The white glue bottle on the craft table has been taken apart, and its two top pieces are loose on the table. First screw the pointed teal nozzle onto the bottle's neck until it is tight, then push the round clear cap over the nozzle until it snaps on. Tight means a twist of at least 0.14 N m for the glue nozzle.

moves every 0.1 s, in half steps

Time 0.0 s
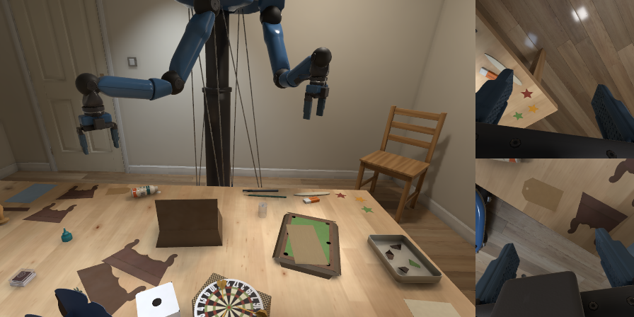C522 R379584463500600500428500431094e436528520 L585559507500600500572500569094e563526579

L500500500500500500497
R506492495500510503500 L499498490493494504500
R515480487498526507495 L496496474485482511493
R527466479494544511500 L494490457476472519500
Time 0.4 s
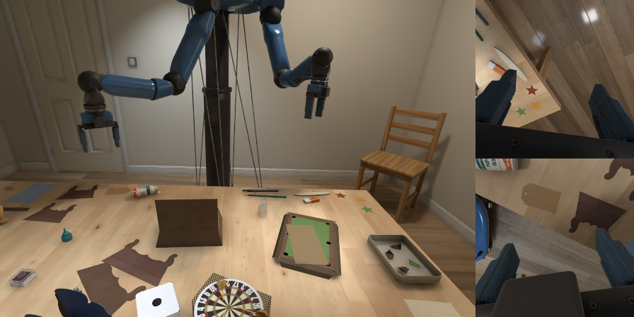C522 R381581461496600499419496441094e437529520 L584559502495600492566509575087e564526579

R535454474492558515491 L493484442469462525495
R544448474489566515500 L495478437467456532500
R547446477485568513488 L494476439467454535496
R549446480481570512500 L496474442468452539500
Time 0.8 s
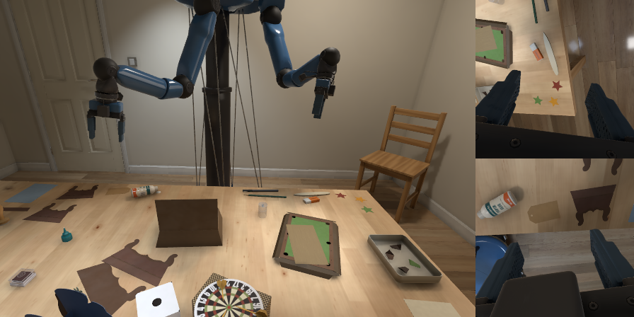C522 R391570456483598494402483488082e445532521 L583554489479591465532541586078e567526580

R549448483480568510496 L499474448471454539496
R549450489477568507500 L504474451474456542500
R550452493473568506497 L507474454475456544496
R553450496471566504500 L514472455476456545500
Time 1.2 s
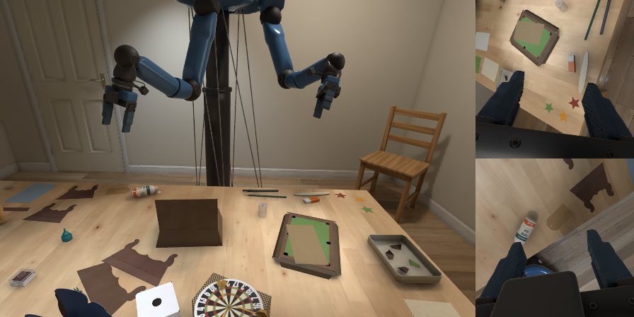C522 R400560453474596488409479536075e453535524 L583549479469576443493558581070e569527583

R552450499470564503497 L519472461478456547496
R552450504467564500500 L524474467479458548500
R552448510465564497500 L530474471480460550497
R543454510468556497500 L535472474482460551500
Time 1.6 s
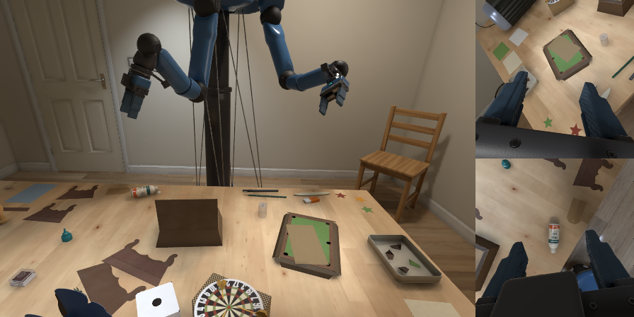C522 R413547454464591479442496581072e459537528 L590542471467550420442556559063e571528586

R535466509475542496500 L539472478482462551496
R519478507483526496500 L545474484483462550500
R508492503493510498497 L550476487484464552497
R500500500499502499497 L556476493483466553500
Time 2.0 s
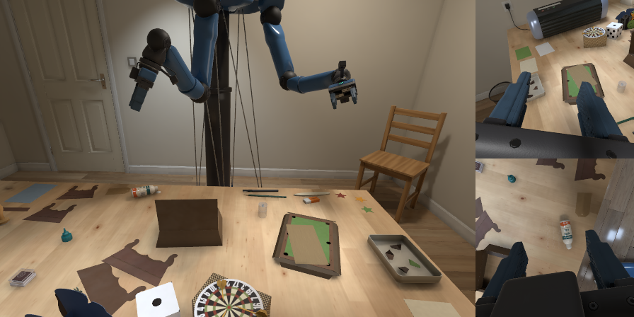C522 R417543456462589475456506590072e461538530 L600537467476528407411531533056e572529589

R499500499500500500497 L560478498483466553500
L555482502486470547500
L548486503488476538500
L530494503492484524500
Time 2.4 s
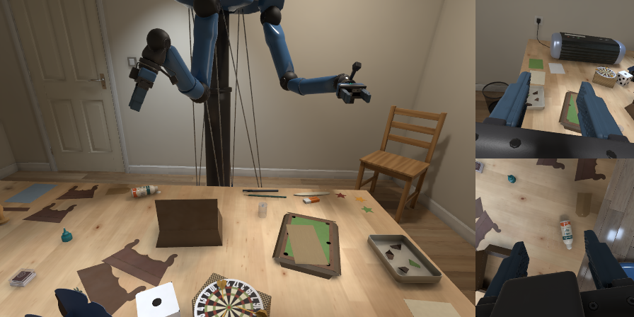C522 R417543455462589475456506590069e461538530 L612533467489513401401502512056e573530591

L513498502497492508497
R499500501 L501498501500498500497
L497498500500500500497
hold
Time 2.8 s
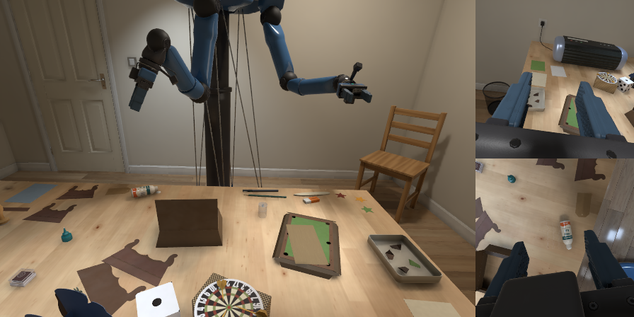C522 R417543455462589475456506590069e461538530 L612533467490512401400500510053e573530591

L500500500
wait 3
R500500500
R500504500 L500504500
R500512500e499514499 L500514500e500514500
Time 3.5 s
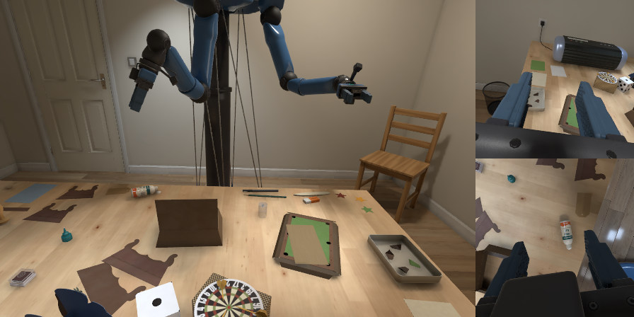C522 R417544455462589475456506590069e462538531 L612534467490512401400500510053e573530591

R500522500e499526499 L500522500e500526500
R500530500e499534499 L500530500e500534500
R500536500e500538500 L500536500e500538500
R500546500e501542501 L499546501e500542500
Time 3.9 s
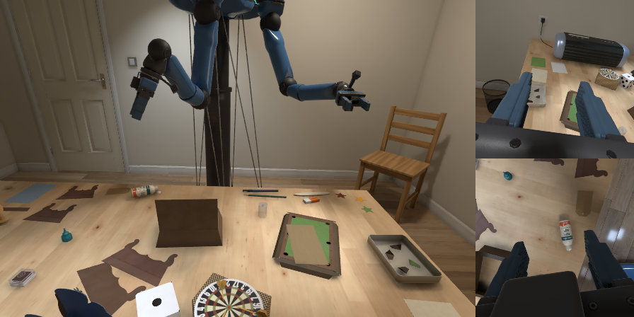C522 R417552455462589475456506590069e462545530 L612542467490512401400500510053e573537591

R500552500e503542506 L499552501e500542500
R500548500e501542504 L500550500e500540500
R501542501e500540500 L500542500e500540500
R500540500e500540500 L500538500e500540500
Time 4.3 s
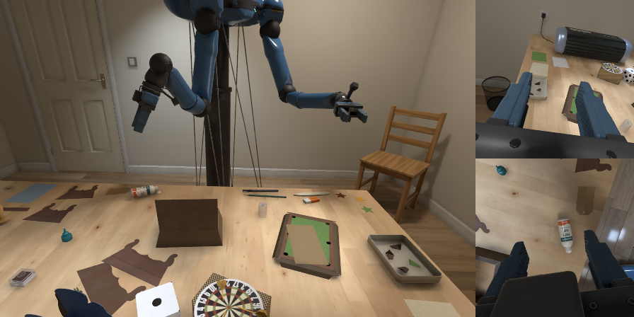C522 R417562455462589475456506590069e462555531 L612552467490512401400500510053e573546591

R499536501e499540499 L500536500e500540500
R499538501e499540499 L500538500e500540500
R500540500e500540500 L501540501e500540500
R500540500e500540500 L501540501e500540500
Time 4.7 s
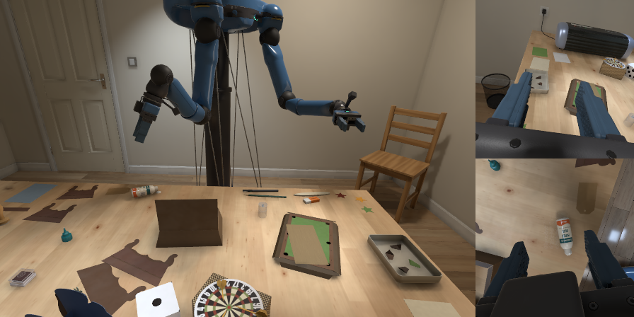C522 R417571455462589475456506590069e462564531 L612561467490512401400500510053e573555591

R500540500e500540500 L500540500e500540500
R500540500e500540500 L500540500e500540500
R501538501e499540499 L499538501e500540500
R501540501e500540500 L499538501e500540500
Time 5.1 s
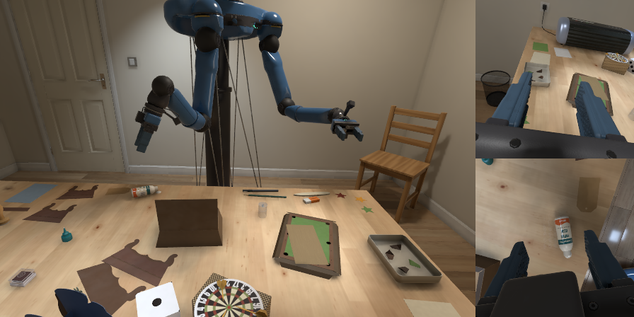C522 R417580455462589475456506590069e462573531 L612570467490512401400500510053e573564592

R500538500e499540499 L500538500e500540500
R500540500e499540499 L500542500e500540500
R499538501e499540499 L500538500e500540500
R499540501e499540499 L500538500e500540500
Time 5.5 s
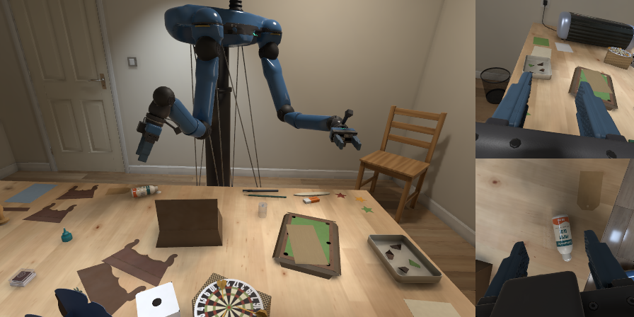C522 R417589456462589476456506590069e462582531 L612579467490512401400500510053e573573591

R500538500e499540499 L500540500e500540500
R500538500e499540499 L500540500e500540500
R500540500e500540500 L500540500e500540500
R500542500e500540500 L500540500e500540500
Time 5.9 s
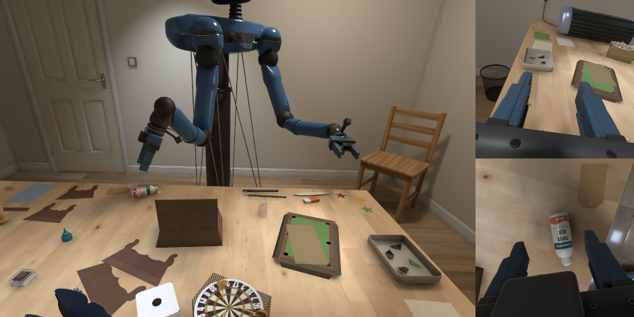C522 R417598455462589475456506590069e462590531 L612588467490512401400500510053e573582591

R500540500e499540499 L499538501e500540500
R500538500e499540499 L499536501e500540500
R500538500e499540499 L500540500e500540500
R500536500e499540499 L500538500e500540500
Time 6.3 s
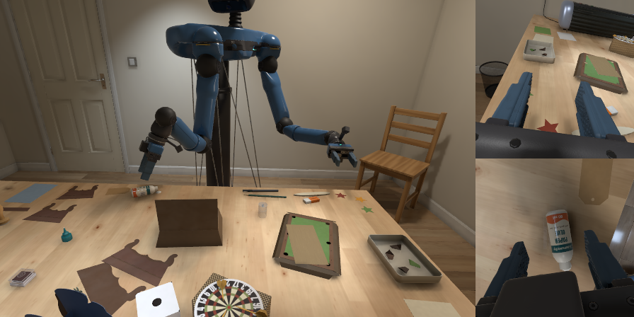C522 R417607455462589475456506590069e462599531 L612597467490512401400500510053e573591591

R500530500e497538494 L501530501e500540500
R500522500e497532494 L501522501e500532500
R499512501e499518496 L500514500e500518500
hold
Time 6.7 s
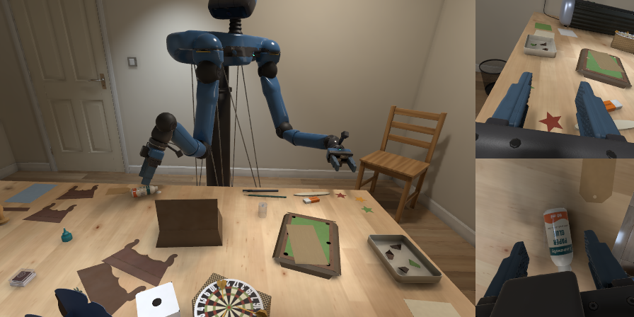C522 R417611455462589475456506590069e461606530 L612601467490512401400500510053e573598591

hold
hold
R501502501
hold
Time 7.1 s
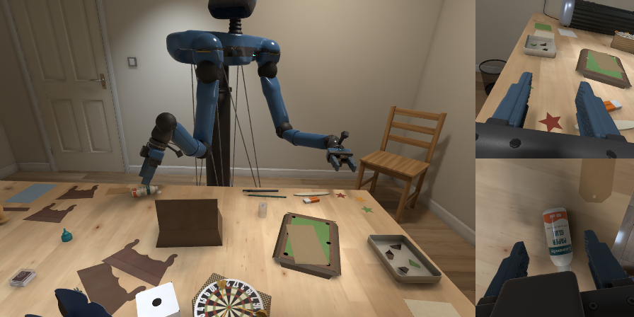C522 R417611456462589475456506590069e461606530 L612601467490512401400500510053e573598591

R500506500501500499493
R501520501509500495500
R501538501515500492500
R493554498513500494500
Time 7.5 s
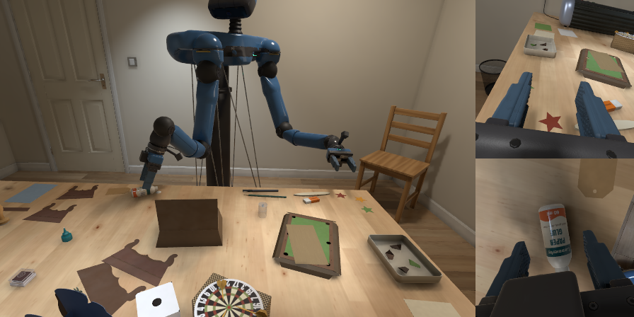C522 R417617456465592482456501590062e461606529 L612601467490512401400500510053e573598591

R488556495507500496493
R490540498501500499493
R494520500500500500493
R499506499500500500492
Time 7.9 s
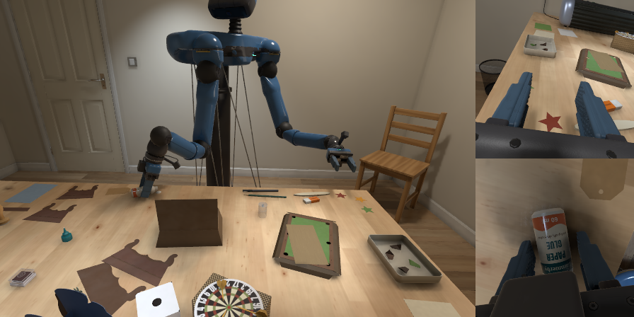C522 R415624455466593484456500590047e461606531 L612601467490512401400500510053e573598591

hold
hold
R500500500500500500493
hold
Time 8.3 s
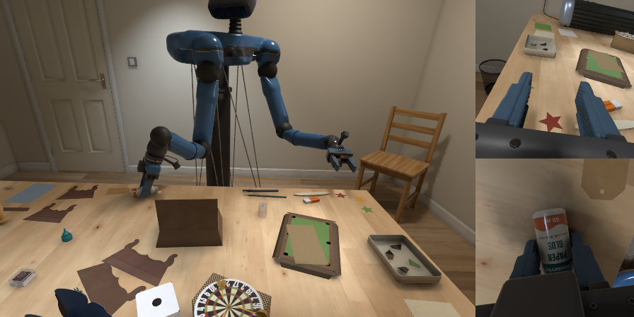C522 R415624455467593484456500590040e461606531 L612601467490512401400500510053e573598591

R499498501500500500493
hold
R500500500500500500497
hold
hold
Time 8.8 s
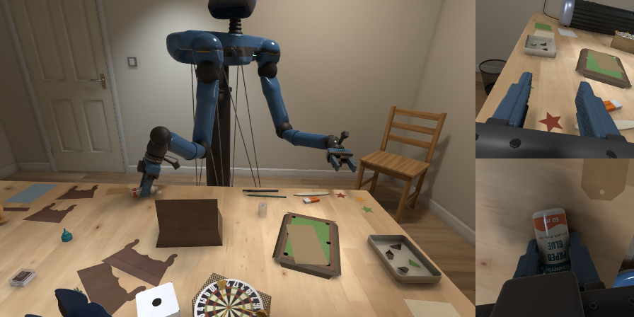C522 R415624455467593484456500590034e461606531 L612601467490512401400500510053e573598591

R507484499498500491500
R522470494495500483500
R563468481486502472500
R605472468477504462500
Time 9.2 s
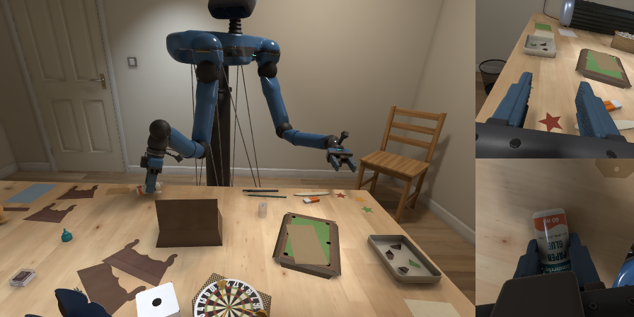C522 R425619452482595477458514590034e460605529 L612601467490512401400500510053e573598591

R628472469475502458500
R632474476478500458500
R634474482484498458500
R635476486488494460500
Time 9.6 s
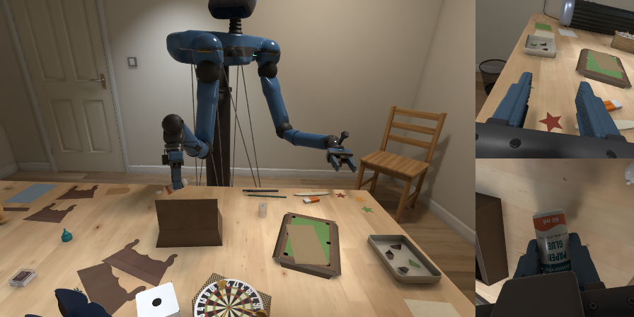C522 R454613446511592463466538586034e463606530 L612601467490512401400500510053e573598591

R637476491492490461500
R636478493496488463500
R635480495502486466500
R635482498505484469500
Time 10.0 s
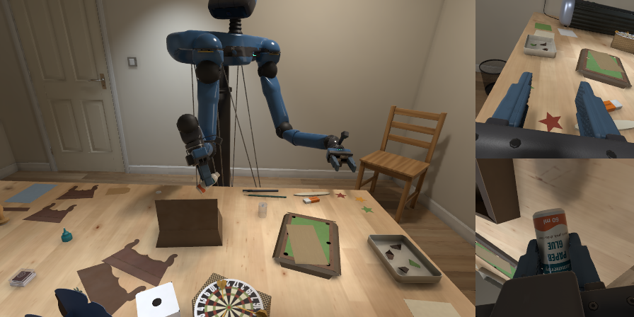C522 R483609445537586464470548582034e467606530 L612601467490512401400500510053e573598591

R635482500506482471500
R634482503506482471500
R633484507509484471500
R631482509512484471500
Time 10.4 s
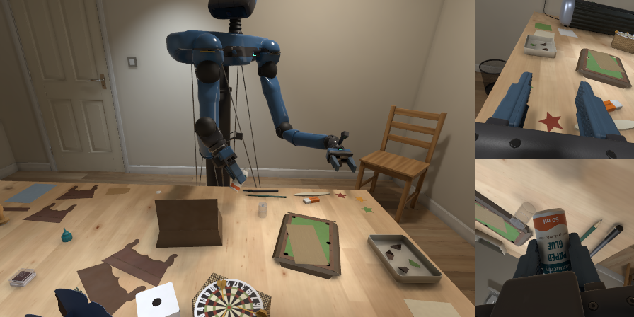C522 R513605445558577475470549582034e472605526 L612601467490512401400500510053e573598591

R634480509514486471500
R633480510517488474500
R631482512518490476500
R631482512520492474500
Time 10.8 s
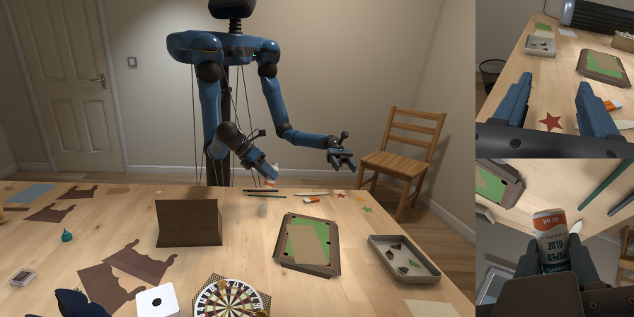C522 R542601447574567490471544585034e479603520 L612601467490512401400500510053e573598591

R630486513523496474500
R630490513526500475500
R627496513528504475500
R625504511531508475500
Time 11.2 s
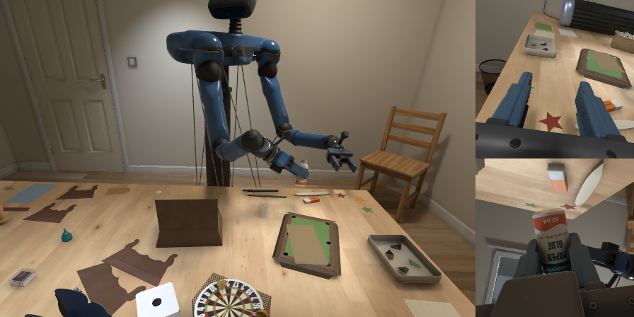C522 R566600449584555501478533592034e487599516 L612601467490512401400500510053e573598591

R626514508534514478500
R620524508536518481500
R603532510536518484500
R583536509529516487500
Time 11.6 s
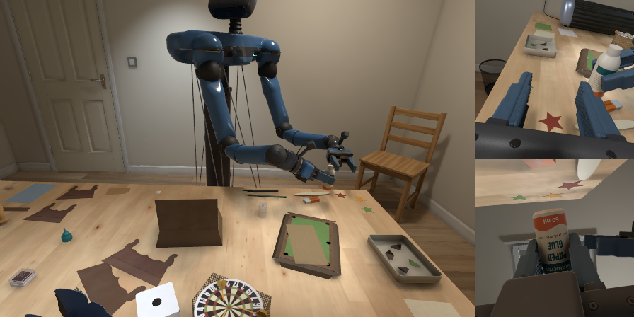C522 R594606451592540504493507600034e496596515 L612601467490512401400500510053e573598591

R553542506519512491500
R527544503510508496500
R510536502504504499500
R501526501
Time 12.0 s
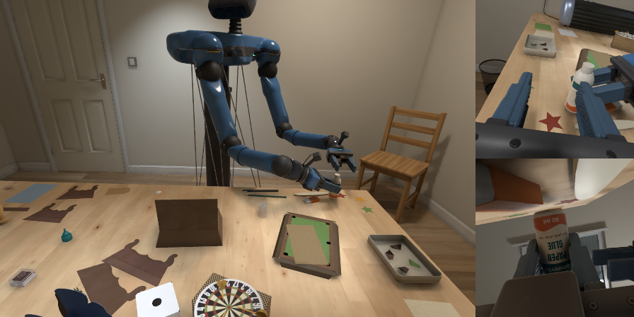C522 R600614452593537502497500600034e498596515 L612601467490512401400500510053e573598591

R500518500
R500512500
R500504500
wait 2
R499502501500500500518
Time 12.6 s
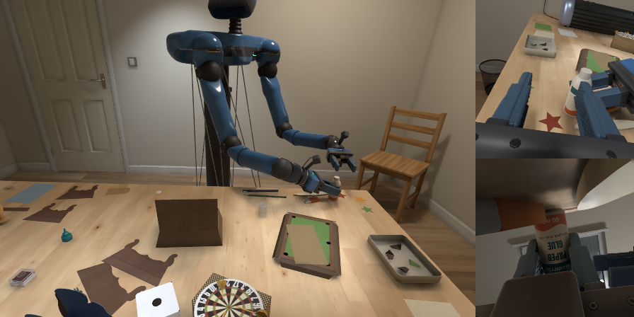C522 R600616452593537502498500600034e498596515 L612601467490512401400500510053e573598591

hold
hold
hold
hold
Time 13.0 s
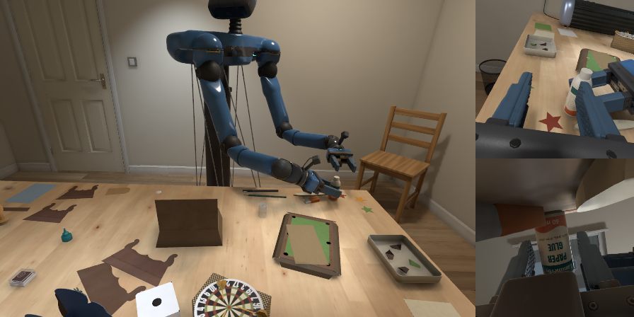C522 R600616452593537502498500600052e498596516 L612601467490512401400500510053e573598591

hold
R490494498 L486508496500502500500
R472486498 L462524488500508500500
R449476497 L446538481500510500500
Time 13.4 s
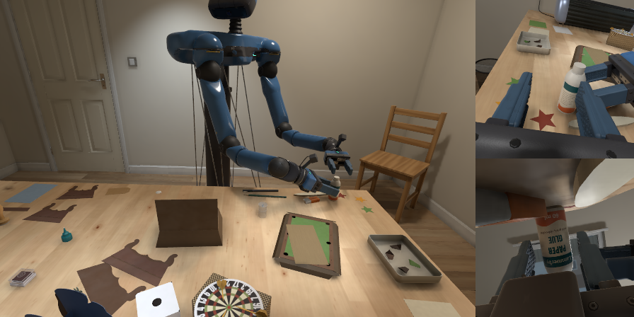C522 R595614452593537502498500600052e497597516 L607605465487512402401500513053e572598591

R428464497 L440540478499510499500
R414456491496498501500 L454532485501508499500
R408454481487492504500 L481514493501504499500
R401462468476486506500 L496502498500502500500
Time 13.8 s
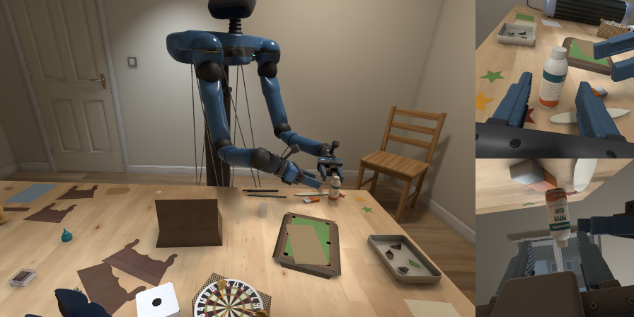C522 R576605449592539503494507600052e489600518 L599610463482512402402501518053e570598589

R393474459464480508500
R388482455461476511500
R385486458460474512500
R382486461458476510500
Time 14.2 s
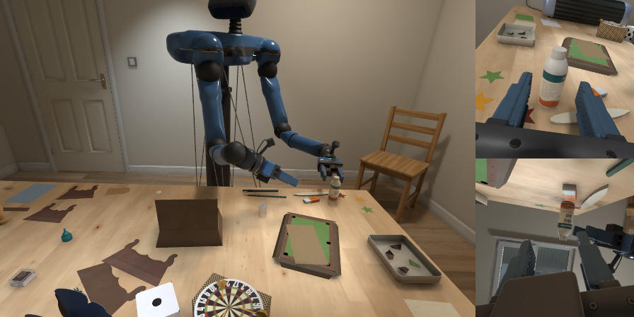C522 R551602440588547505476535591052e482598512 L599610462482512402402500518053e570597589

R380486462460478509500
R380488462463480509500
R382488461463482509500
R382488461463484509500
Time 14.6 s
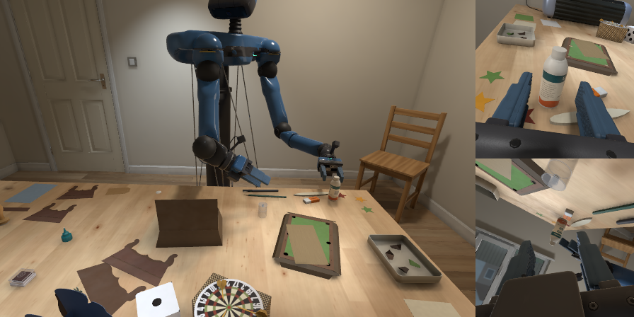C522 R525599432584554502462556573052e473596506 L599610463482512402402500518053e570597589

R380486462463486509500
R382486461463490509500
R382486461463492509500
R380488459464494511500
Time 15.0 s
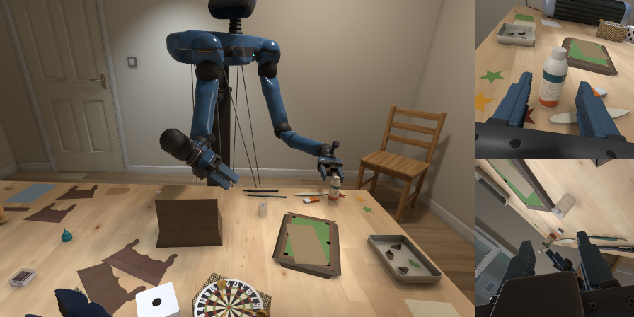C522 R499596424580559492452571552052e464593502 L599610463482512402402500518053e570597589

R381490456465498515500
R382492458468500521500
R379494458472502525500
R376496458474502528500
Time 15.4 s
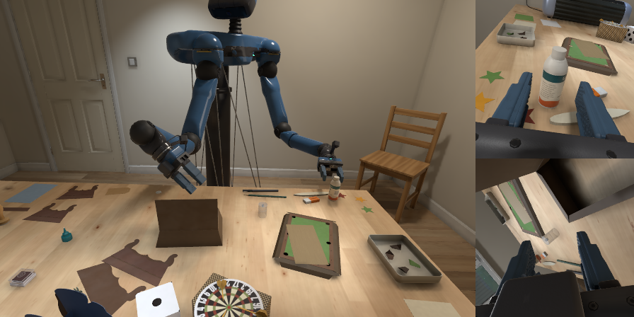C522 R472595414570568477441572535052e454588498 L599610463482512402402500518053e570597589

R376496458477504534500
R376496460481508539500
R375494462486510542500
R373494460489510542500
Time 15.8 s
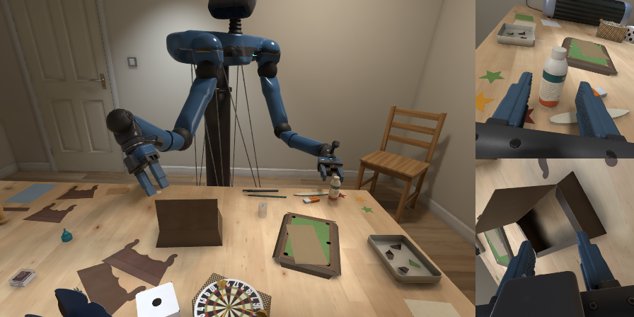C522 R444594406547581465423557530052e445582494 L599610463482512402402500518053e570597589

R373496460492512542500
R373502463495514539500
R373510463496514538500
R376520463499516538500
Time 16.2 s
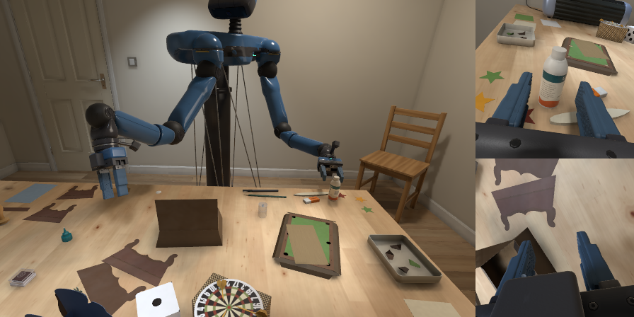C522 R416595398518590459413534536052e439574489 L599610463482512402402500518053e570597589

R379532463498518537500
R386544465499516535500
R390556470499514535500
R404554476501510534500
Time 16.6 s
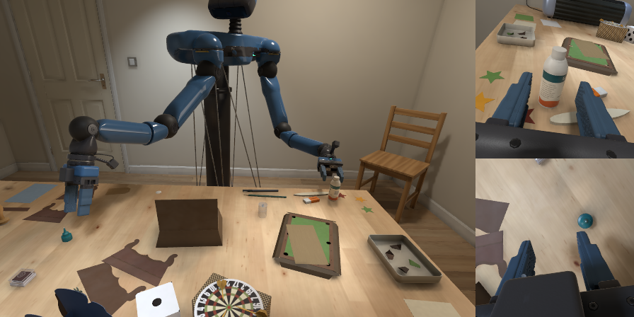C522 R391606392490591460412511545052e434566485 L599610463482512402402500518053e570597589

R423546486501506528500
R451528493499504520500
R479512497
hold
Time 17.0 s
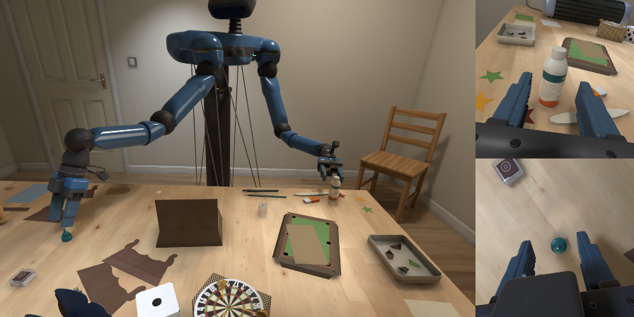C522 R382611390479589460412501547052e432562484 L599610463482512402402500518053e570597589

hold
hold
hold
L497508484500500500497
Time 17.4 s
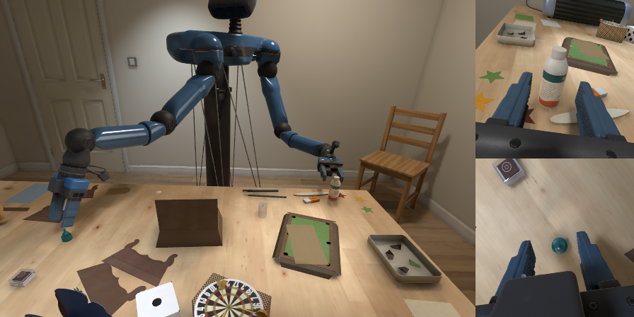C522 R382611390479589460412501547052e432562484 L599610462482512402402500518053e570597589

L493516466
L491516454
L491514451
L492508458
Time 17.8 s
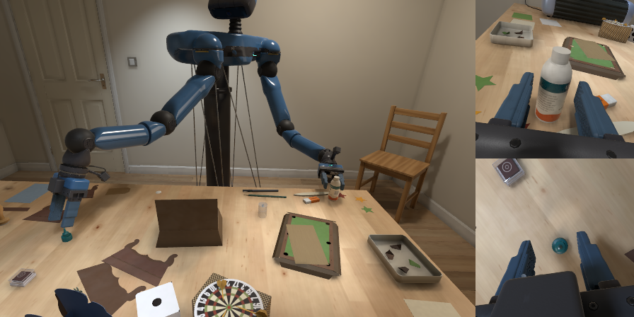C522 R382611390479589460412501547052e432562484 L597614452482512402402500518050e572592581

L495504470
L497502484
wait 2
L501498501500500500493
hold
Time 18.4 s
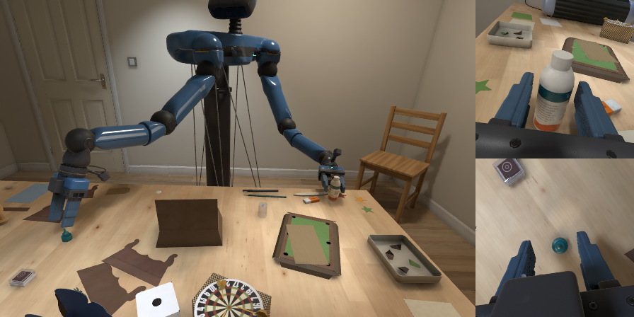C522 R382611390479589460412501547052e432562484 L597614449482512402402500518050e573589577

hold
hold
L500500500500500500493
hold
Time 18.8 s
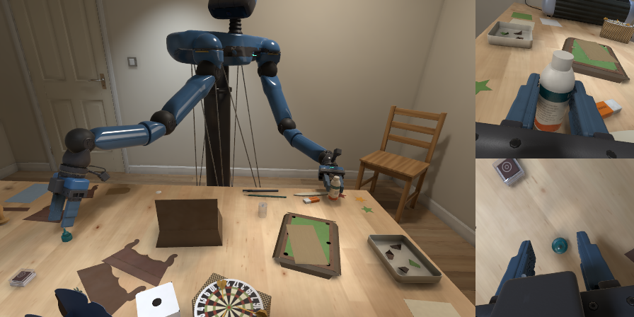C522 R382611390479589460412501547052e432562484 L597614449482512402402500518037e573589577

L500498500500500500493
hold
hold
hold
R497520500501500501493 L499500501500500500493
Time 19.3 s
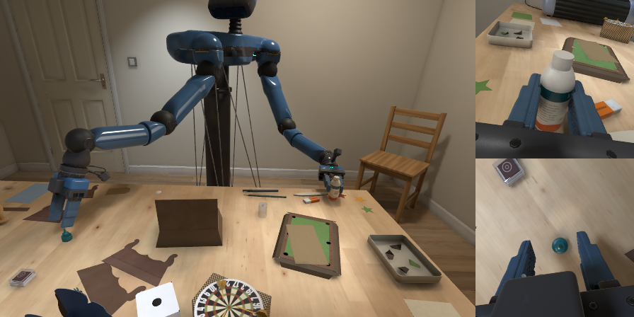C522 R382611390479589460412501547052e432562484 L597614449482513402402500518034e573589577

R494542500
R496552501500500500500
R499550501 L500498500
R500536500
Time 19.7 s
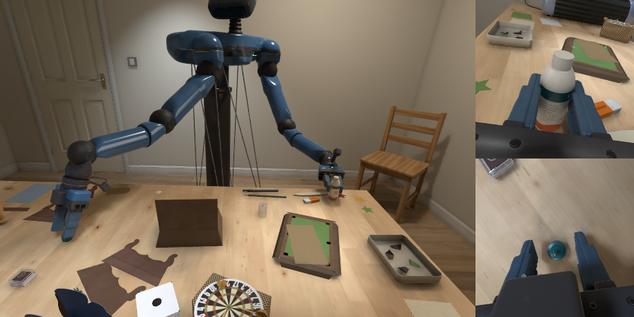C522 R381621390479589461412500547045e432561483 L597614449482513402402500518034e573589577

R500518500500500500497
hold
hold
R500500500500500500493
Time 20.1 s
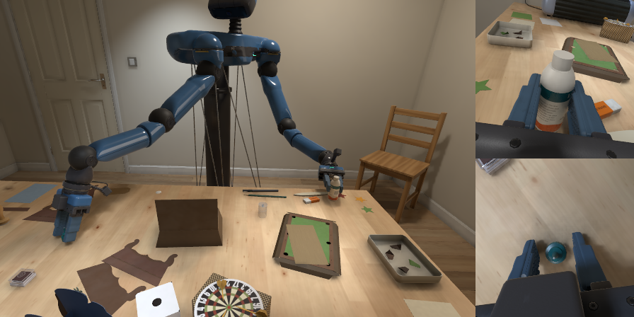C522 R381624390479589461412500547042e431560483 L597614449482513402402500518034e573589577

hold
R500498500500500500493
hold
R499500501500500500493
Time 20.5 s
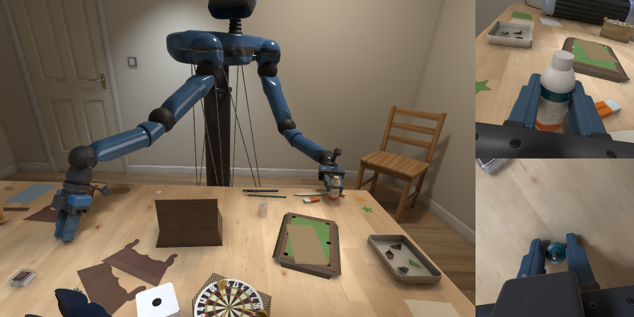C522 R381624390479589461412500548028e431560483 L597614449482513402402500518034e573589577

hold
R500500500500500500493
hold
R500500500500500500493
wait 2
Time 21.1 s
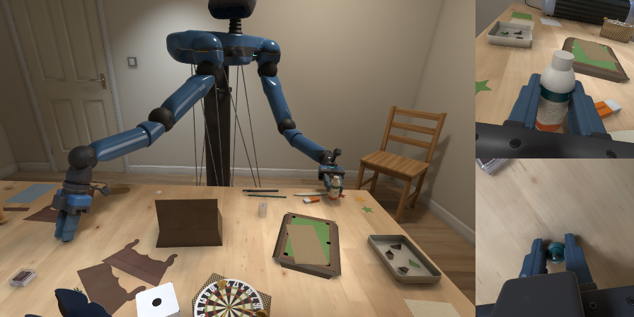C522 R381624390479589461412500548025e431559483 L597614449482513402402500518034e573589577

R500476500
R507454499500498500500
R543442497500486500500
R581442497500472500500
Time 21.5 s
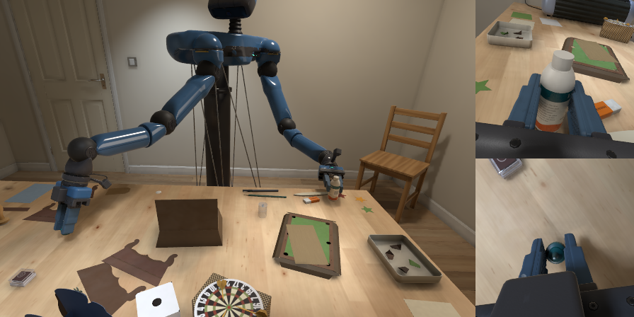C522 R385616389480589460410500544025e433564484 L597614449482513402402500518034e573589577

R606452505501464501500
R620462511501460501500
R623468521501456504500
R620468529501456504500
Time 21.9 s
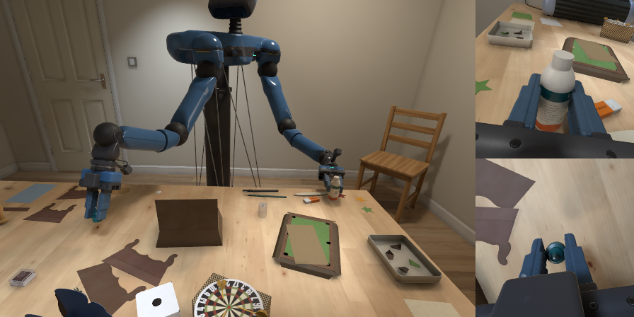C522 R410606392491589456401497515025e444576489 L597614449482513402402500518034e573589577

R620470535500456503500
R620474538500456503500
R621478539500456503500
R621478539498454504500
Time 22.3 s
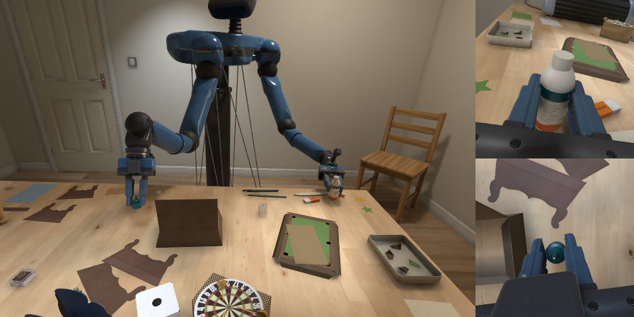C522 R436600400503589454402494483025e454585495 L597614449482513402402500518034e573589577

R621480539498454504500
R623482538498454504500
R623484538497454503500
R624486537496452504500
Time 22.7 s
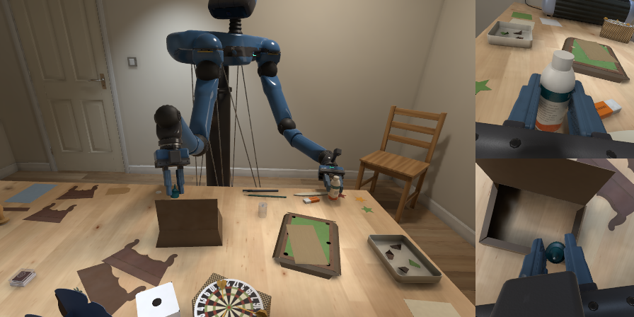C522 R463596408515588455413490451025e463591499 L597614449482513402402500518034e573589577

R624486537496452504500
R623486535496452504500
R624488537494450503500
R624488537494450503500
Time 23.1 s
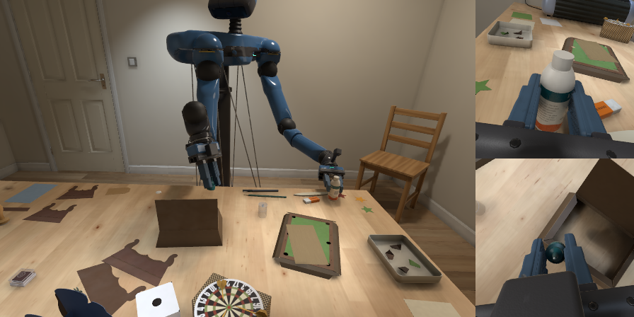C522 R490593416528587459437484424025e472593502 L597614449482513402402500518034e573589577

R624488537494450503500
R623486535493452501500
R623488535493452501500
R623490535493452501500
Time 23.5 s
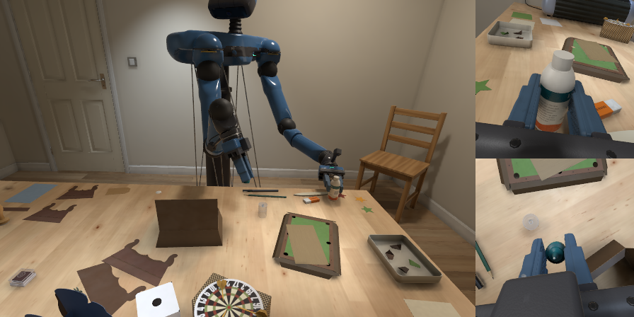C522 R517591423540586468470479407025e481592502 L597614449482513402402500518034e573589577

R621492534496450501500
R620496529497452503500
R618500526500454503500
R612502523503456503500
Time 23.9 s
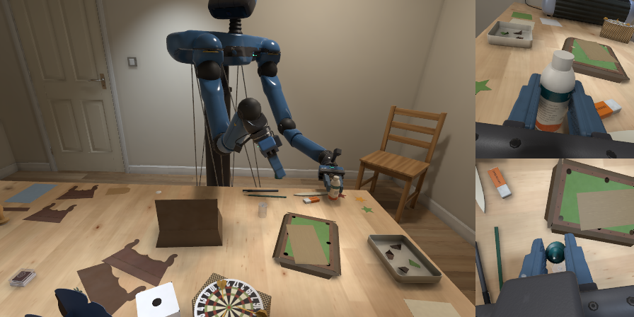C522 R541590429547586480501476403025e492588499 L597614449482513402402500518034e573589577

R608504522504458504500
R606506523505458506500
R605508527508458506500
R605508530509460508500
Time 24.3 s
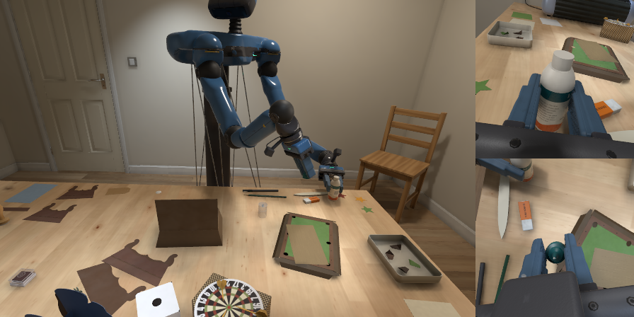C522 R568592435546589502538482409025e505577494 L597614449482513402402500518034e573589577

R601506538512460508500
R595504546512458508500
R585502553512460508500
R569500553511466506500
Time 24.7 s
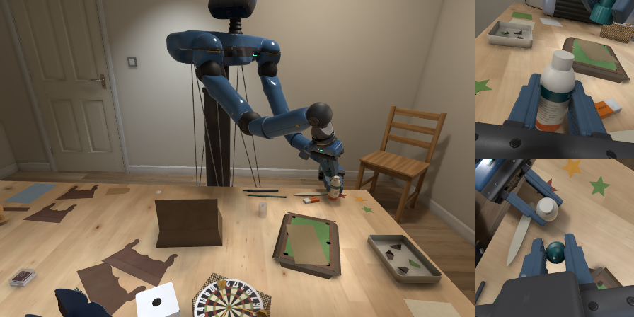C522 R587593443538590521563492422025e520561491 L597614449482513402402500518034e573589577

R547498544508476503500
R529500533505484503500
R519506524504488502500
R515512519504492502500
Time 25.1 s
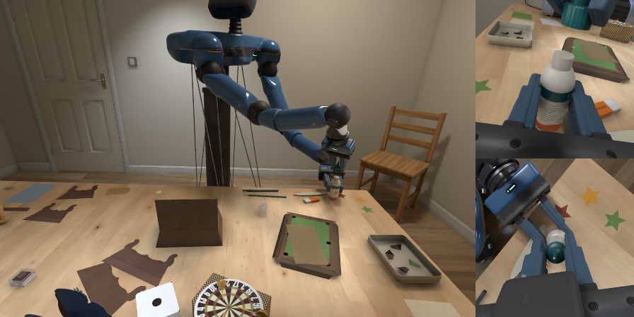C522 R597594452529590533576499435025e527552491 L597614449482513402402500518034e573589577

R508516512501496501500
R501516504500498500500
R500510500
R499504499
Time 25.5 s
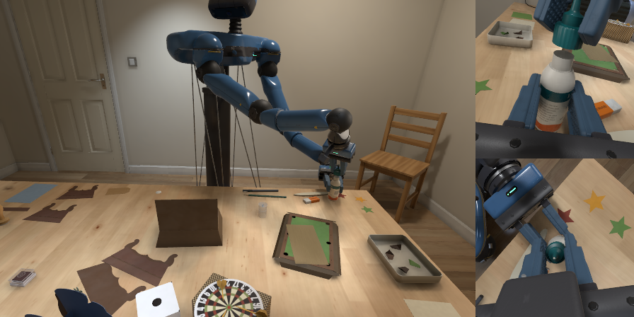C522 R599597454528589535578500437025e528551492 L597614449482513402402500518034e573589577

hold
hold
R499504501
R499510501
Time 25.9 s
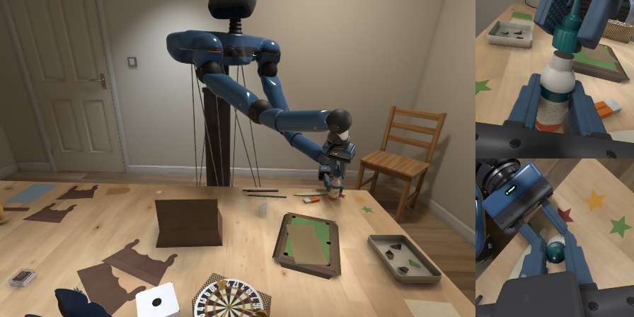C522 R598598454528589535578500437025e528551492 L597614449482513402402500518034e573589577

R500514500
R500514500
R500512500
R500512500500504500500
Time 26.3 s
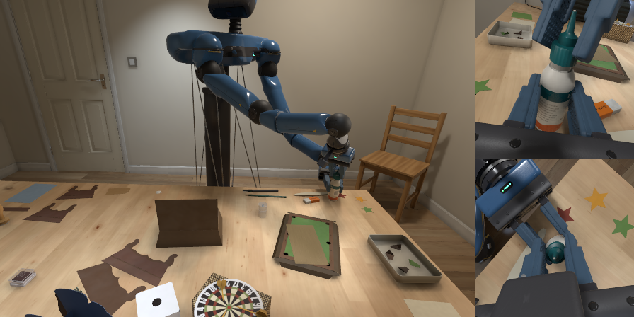C522 R599602454528589535577500437025e528552492 L597614449482513402402500518034e573589577

R501506499500522500500
R501502499500546500500
R503502497500570500500
R504502496500588500500
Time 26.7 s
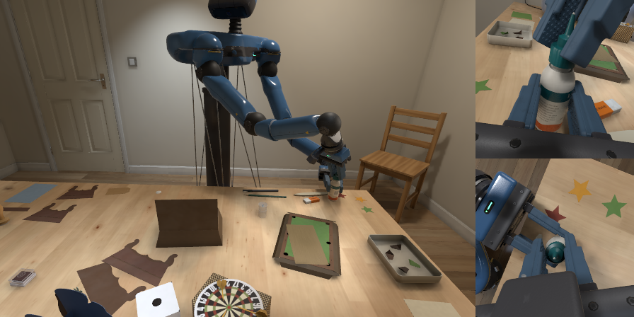C522 R599602453540589521546500411025e523565497 L597614449482513402402500518034e573589577

R503502495500596500500
R502502496500592500500
R502502496500574500500
R500502497500552500500
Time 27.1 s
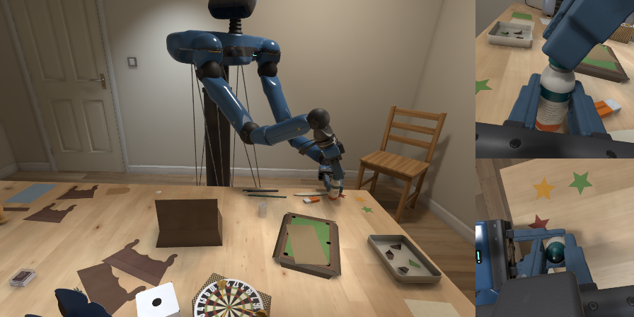C522 R599602452544589494487500401025e520578506 L597614449482512402402500518034e573589577

R500502497500528500500
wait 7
R500502500500500500513
hold
hold
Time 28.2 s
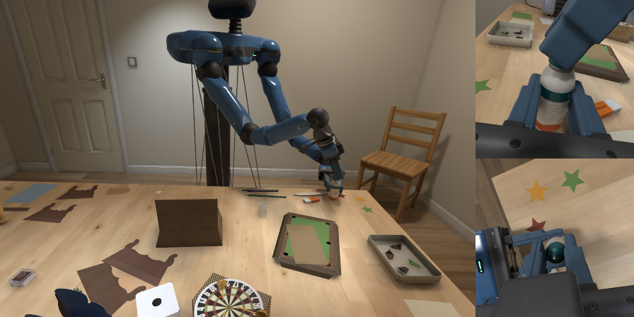C522 R599602452544589491479500402025e519579508 L597614449482513402402500518034e573589577

hold
hold
L500500500
R500498503501488504500
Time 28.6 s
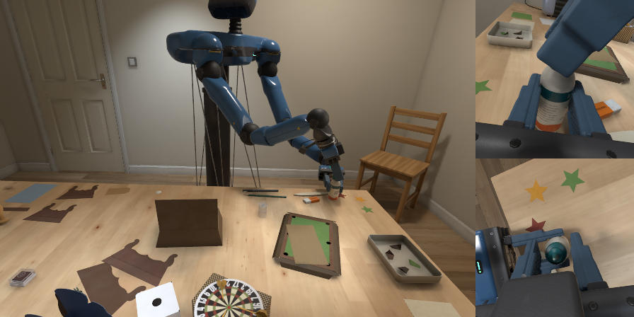C522 R599602452544589491479500402038e519579508 L597614449482513402402500518034e573589577

R498498504501466513500 L500498500
R497496503500442521500
R496498504497422530500
R494500503491410535500
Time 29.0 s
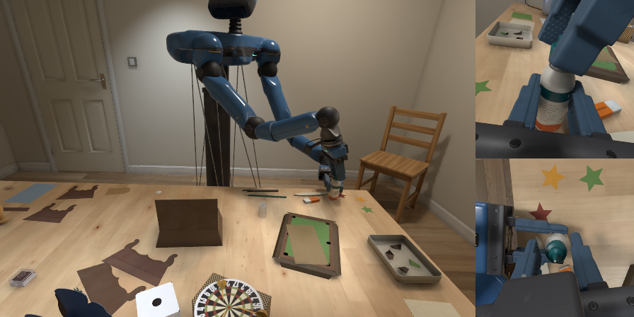C522 R599602452530595506520500402038e525568502 L597614449482513402402500518034e573589577

R493502501485406535500
R493502501480404529500
R494504500477404523500
R497504500481402515500
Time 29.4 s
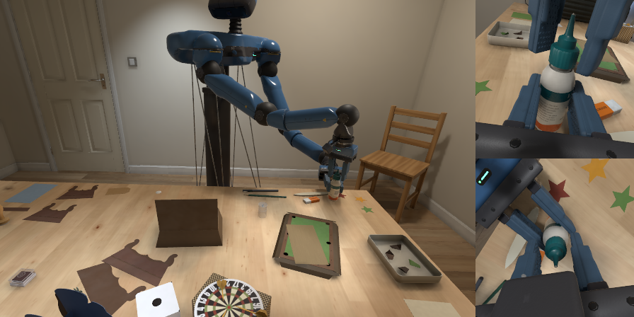C522 R598603452503600504580500440038e535554501 L597614449482513402402500518034e573589577

R499502499491400505500
R499500499497400500500
R499498499499400499500
R499500501500398500500
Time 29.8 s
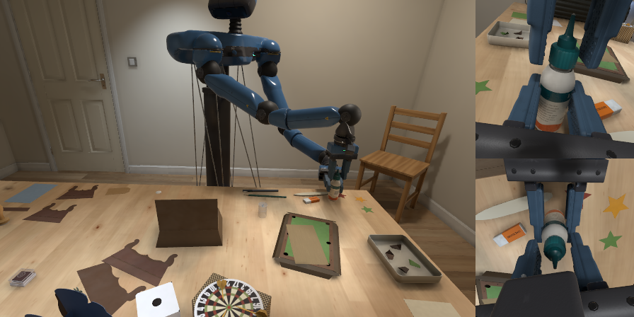C522 R597603452500600500599500512038e535554502 L597614449482513402402500518034e573589577

R500500503500398500500
R501498501500422500493
R500500500500462500500
hold
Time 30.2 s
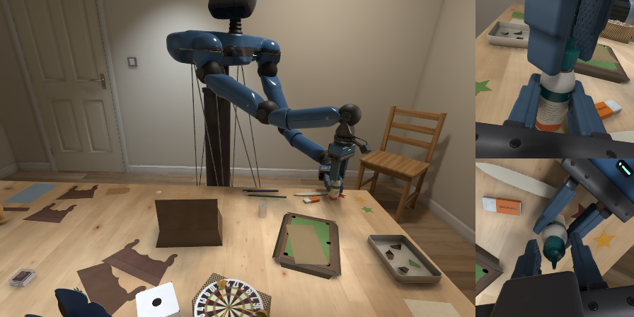C522 R597604452500600500578500562038e536554502 L597614449482513402402500518034e573589577

hold
R500498500500500500500
R500498500500500500493
hold
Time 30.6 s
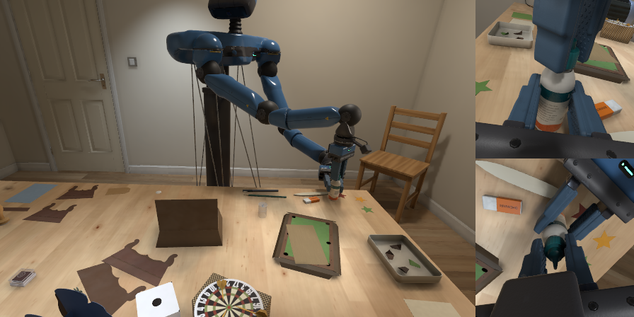C522 R597604452500600500578500563026e536554502 L597614449482513402402500518034e573589577

R500500500500500500493
hold
R500498500500500500493
R499498501500514500500
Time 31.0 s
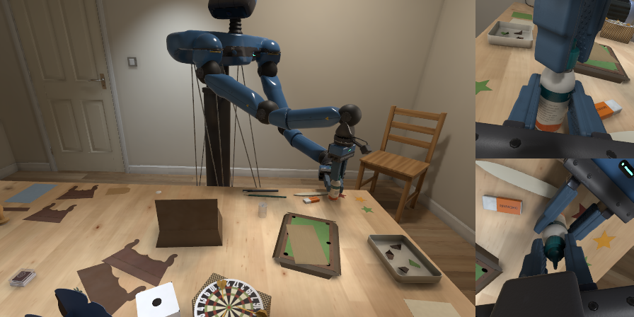C522 R597604452499600500578500563025e536554502 L597614449482513402402500518034e573589577

R500498503500538500500
R501500501500568500500
R501500501500594500500
R500500500500608500500
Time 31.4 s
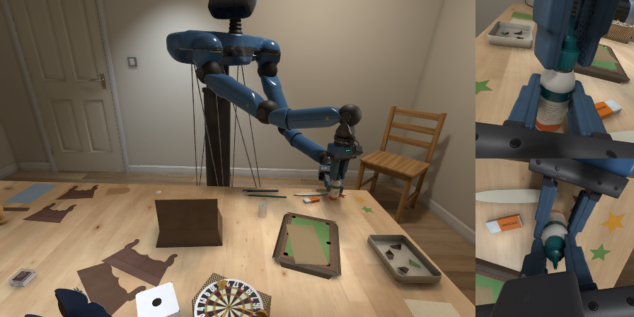C522 R597604452499600500598501519025e536554502 L597614449482513402402500518034e573589577

R499500501500612500500
R499500501499612499500
R499500501500610500500
R500500500500612500500
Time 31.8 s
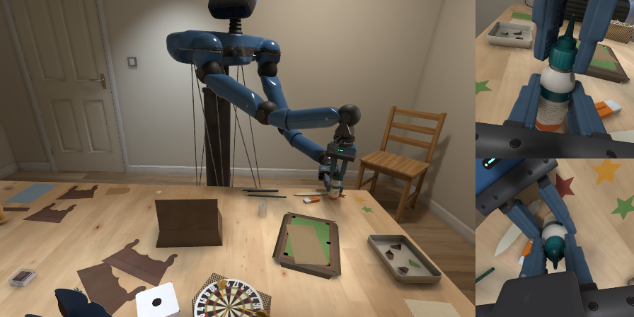C522 R597604452500600500585500448025e535554502 L597614449482512402402500518034e573589577

R500500500500612500500
R500500500500612500500
R499500501500612500500
R499500501500614500500
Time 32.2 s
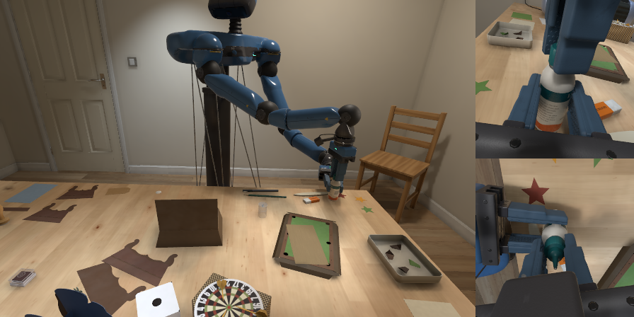C522 R597604452500600500517500401025e535555502 L597614449482512402402500518034e573589577

R500500503500612500500
R501500501500612500500
R501500501500612500500
R500498500500612500500
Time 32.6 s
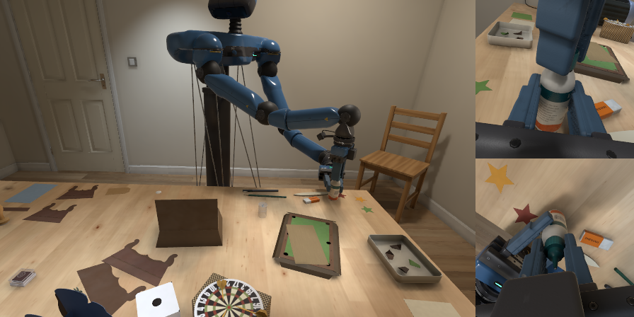C522 R597604452500600500428500430025e535555502 L597614449482512402402500518034e573589577

R499500501500612500500
R499500501500612500500
R499500501500612500500
R501500501500612500500
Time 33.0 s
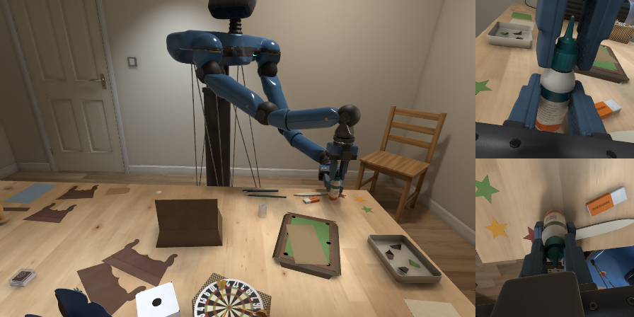C522 R597604452500600500400500508025e535555502 L597614449482512402402500518034e573589577

R501500501500612500500
R500498500500614500500
R499500501500612500500
R499500501500612500500
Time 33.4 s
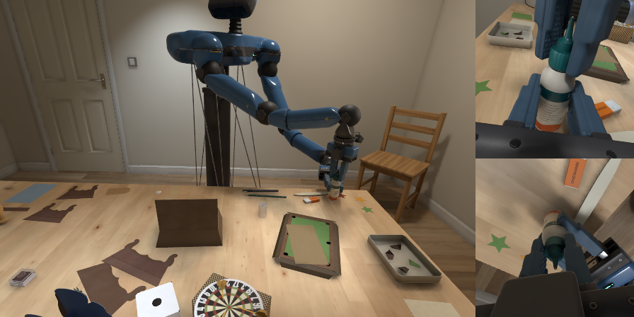C522 R597604452500600500441500580025e535555502 L597614449482512402402500518034e573589577

R500500500500614500500
R501500501500604500500
R501500501500590500500
R500500503500576500500
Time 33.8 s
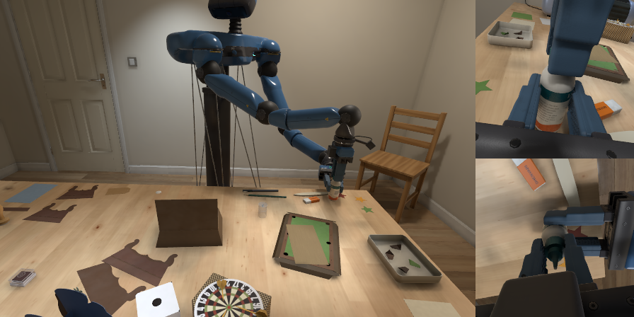C522 R597604452499600500515500599025e536554502 L597614449482513402402500518034e573589577

R500498500500562500500
R500498500500540500500
R500498500500518500500
hold
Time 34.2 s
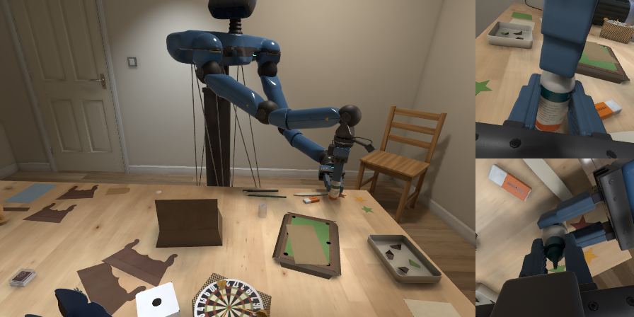C522 R597604452499600500545500589025e536554502 L597614449482512402402500518034e573589577

hold
R500500503500500500513
hold
hold
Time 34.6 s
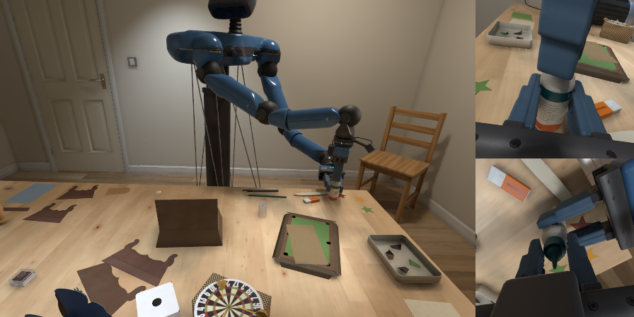C522 R597604452499600500545501589037e536554502 L597614449482512402402500518034e573589577

R500498500
R499498499501496499500
R499498499501474499500
R500500500500446500500
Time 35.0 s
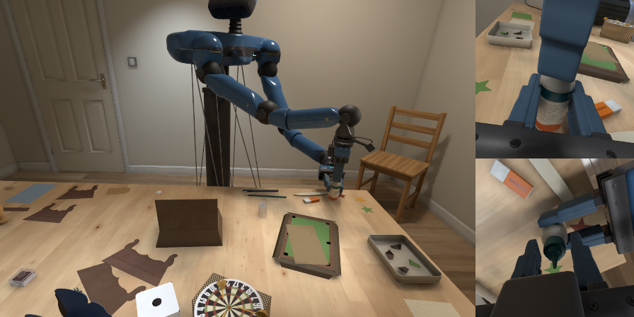C522 R597604452500600500533500595038e535554502 L597614449482513402402500518034e573589577

R500500500500418500500
R499500501500398500500
R499498501499390499500
R499498501500390500500
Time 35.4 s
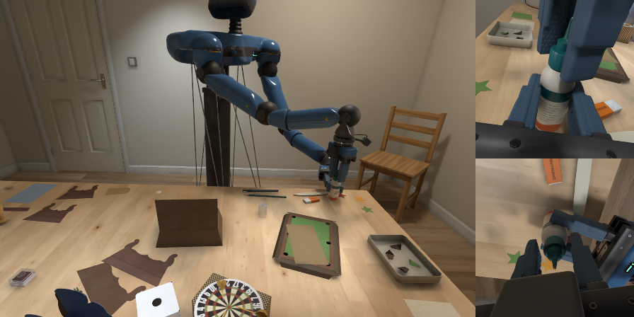C522 R597604452500600500458500591038e535555502 L597614449482513402402500518034e573589577

R500500500500388500500
R500498500500388500500
R499500501500388500500
R500498500500388500500
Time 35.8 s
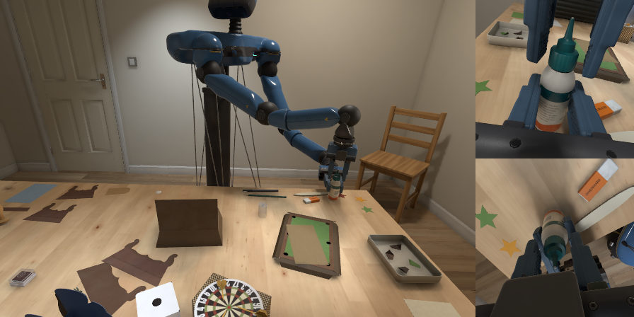C522 R597604452500600500404500528038e535555502 L597614449482513402402500518034e573589577

R500498500500388500500
R500498500500388500500
R499500501500388500500
R499500501500388500500
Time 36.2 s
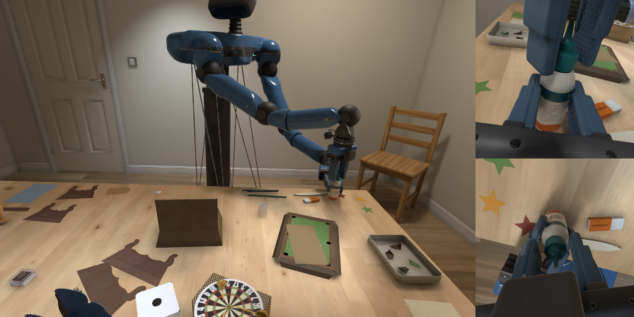C522 R597604452500600500416500446038e535555502 L597614449482513402402500518034e573589577

R499500501500388500500
R500498500500396500493
R500498500500436500500
R500498500500478500500
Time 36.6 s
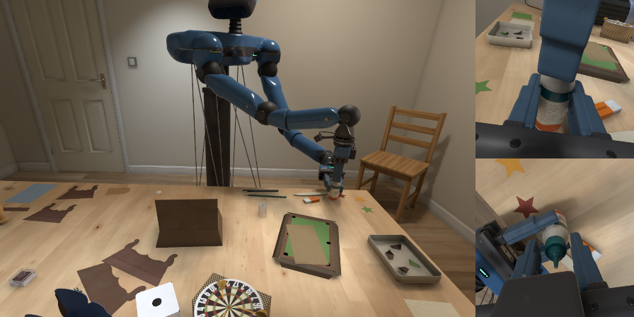C522 R597604452500600500462500408038e535555502 L597614449482513402402500518034e573589577

hold
hold
R500500500500500500493
hold
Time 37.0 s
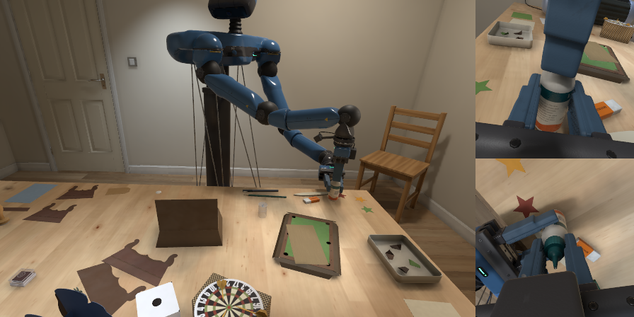C522 R597604452500600500462500407025e535555502 L597614449482513402402500518034e573589577

R500500503500500500493
hold
R500498503500500500493
R500498500500504500500
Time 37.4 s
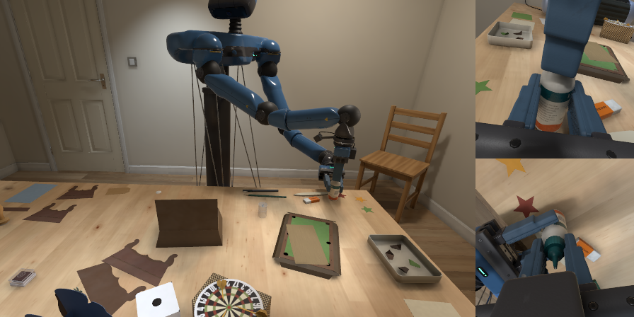C522 R597604452500600500462500408025e535555502 L597614449482512402402500518034e573589577

R500500500500526500500
R500500500500552500500
R499500501500580500500
R499500501500600500500
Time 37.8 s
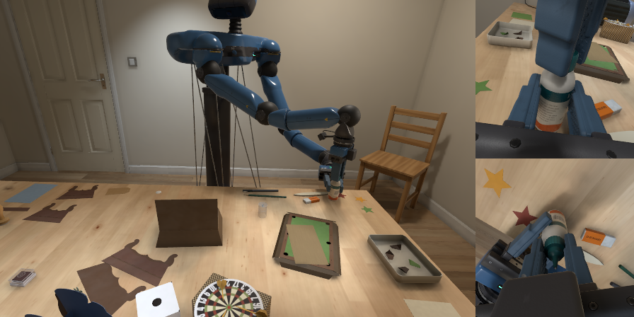C522 R597604452500600500424500435025e535555502 L597614449482512402402500518034e573589577

R500500503500606500500
R501500501500610500500
R501500501500610500500
R500500500500608500500
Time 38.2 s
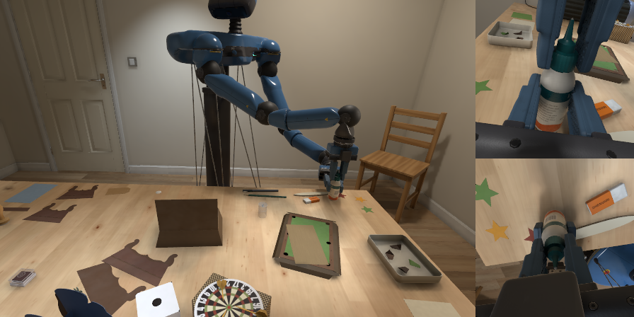C522 R597604452500600500401500512025e535555502 L597614449482512402402500518034e573589577

R500500500500610500500
R500500500500610500500
R499500501500608500500
R499500501500610500500
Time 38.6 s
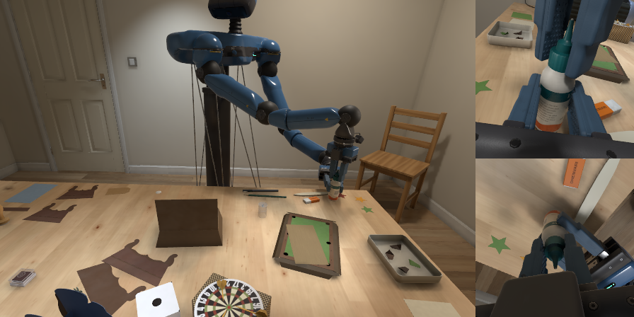C522 R597605452500600500442500581025e535554502 L597614449482512402402500518034e573589577

R499500501500610500500
R501500501500608500500
R501500501500596500500
R500498500500584500500
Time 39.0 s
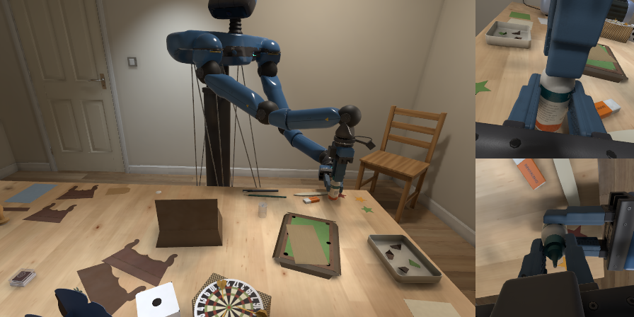C522 R598605452500600500513500599026e536554502 L597614449481513403402500519034e574589576

R499500501500570500500
R499500501500554500500
R500500500500532500500
hold
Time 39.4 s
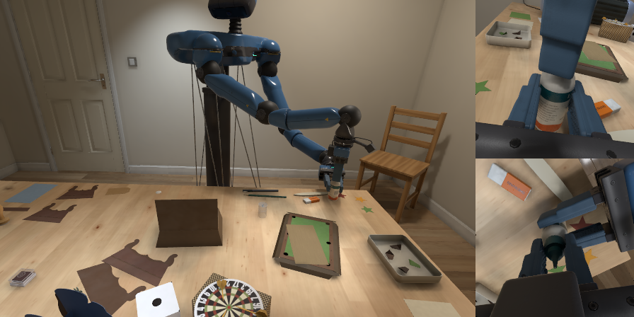C522 R597605452500600500544500590025e536554502 L597614449481513403402500519034e574589576

hold
R499500501500502500525
hold
hold
hold
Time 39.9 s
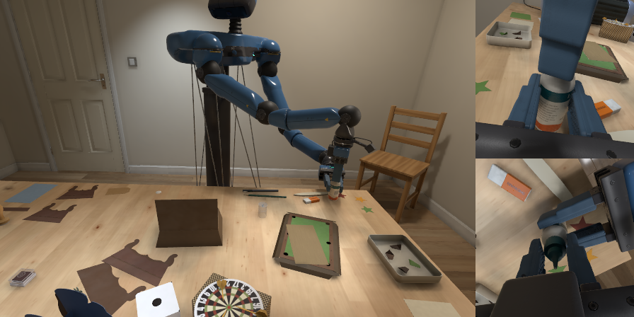C522 R597605452499600500544500590036e535554502 L597614449482512403402500519034e573589576

R500498500
hold
R500494500
R500476500
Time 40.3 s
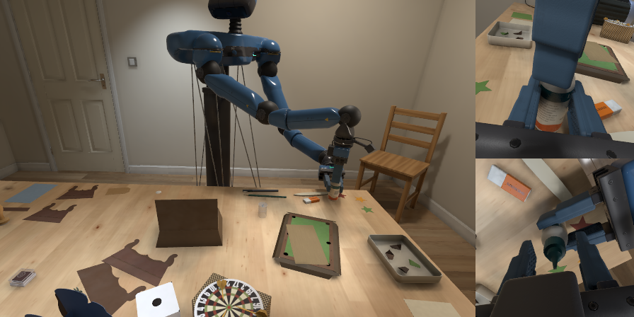C522 R597604452499600500545500589050e535554502 L597614449482513402402500518034e573589577

R497454500
R481438488499500499500
R459438472497498497503
R432468454489498491500
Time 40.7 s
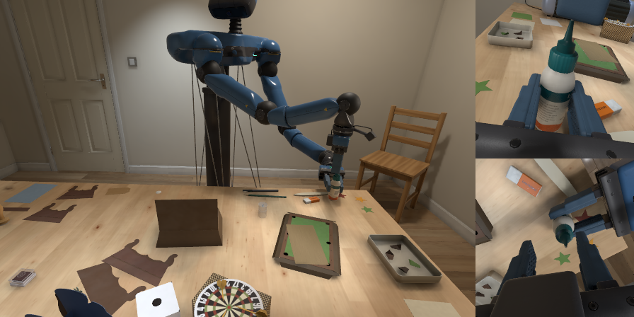C522 R593592449501600499544501590050e534555500 L597614449482513402402500518034e573589577

R411504440482498486505
R397514436480498486500
R389506439478498487500
R386500444478498490500
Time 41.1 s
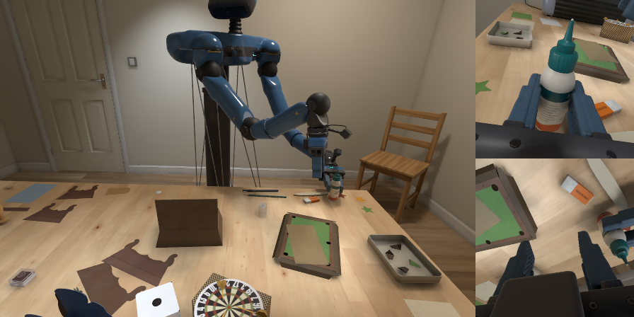C522 R571593436512598484543510590055e518573499 L597614449482513402402500518034e573589577

R385500450481498493500
R383510457487498498500
R384526464494500503500
R397552474504500507500
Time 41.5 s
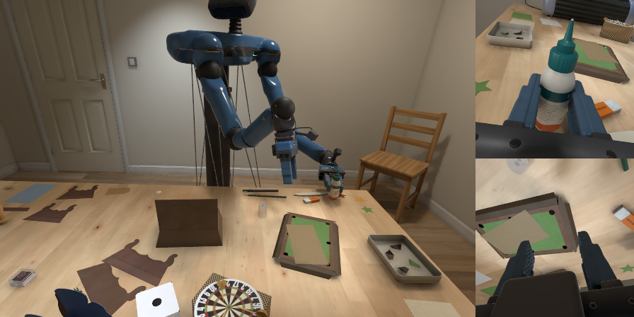C522 R546596426515595474543518589055e503583499 L597614449482513402402500518034e573589577

R409572485513498512500
R428568492516498512500
R448552496515500511500
R470530500510500505500
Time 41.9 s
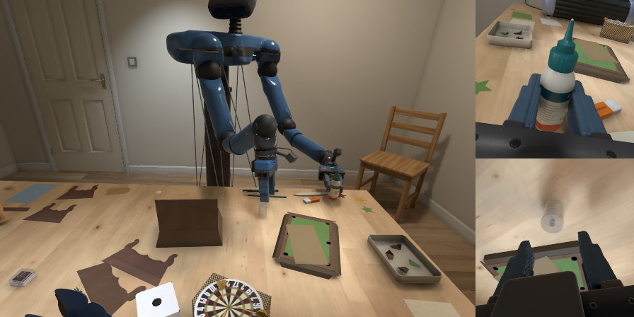C522 R529610424507599484541511591055e495586499 L597614449482513402402500518034e573589577

hold
hold
hold
hold
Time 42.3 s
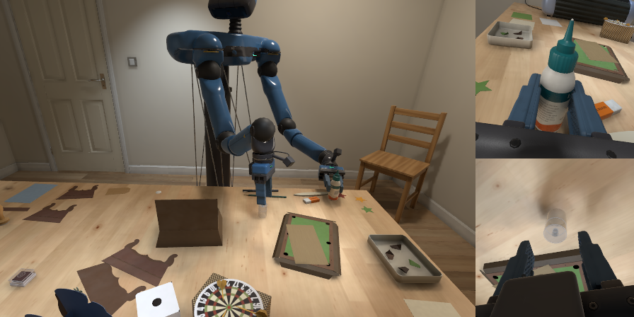C522 R528611424507599486540510591055e495586499 L597614449482513402402500518034e573589577

R496520501511500506492
R493544501519500510500
R494554503518500508500
R497550503514500506500
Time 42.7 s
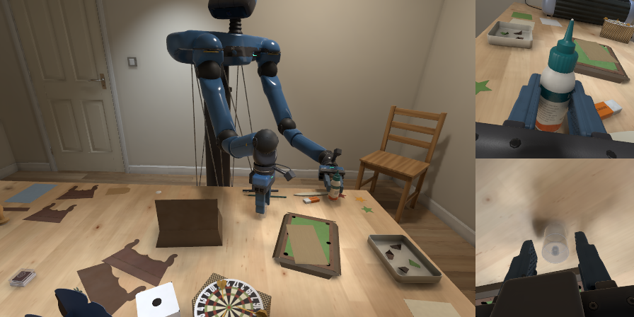C522 R527621424501600498540501592047e495584496 L597614449482513402402500518034e573589577

R500534503
R501516501
R500506500
hold
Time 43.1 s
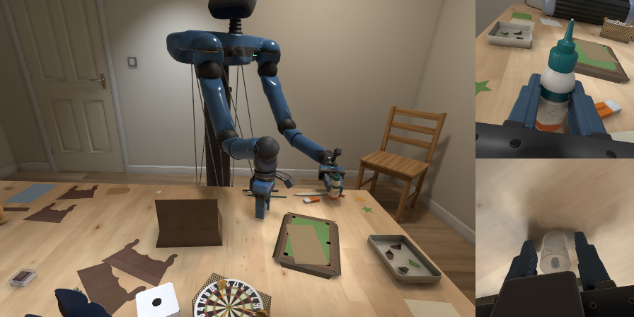C522 R527624424500600500540500592047e496584496 L597614449482513402402500518034e573589577

hold
R499498501500500500493
hold
hold
hold
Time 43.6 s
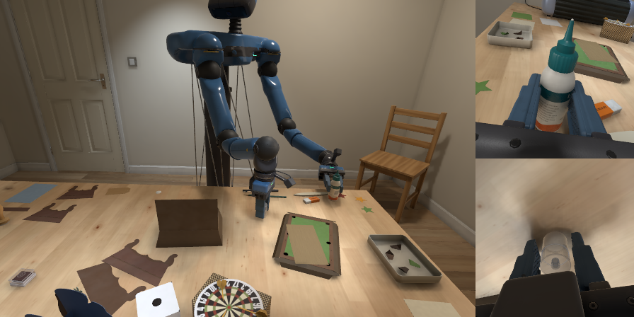C522 R527624425500600500540500592040e495584496 L597614449482513402402500518034e573589577

R500500500500500500493
hold
R500498500500500500493
hold
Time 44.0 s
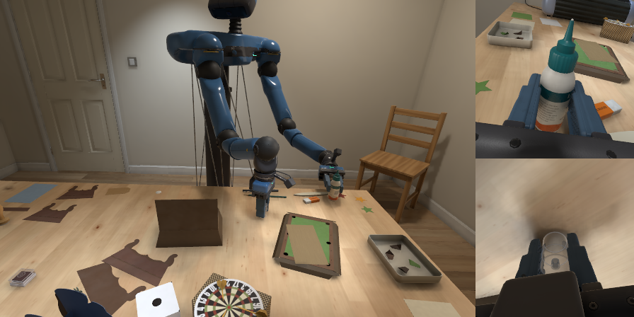C522 R527624424500600500540500592031e495584496 L597614449482513402402500518034e573589577

R501500501500500500493
hold
R500500500500500500493
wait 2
R500476500497500500500
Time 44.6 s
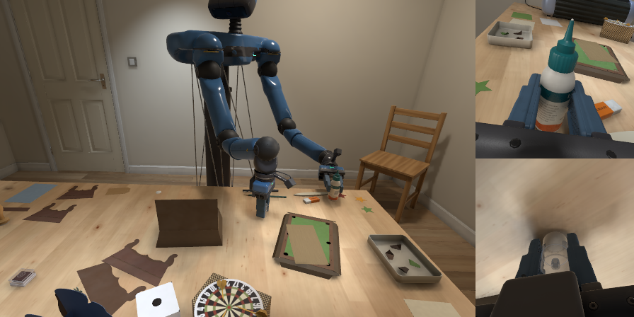C522 R527624424500600500540500592030e496584496 L597614449482513402402500518034e573589577

R501450499492500497500
R513424496478494490500
R527406497468484485500
R554402503467466490500
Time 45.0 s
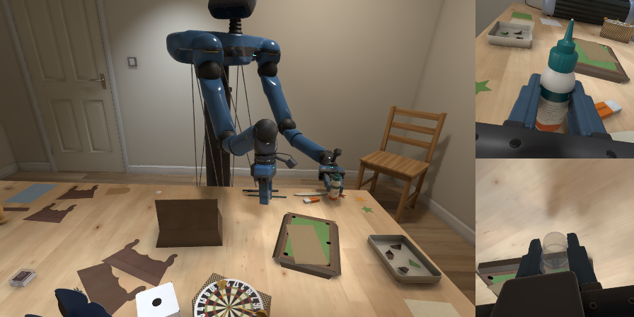C522 R530609424507599485535512593030e496586498 L597614449482513402402500518034e573589577

R577408509471448494500
R590422514476440500500
R594436518481438506500
R595456525487436509500
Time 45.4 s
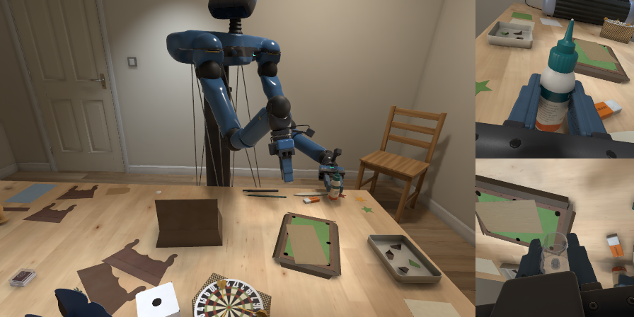C522 R549592426517594472494530595030e504582499 L597614449482513402402500518034e573589577

R593474532492434512500
R591486536498436515500
R591492542500436518500
R588498545502436520500
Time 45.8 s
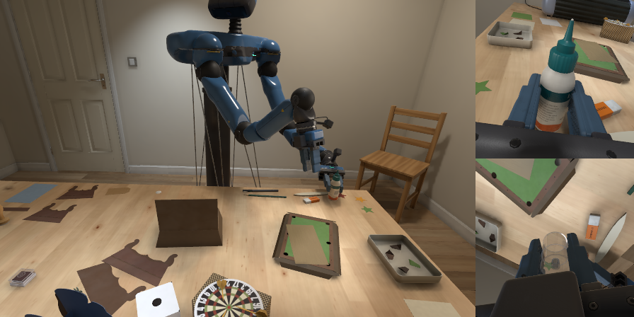C522 R569588434518596478446528579030e516575499 L597614449482513402402500518034e573589577

R585500547503438519500
R584500551506438519500
R578502554510440520500
R568504552514444522500
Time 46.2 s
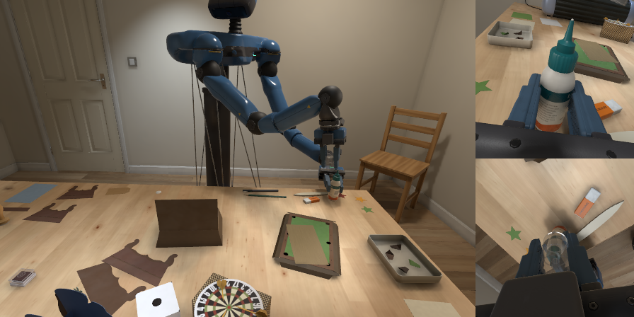C522 R588588445510599490412514546030e528563500 L597614449482513402402500518034e573589577

R557510546517452522500
R539522532511468515500
R520536517504482504500
R508540506501492501500
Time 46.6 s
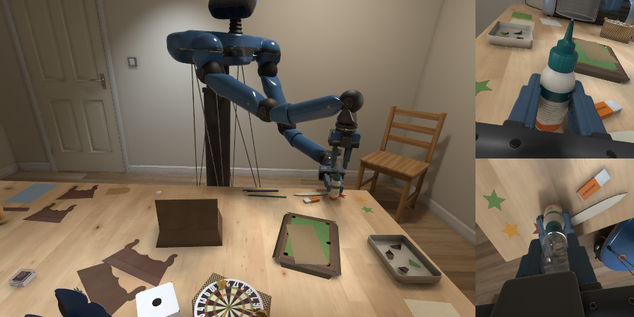C522 R597593452500600500402500521030e536552501 L597614449482513402402500518034e573589577

R501532501500498500500
R500518500
hold
hold
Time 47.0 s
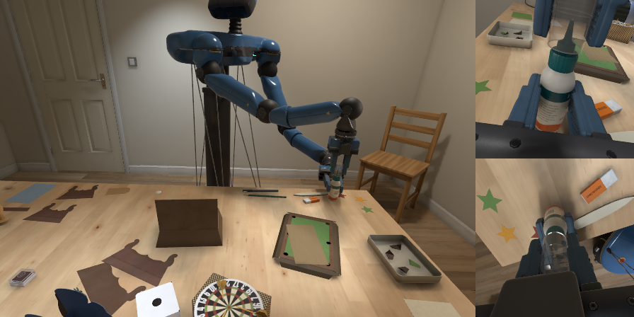C522 R598598452500600500402500520030e536553501 L597614449482513402402500518034e573589577

hold
hold
R497500500
R497502500
R499508499
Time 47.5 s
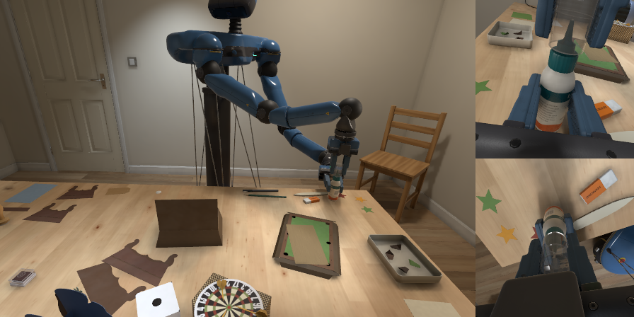C522 R597598452500600500402500520030e536553501 L597614449482513402402500518034e573589577

R500512500
R499516501
R499518501
R500518500
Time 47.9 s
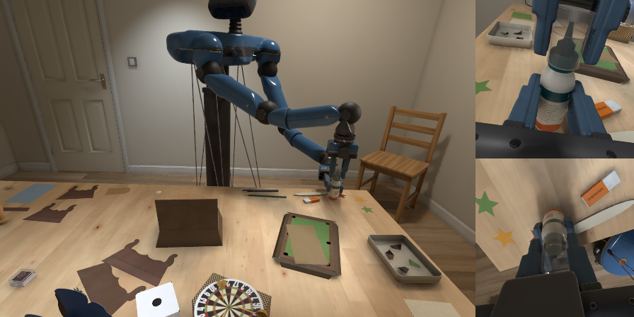C522 R597602452500600500402500520030e535554502 L597614449482513402402500518034e573589577

R500516500
hold
R499504501
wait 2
R500498500
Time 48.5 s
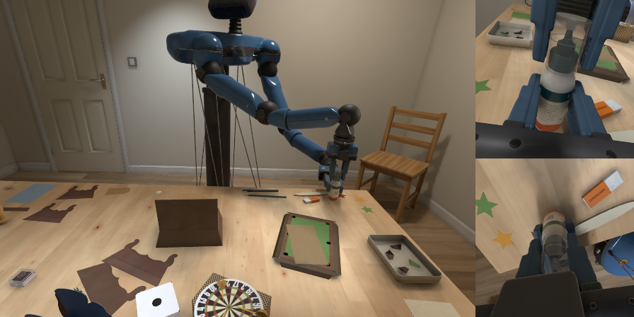C522 R597604452500600500402500520030e535554502 L597614449482513402402500518034e573589577

R500494500
R499494501
R499496501
hold
hold
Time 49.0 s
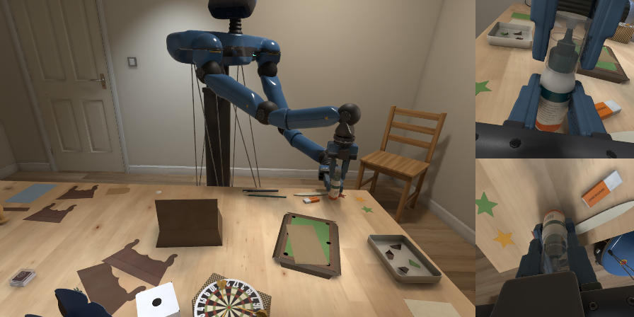C522 R597603452500600500402500520030e535554502 L597614449482512402402500518034e573589577

hold
R500498500500500500522
hold
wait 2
R499498501
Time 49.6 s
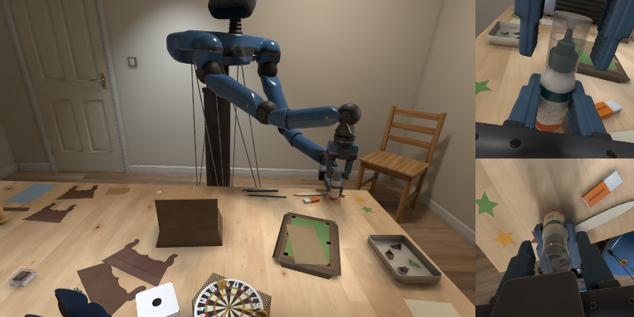C522 R597603452500600500402500520052e535554501 L597614449482513402402500518034e573589577

hold
hold
hold
R500478500 L500498500500500500518
R501456499
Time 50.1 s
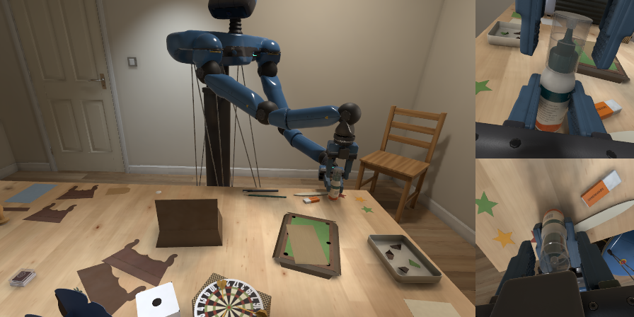C522 R597601452500600500402500520052e535554501 L597614449482513402402500518034e573589577

R500432497502504496500
R493424495506512489500
R485446489511528477500
R475480484518542463500
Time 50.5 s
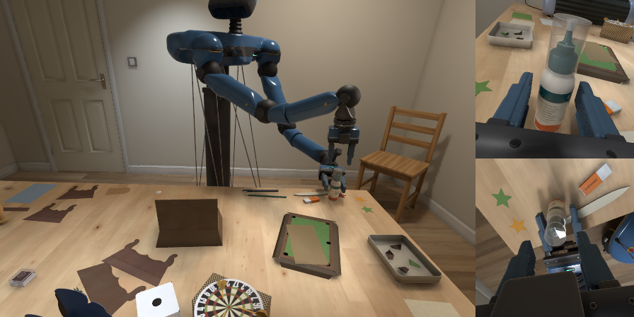C522 R596587451510599504405508531052e533554499 L597614449482513402402500518052e573589577

R467498487521546457500
R461500492525546456500 L500500503
R453500502528544456500 L502498517
R448500511531542456500 L505494536
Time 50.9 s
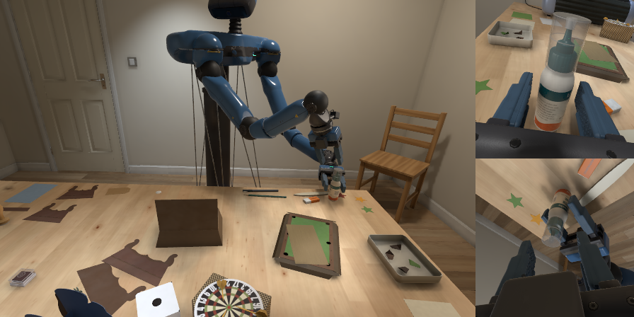C522 R587587449544589511428528564052e517572497 L597614450482513402402500518052e573590578

R459512520534540457500 L508488554
R477528523536536457500 L510480566
R505552517539536457500 L512470570
R526570509541538458500 L512460570
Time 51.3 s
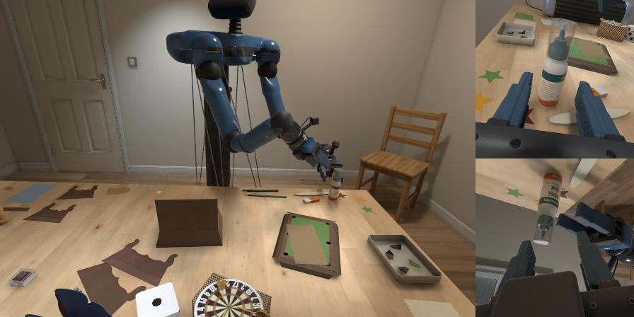C522 R583593453574566514460526588052e501589505 L599609464482513402402500518052e570598590

R527576500540540461500 L509462559
R516572497539540465500 L508472542
R505560493534536472500 L503484521
R498546491525528480500
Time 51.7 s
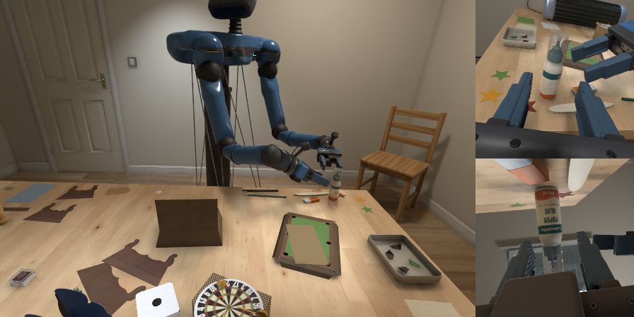C522 R587607452591541506491506599052e493598516 L601603474482513402402500518052e568602598

R497526494513516491500
hold
hold
hold
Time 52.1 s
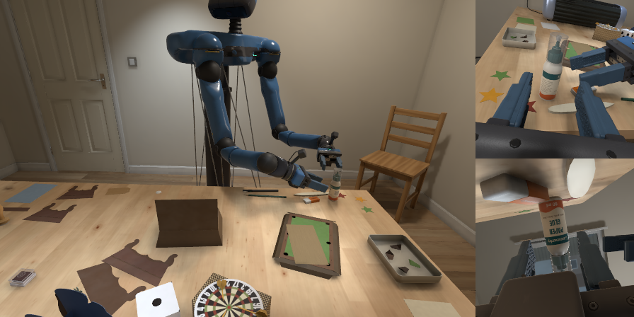C522 R586611452593537502498500600052e491600519 L601603473482513402402500518052e568602598

R518506502
R538514504500500500497
R548518503
R549520501
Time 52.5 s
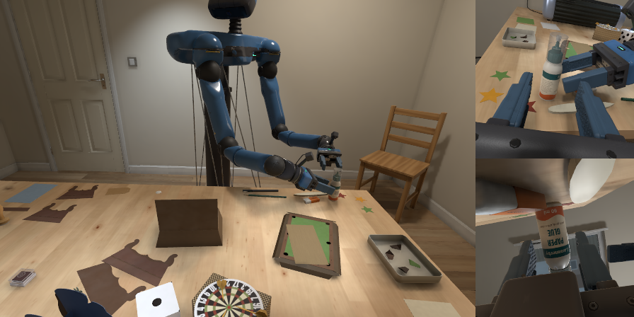C522 R593613452593537502498500600049e495598517 L601603473482513402402500518052e568602598

R541516501
R528510502
R514504501
hold
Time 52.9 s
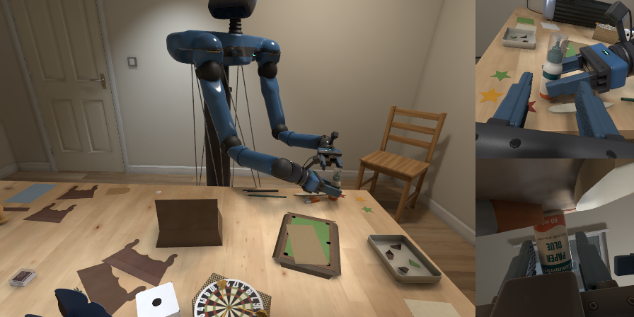C522 R600616452593537502498500600049e498596516 L601603473482513402402500518052e568602598

hold
R500500500500500500493
R500500500
hold
R500498500500500500493
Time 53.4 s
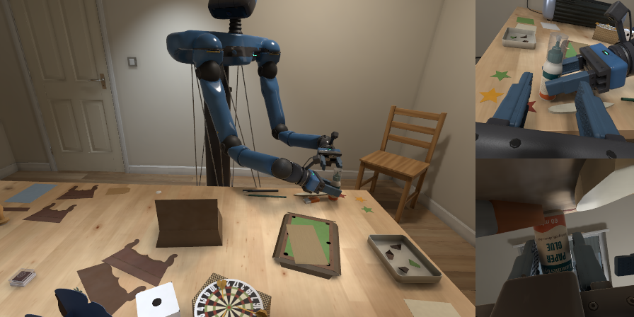C522 R600616452593537502498500600038e498596516 L601603473482513402402500518052e568602598

R500498500500500500493
R499500501500500500493
R499500501500500500493
hold
R500500500500500500493
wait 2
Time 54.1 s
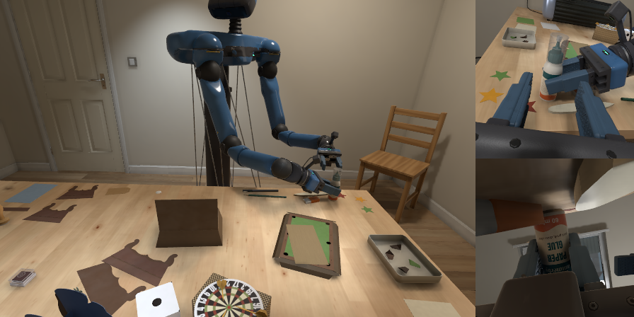C522 R600616452593537502498500600034e498596516 L601603473482513402402500518052e568602598

R497478500
R487454498493496501500
R452442492477488507500
R412444485461482513500
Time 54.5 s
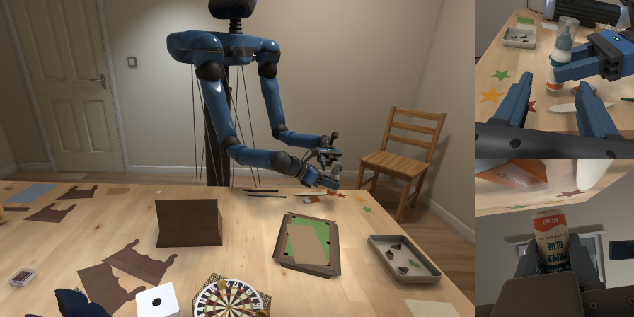C522 R595608451592540502494508600034e497596515 L601603473482513402402500518052e568602598

R386456484452480519500
R378470486452480524500
R373484487457484527500
R372494486462488529500
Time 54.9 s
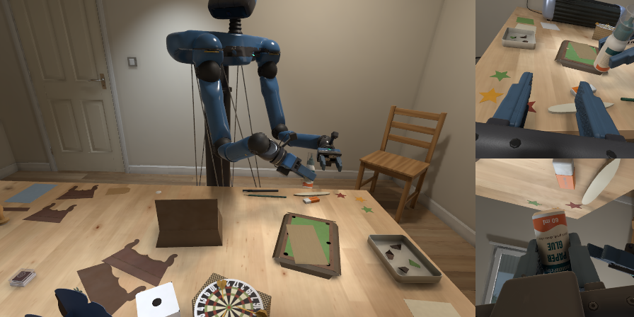C522 R569601448583555498477538589034e488599516 L601603473482513402402500518052e568602598

R371506484466492531500
R369512483469496531500
R368518484473500532500
R369522486477504534500
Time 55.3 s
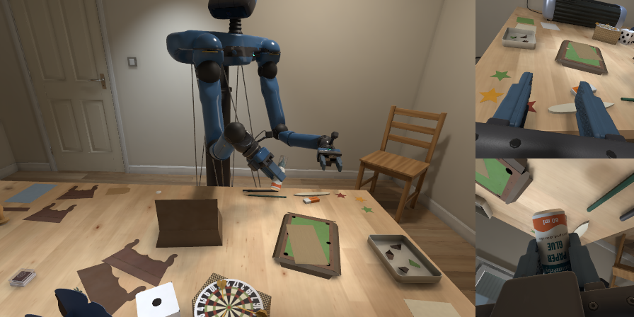C522 R541603445569571485464552578034e480602520 L601603473482513402402500518052e568602598

R368524487481506536500
R366522488484508536500
R367520490488510535500
R366522491491510535500
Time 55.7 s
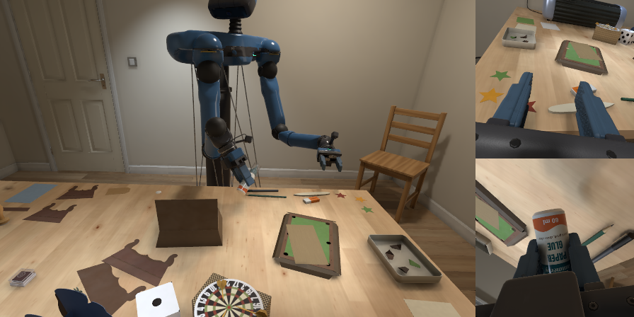C522 R512608443548583472455550574034e474604524 L601603473482513402402500518052e568602598

R364520492491512535500
R367518495494514535500
R365518500499514535500
R367516501501514534500
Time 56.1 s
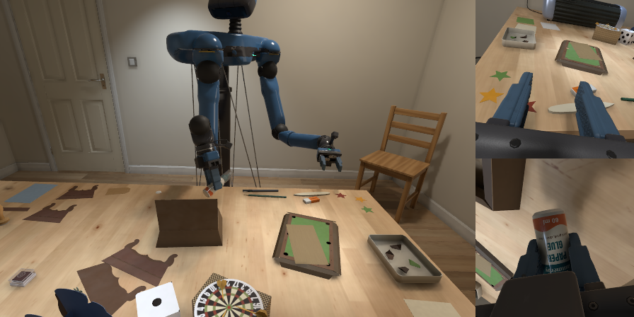C522 R482612442522591465450541576034e470605527 L601603473482513402402500518052e568602598

R371516503502514533500
R375514504504514531500
R378514507508512530500
R379512509510512529500
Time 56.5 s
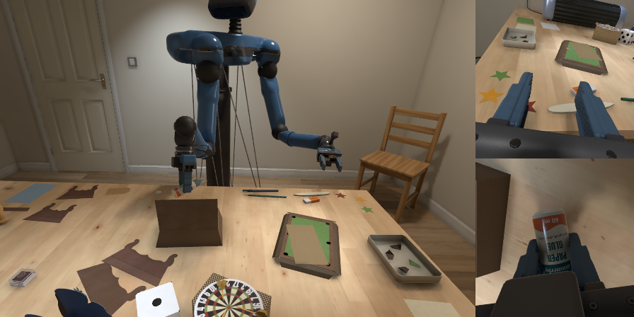C522 R455615443498595467450527582034e466605527 L601603473482513402402500518052e568602598

R379512512510512529500
R382510515513512529500
R390510518513510526500
R403510520513508523500
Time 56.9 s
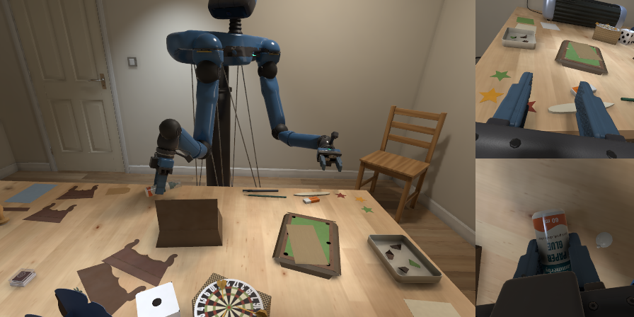C522 R430618447477594477454510588034e462605526 L601603473482513402402500518052e568602598

R424510520510508518500
R447512515508506512500
R473520508504502507500
R491526502
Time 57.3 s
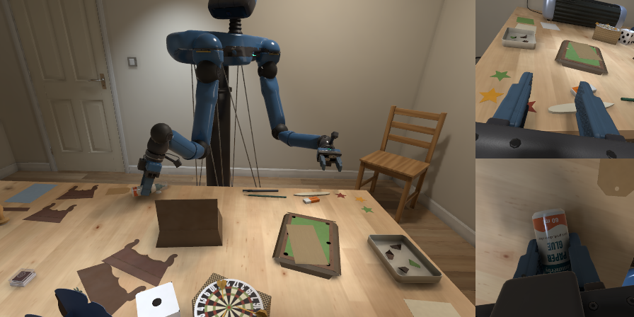C522 R418621450467593484457501590034e460604526 L601603473482513402402500518052e568602598

R500522500501500501500
R501514501
hold
R500500500
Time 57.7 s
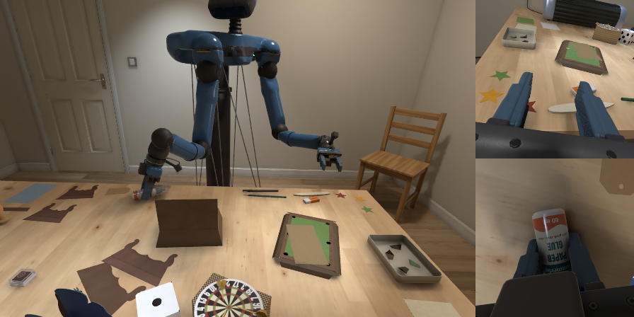C522 R418625450466593484457500590034e461605527 L601603473482513402402500518052e568602598

hold
hold
R500500500500500500516
hold
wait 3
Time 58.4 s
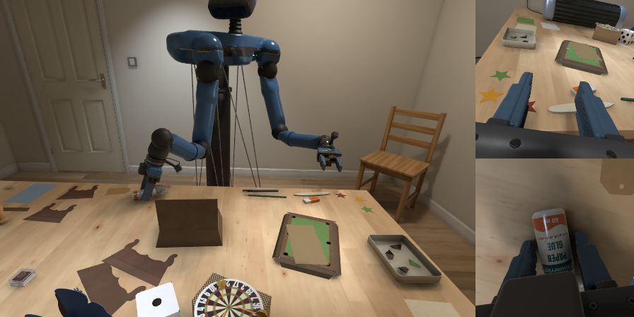C522 R418625450466593484457500590050e461605527 L601603473482513402402500518052e568602598

hold
R501490501
R504472502
R508452503496500501500
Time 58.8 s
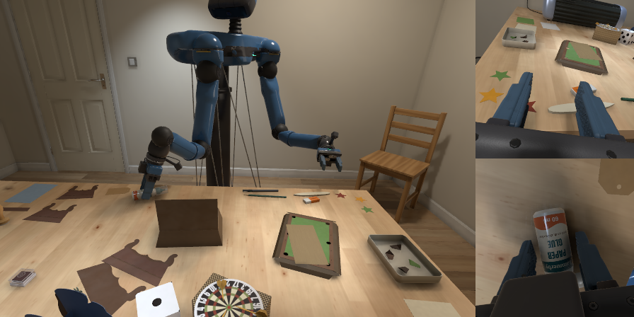C522 R418622450466593484457500590050e461605526 L601603473482513402402500518052e568602598

R511434503488500505500
R510428502481500509500
R507434499475500511500
R504448499475500511500
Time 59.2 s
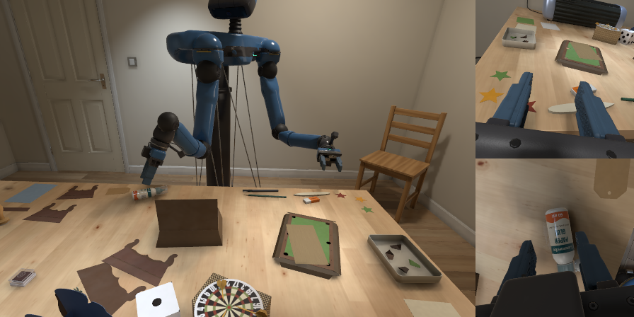C522 R420607450461588472457509590050e462605527 L601603473482513402402500518052e568602598

R504462499478500509500
R501476499486500505500
R500490500494500503500
hold
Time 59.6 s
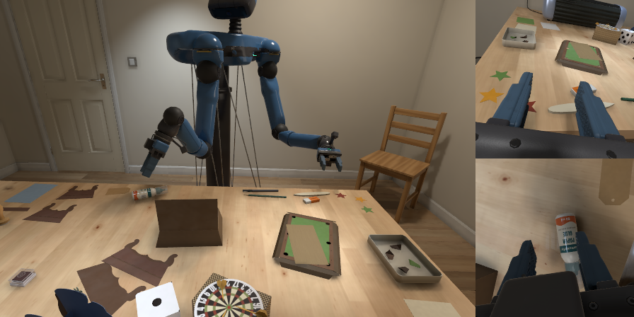C522 R421602450457582462456517588050e463606530 L601603473482513402402500518052e568602598

hold
hold
hold
hold
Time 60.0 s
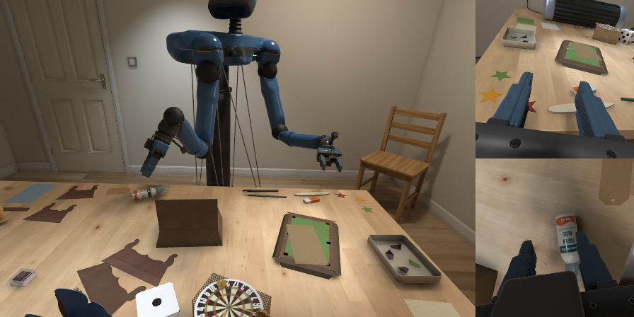C522 R421602450457582462456517588050e463606530 L601603473482513402402500518052e568602598

hold
hold
hold
hold
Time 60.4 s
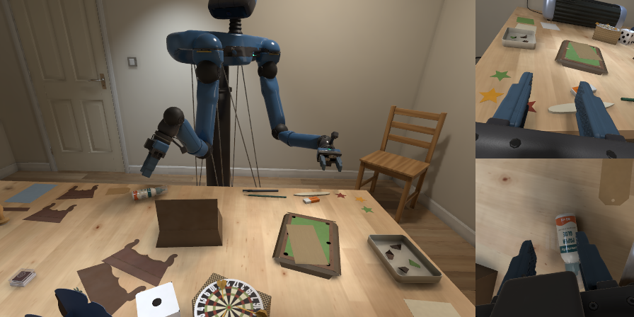C522 R421602450457582462456517588050e463606530 L601603473482513402402500518052e568602598

done
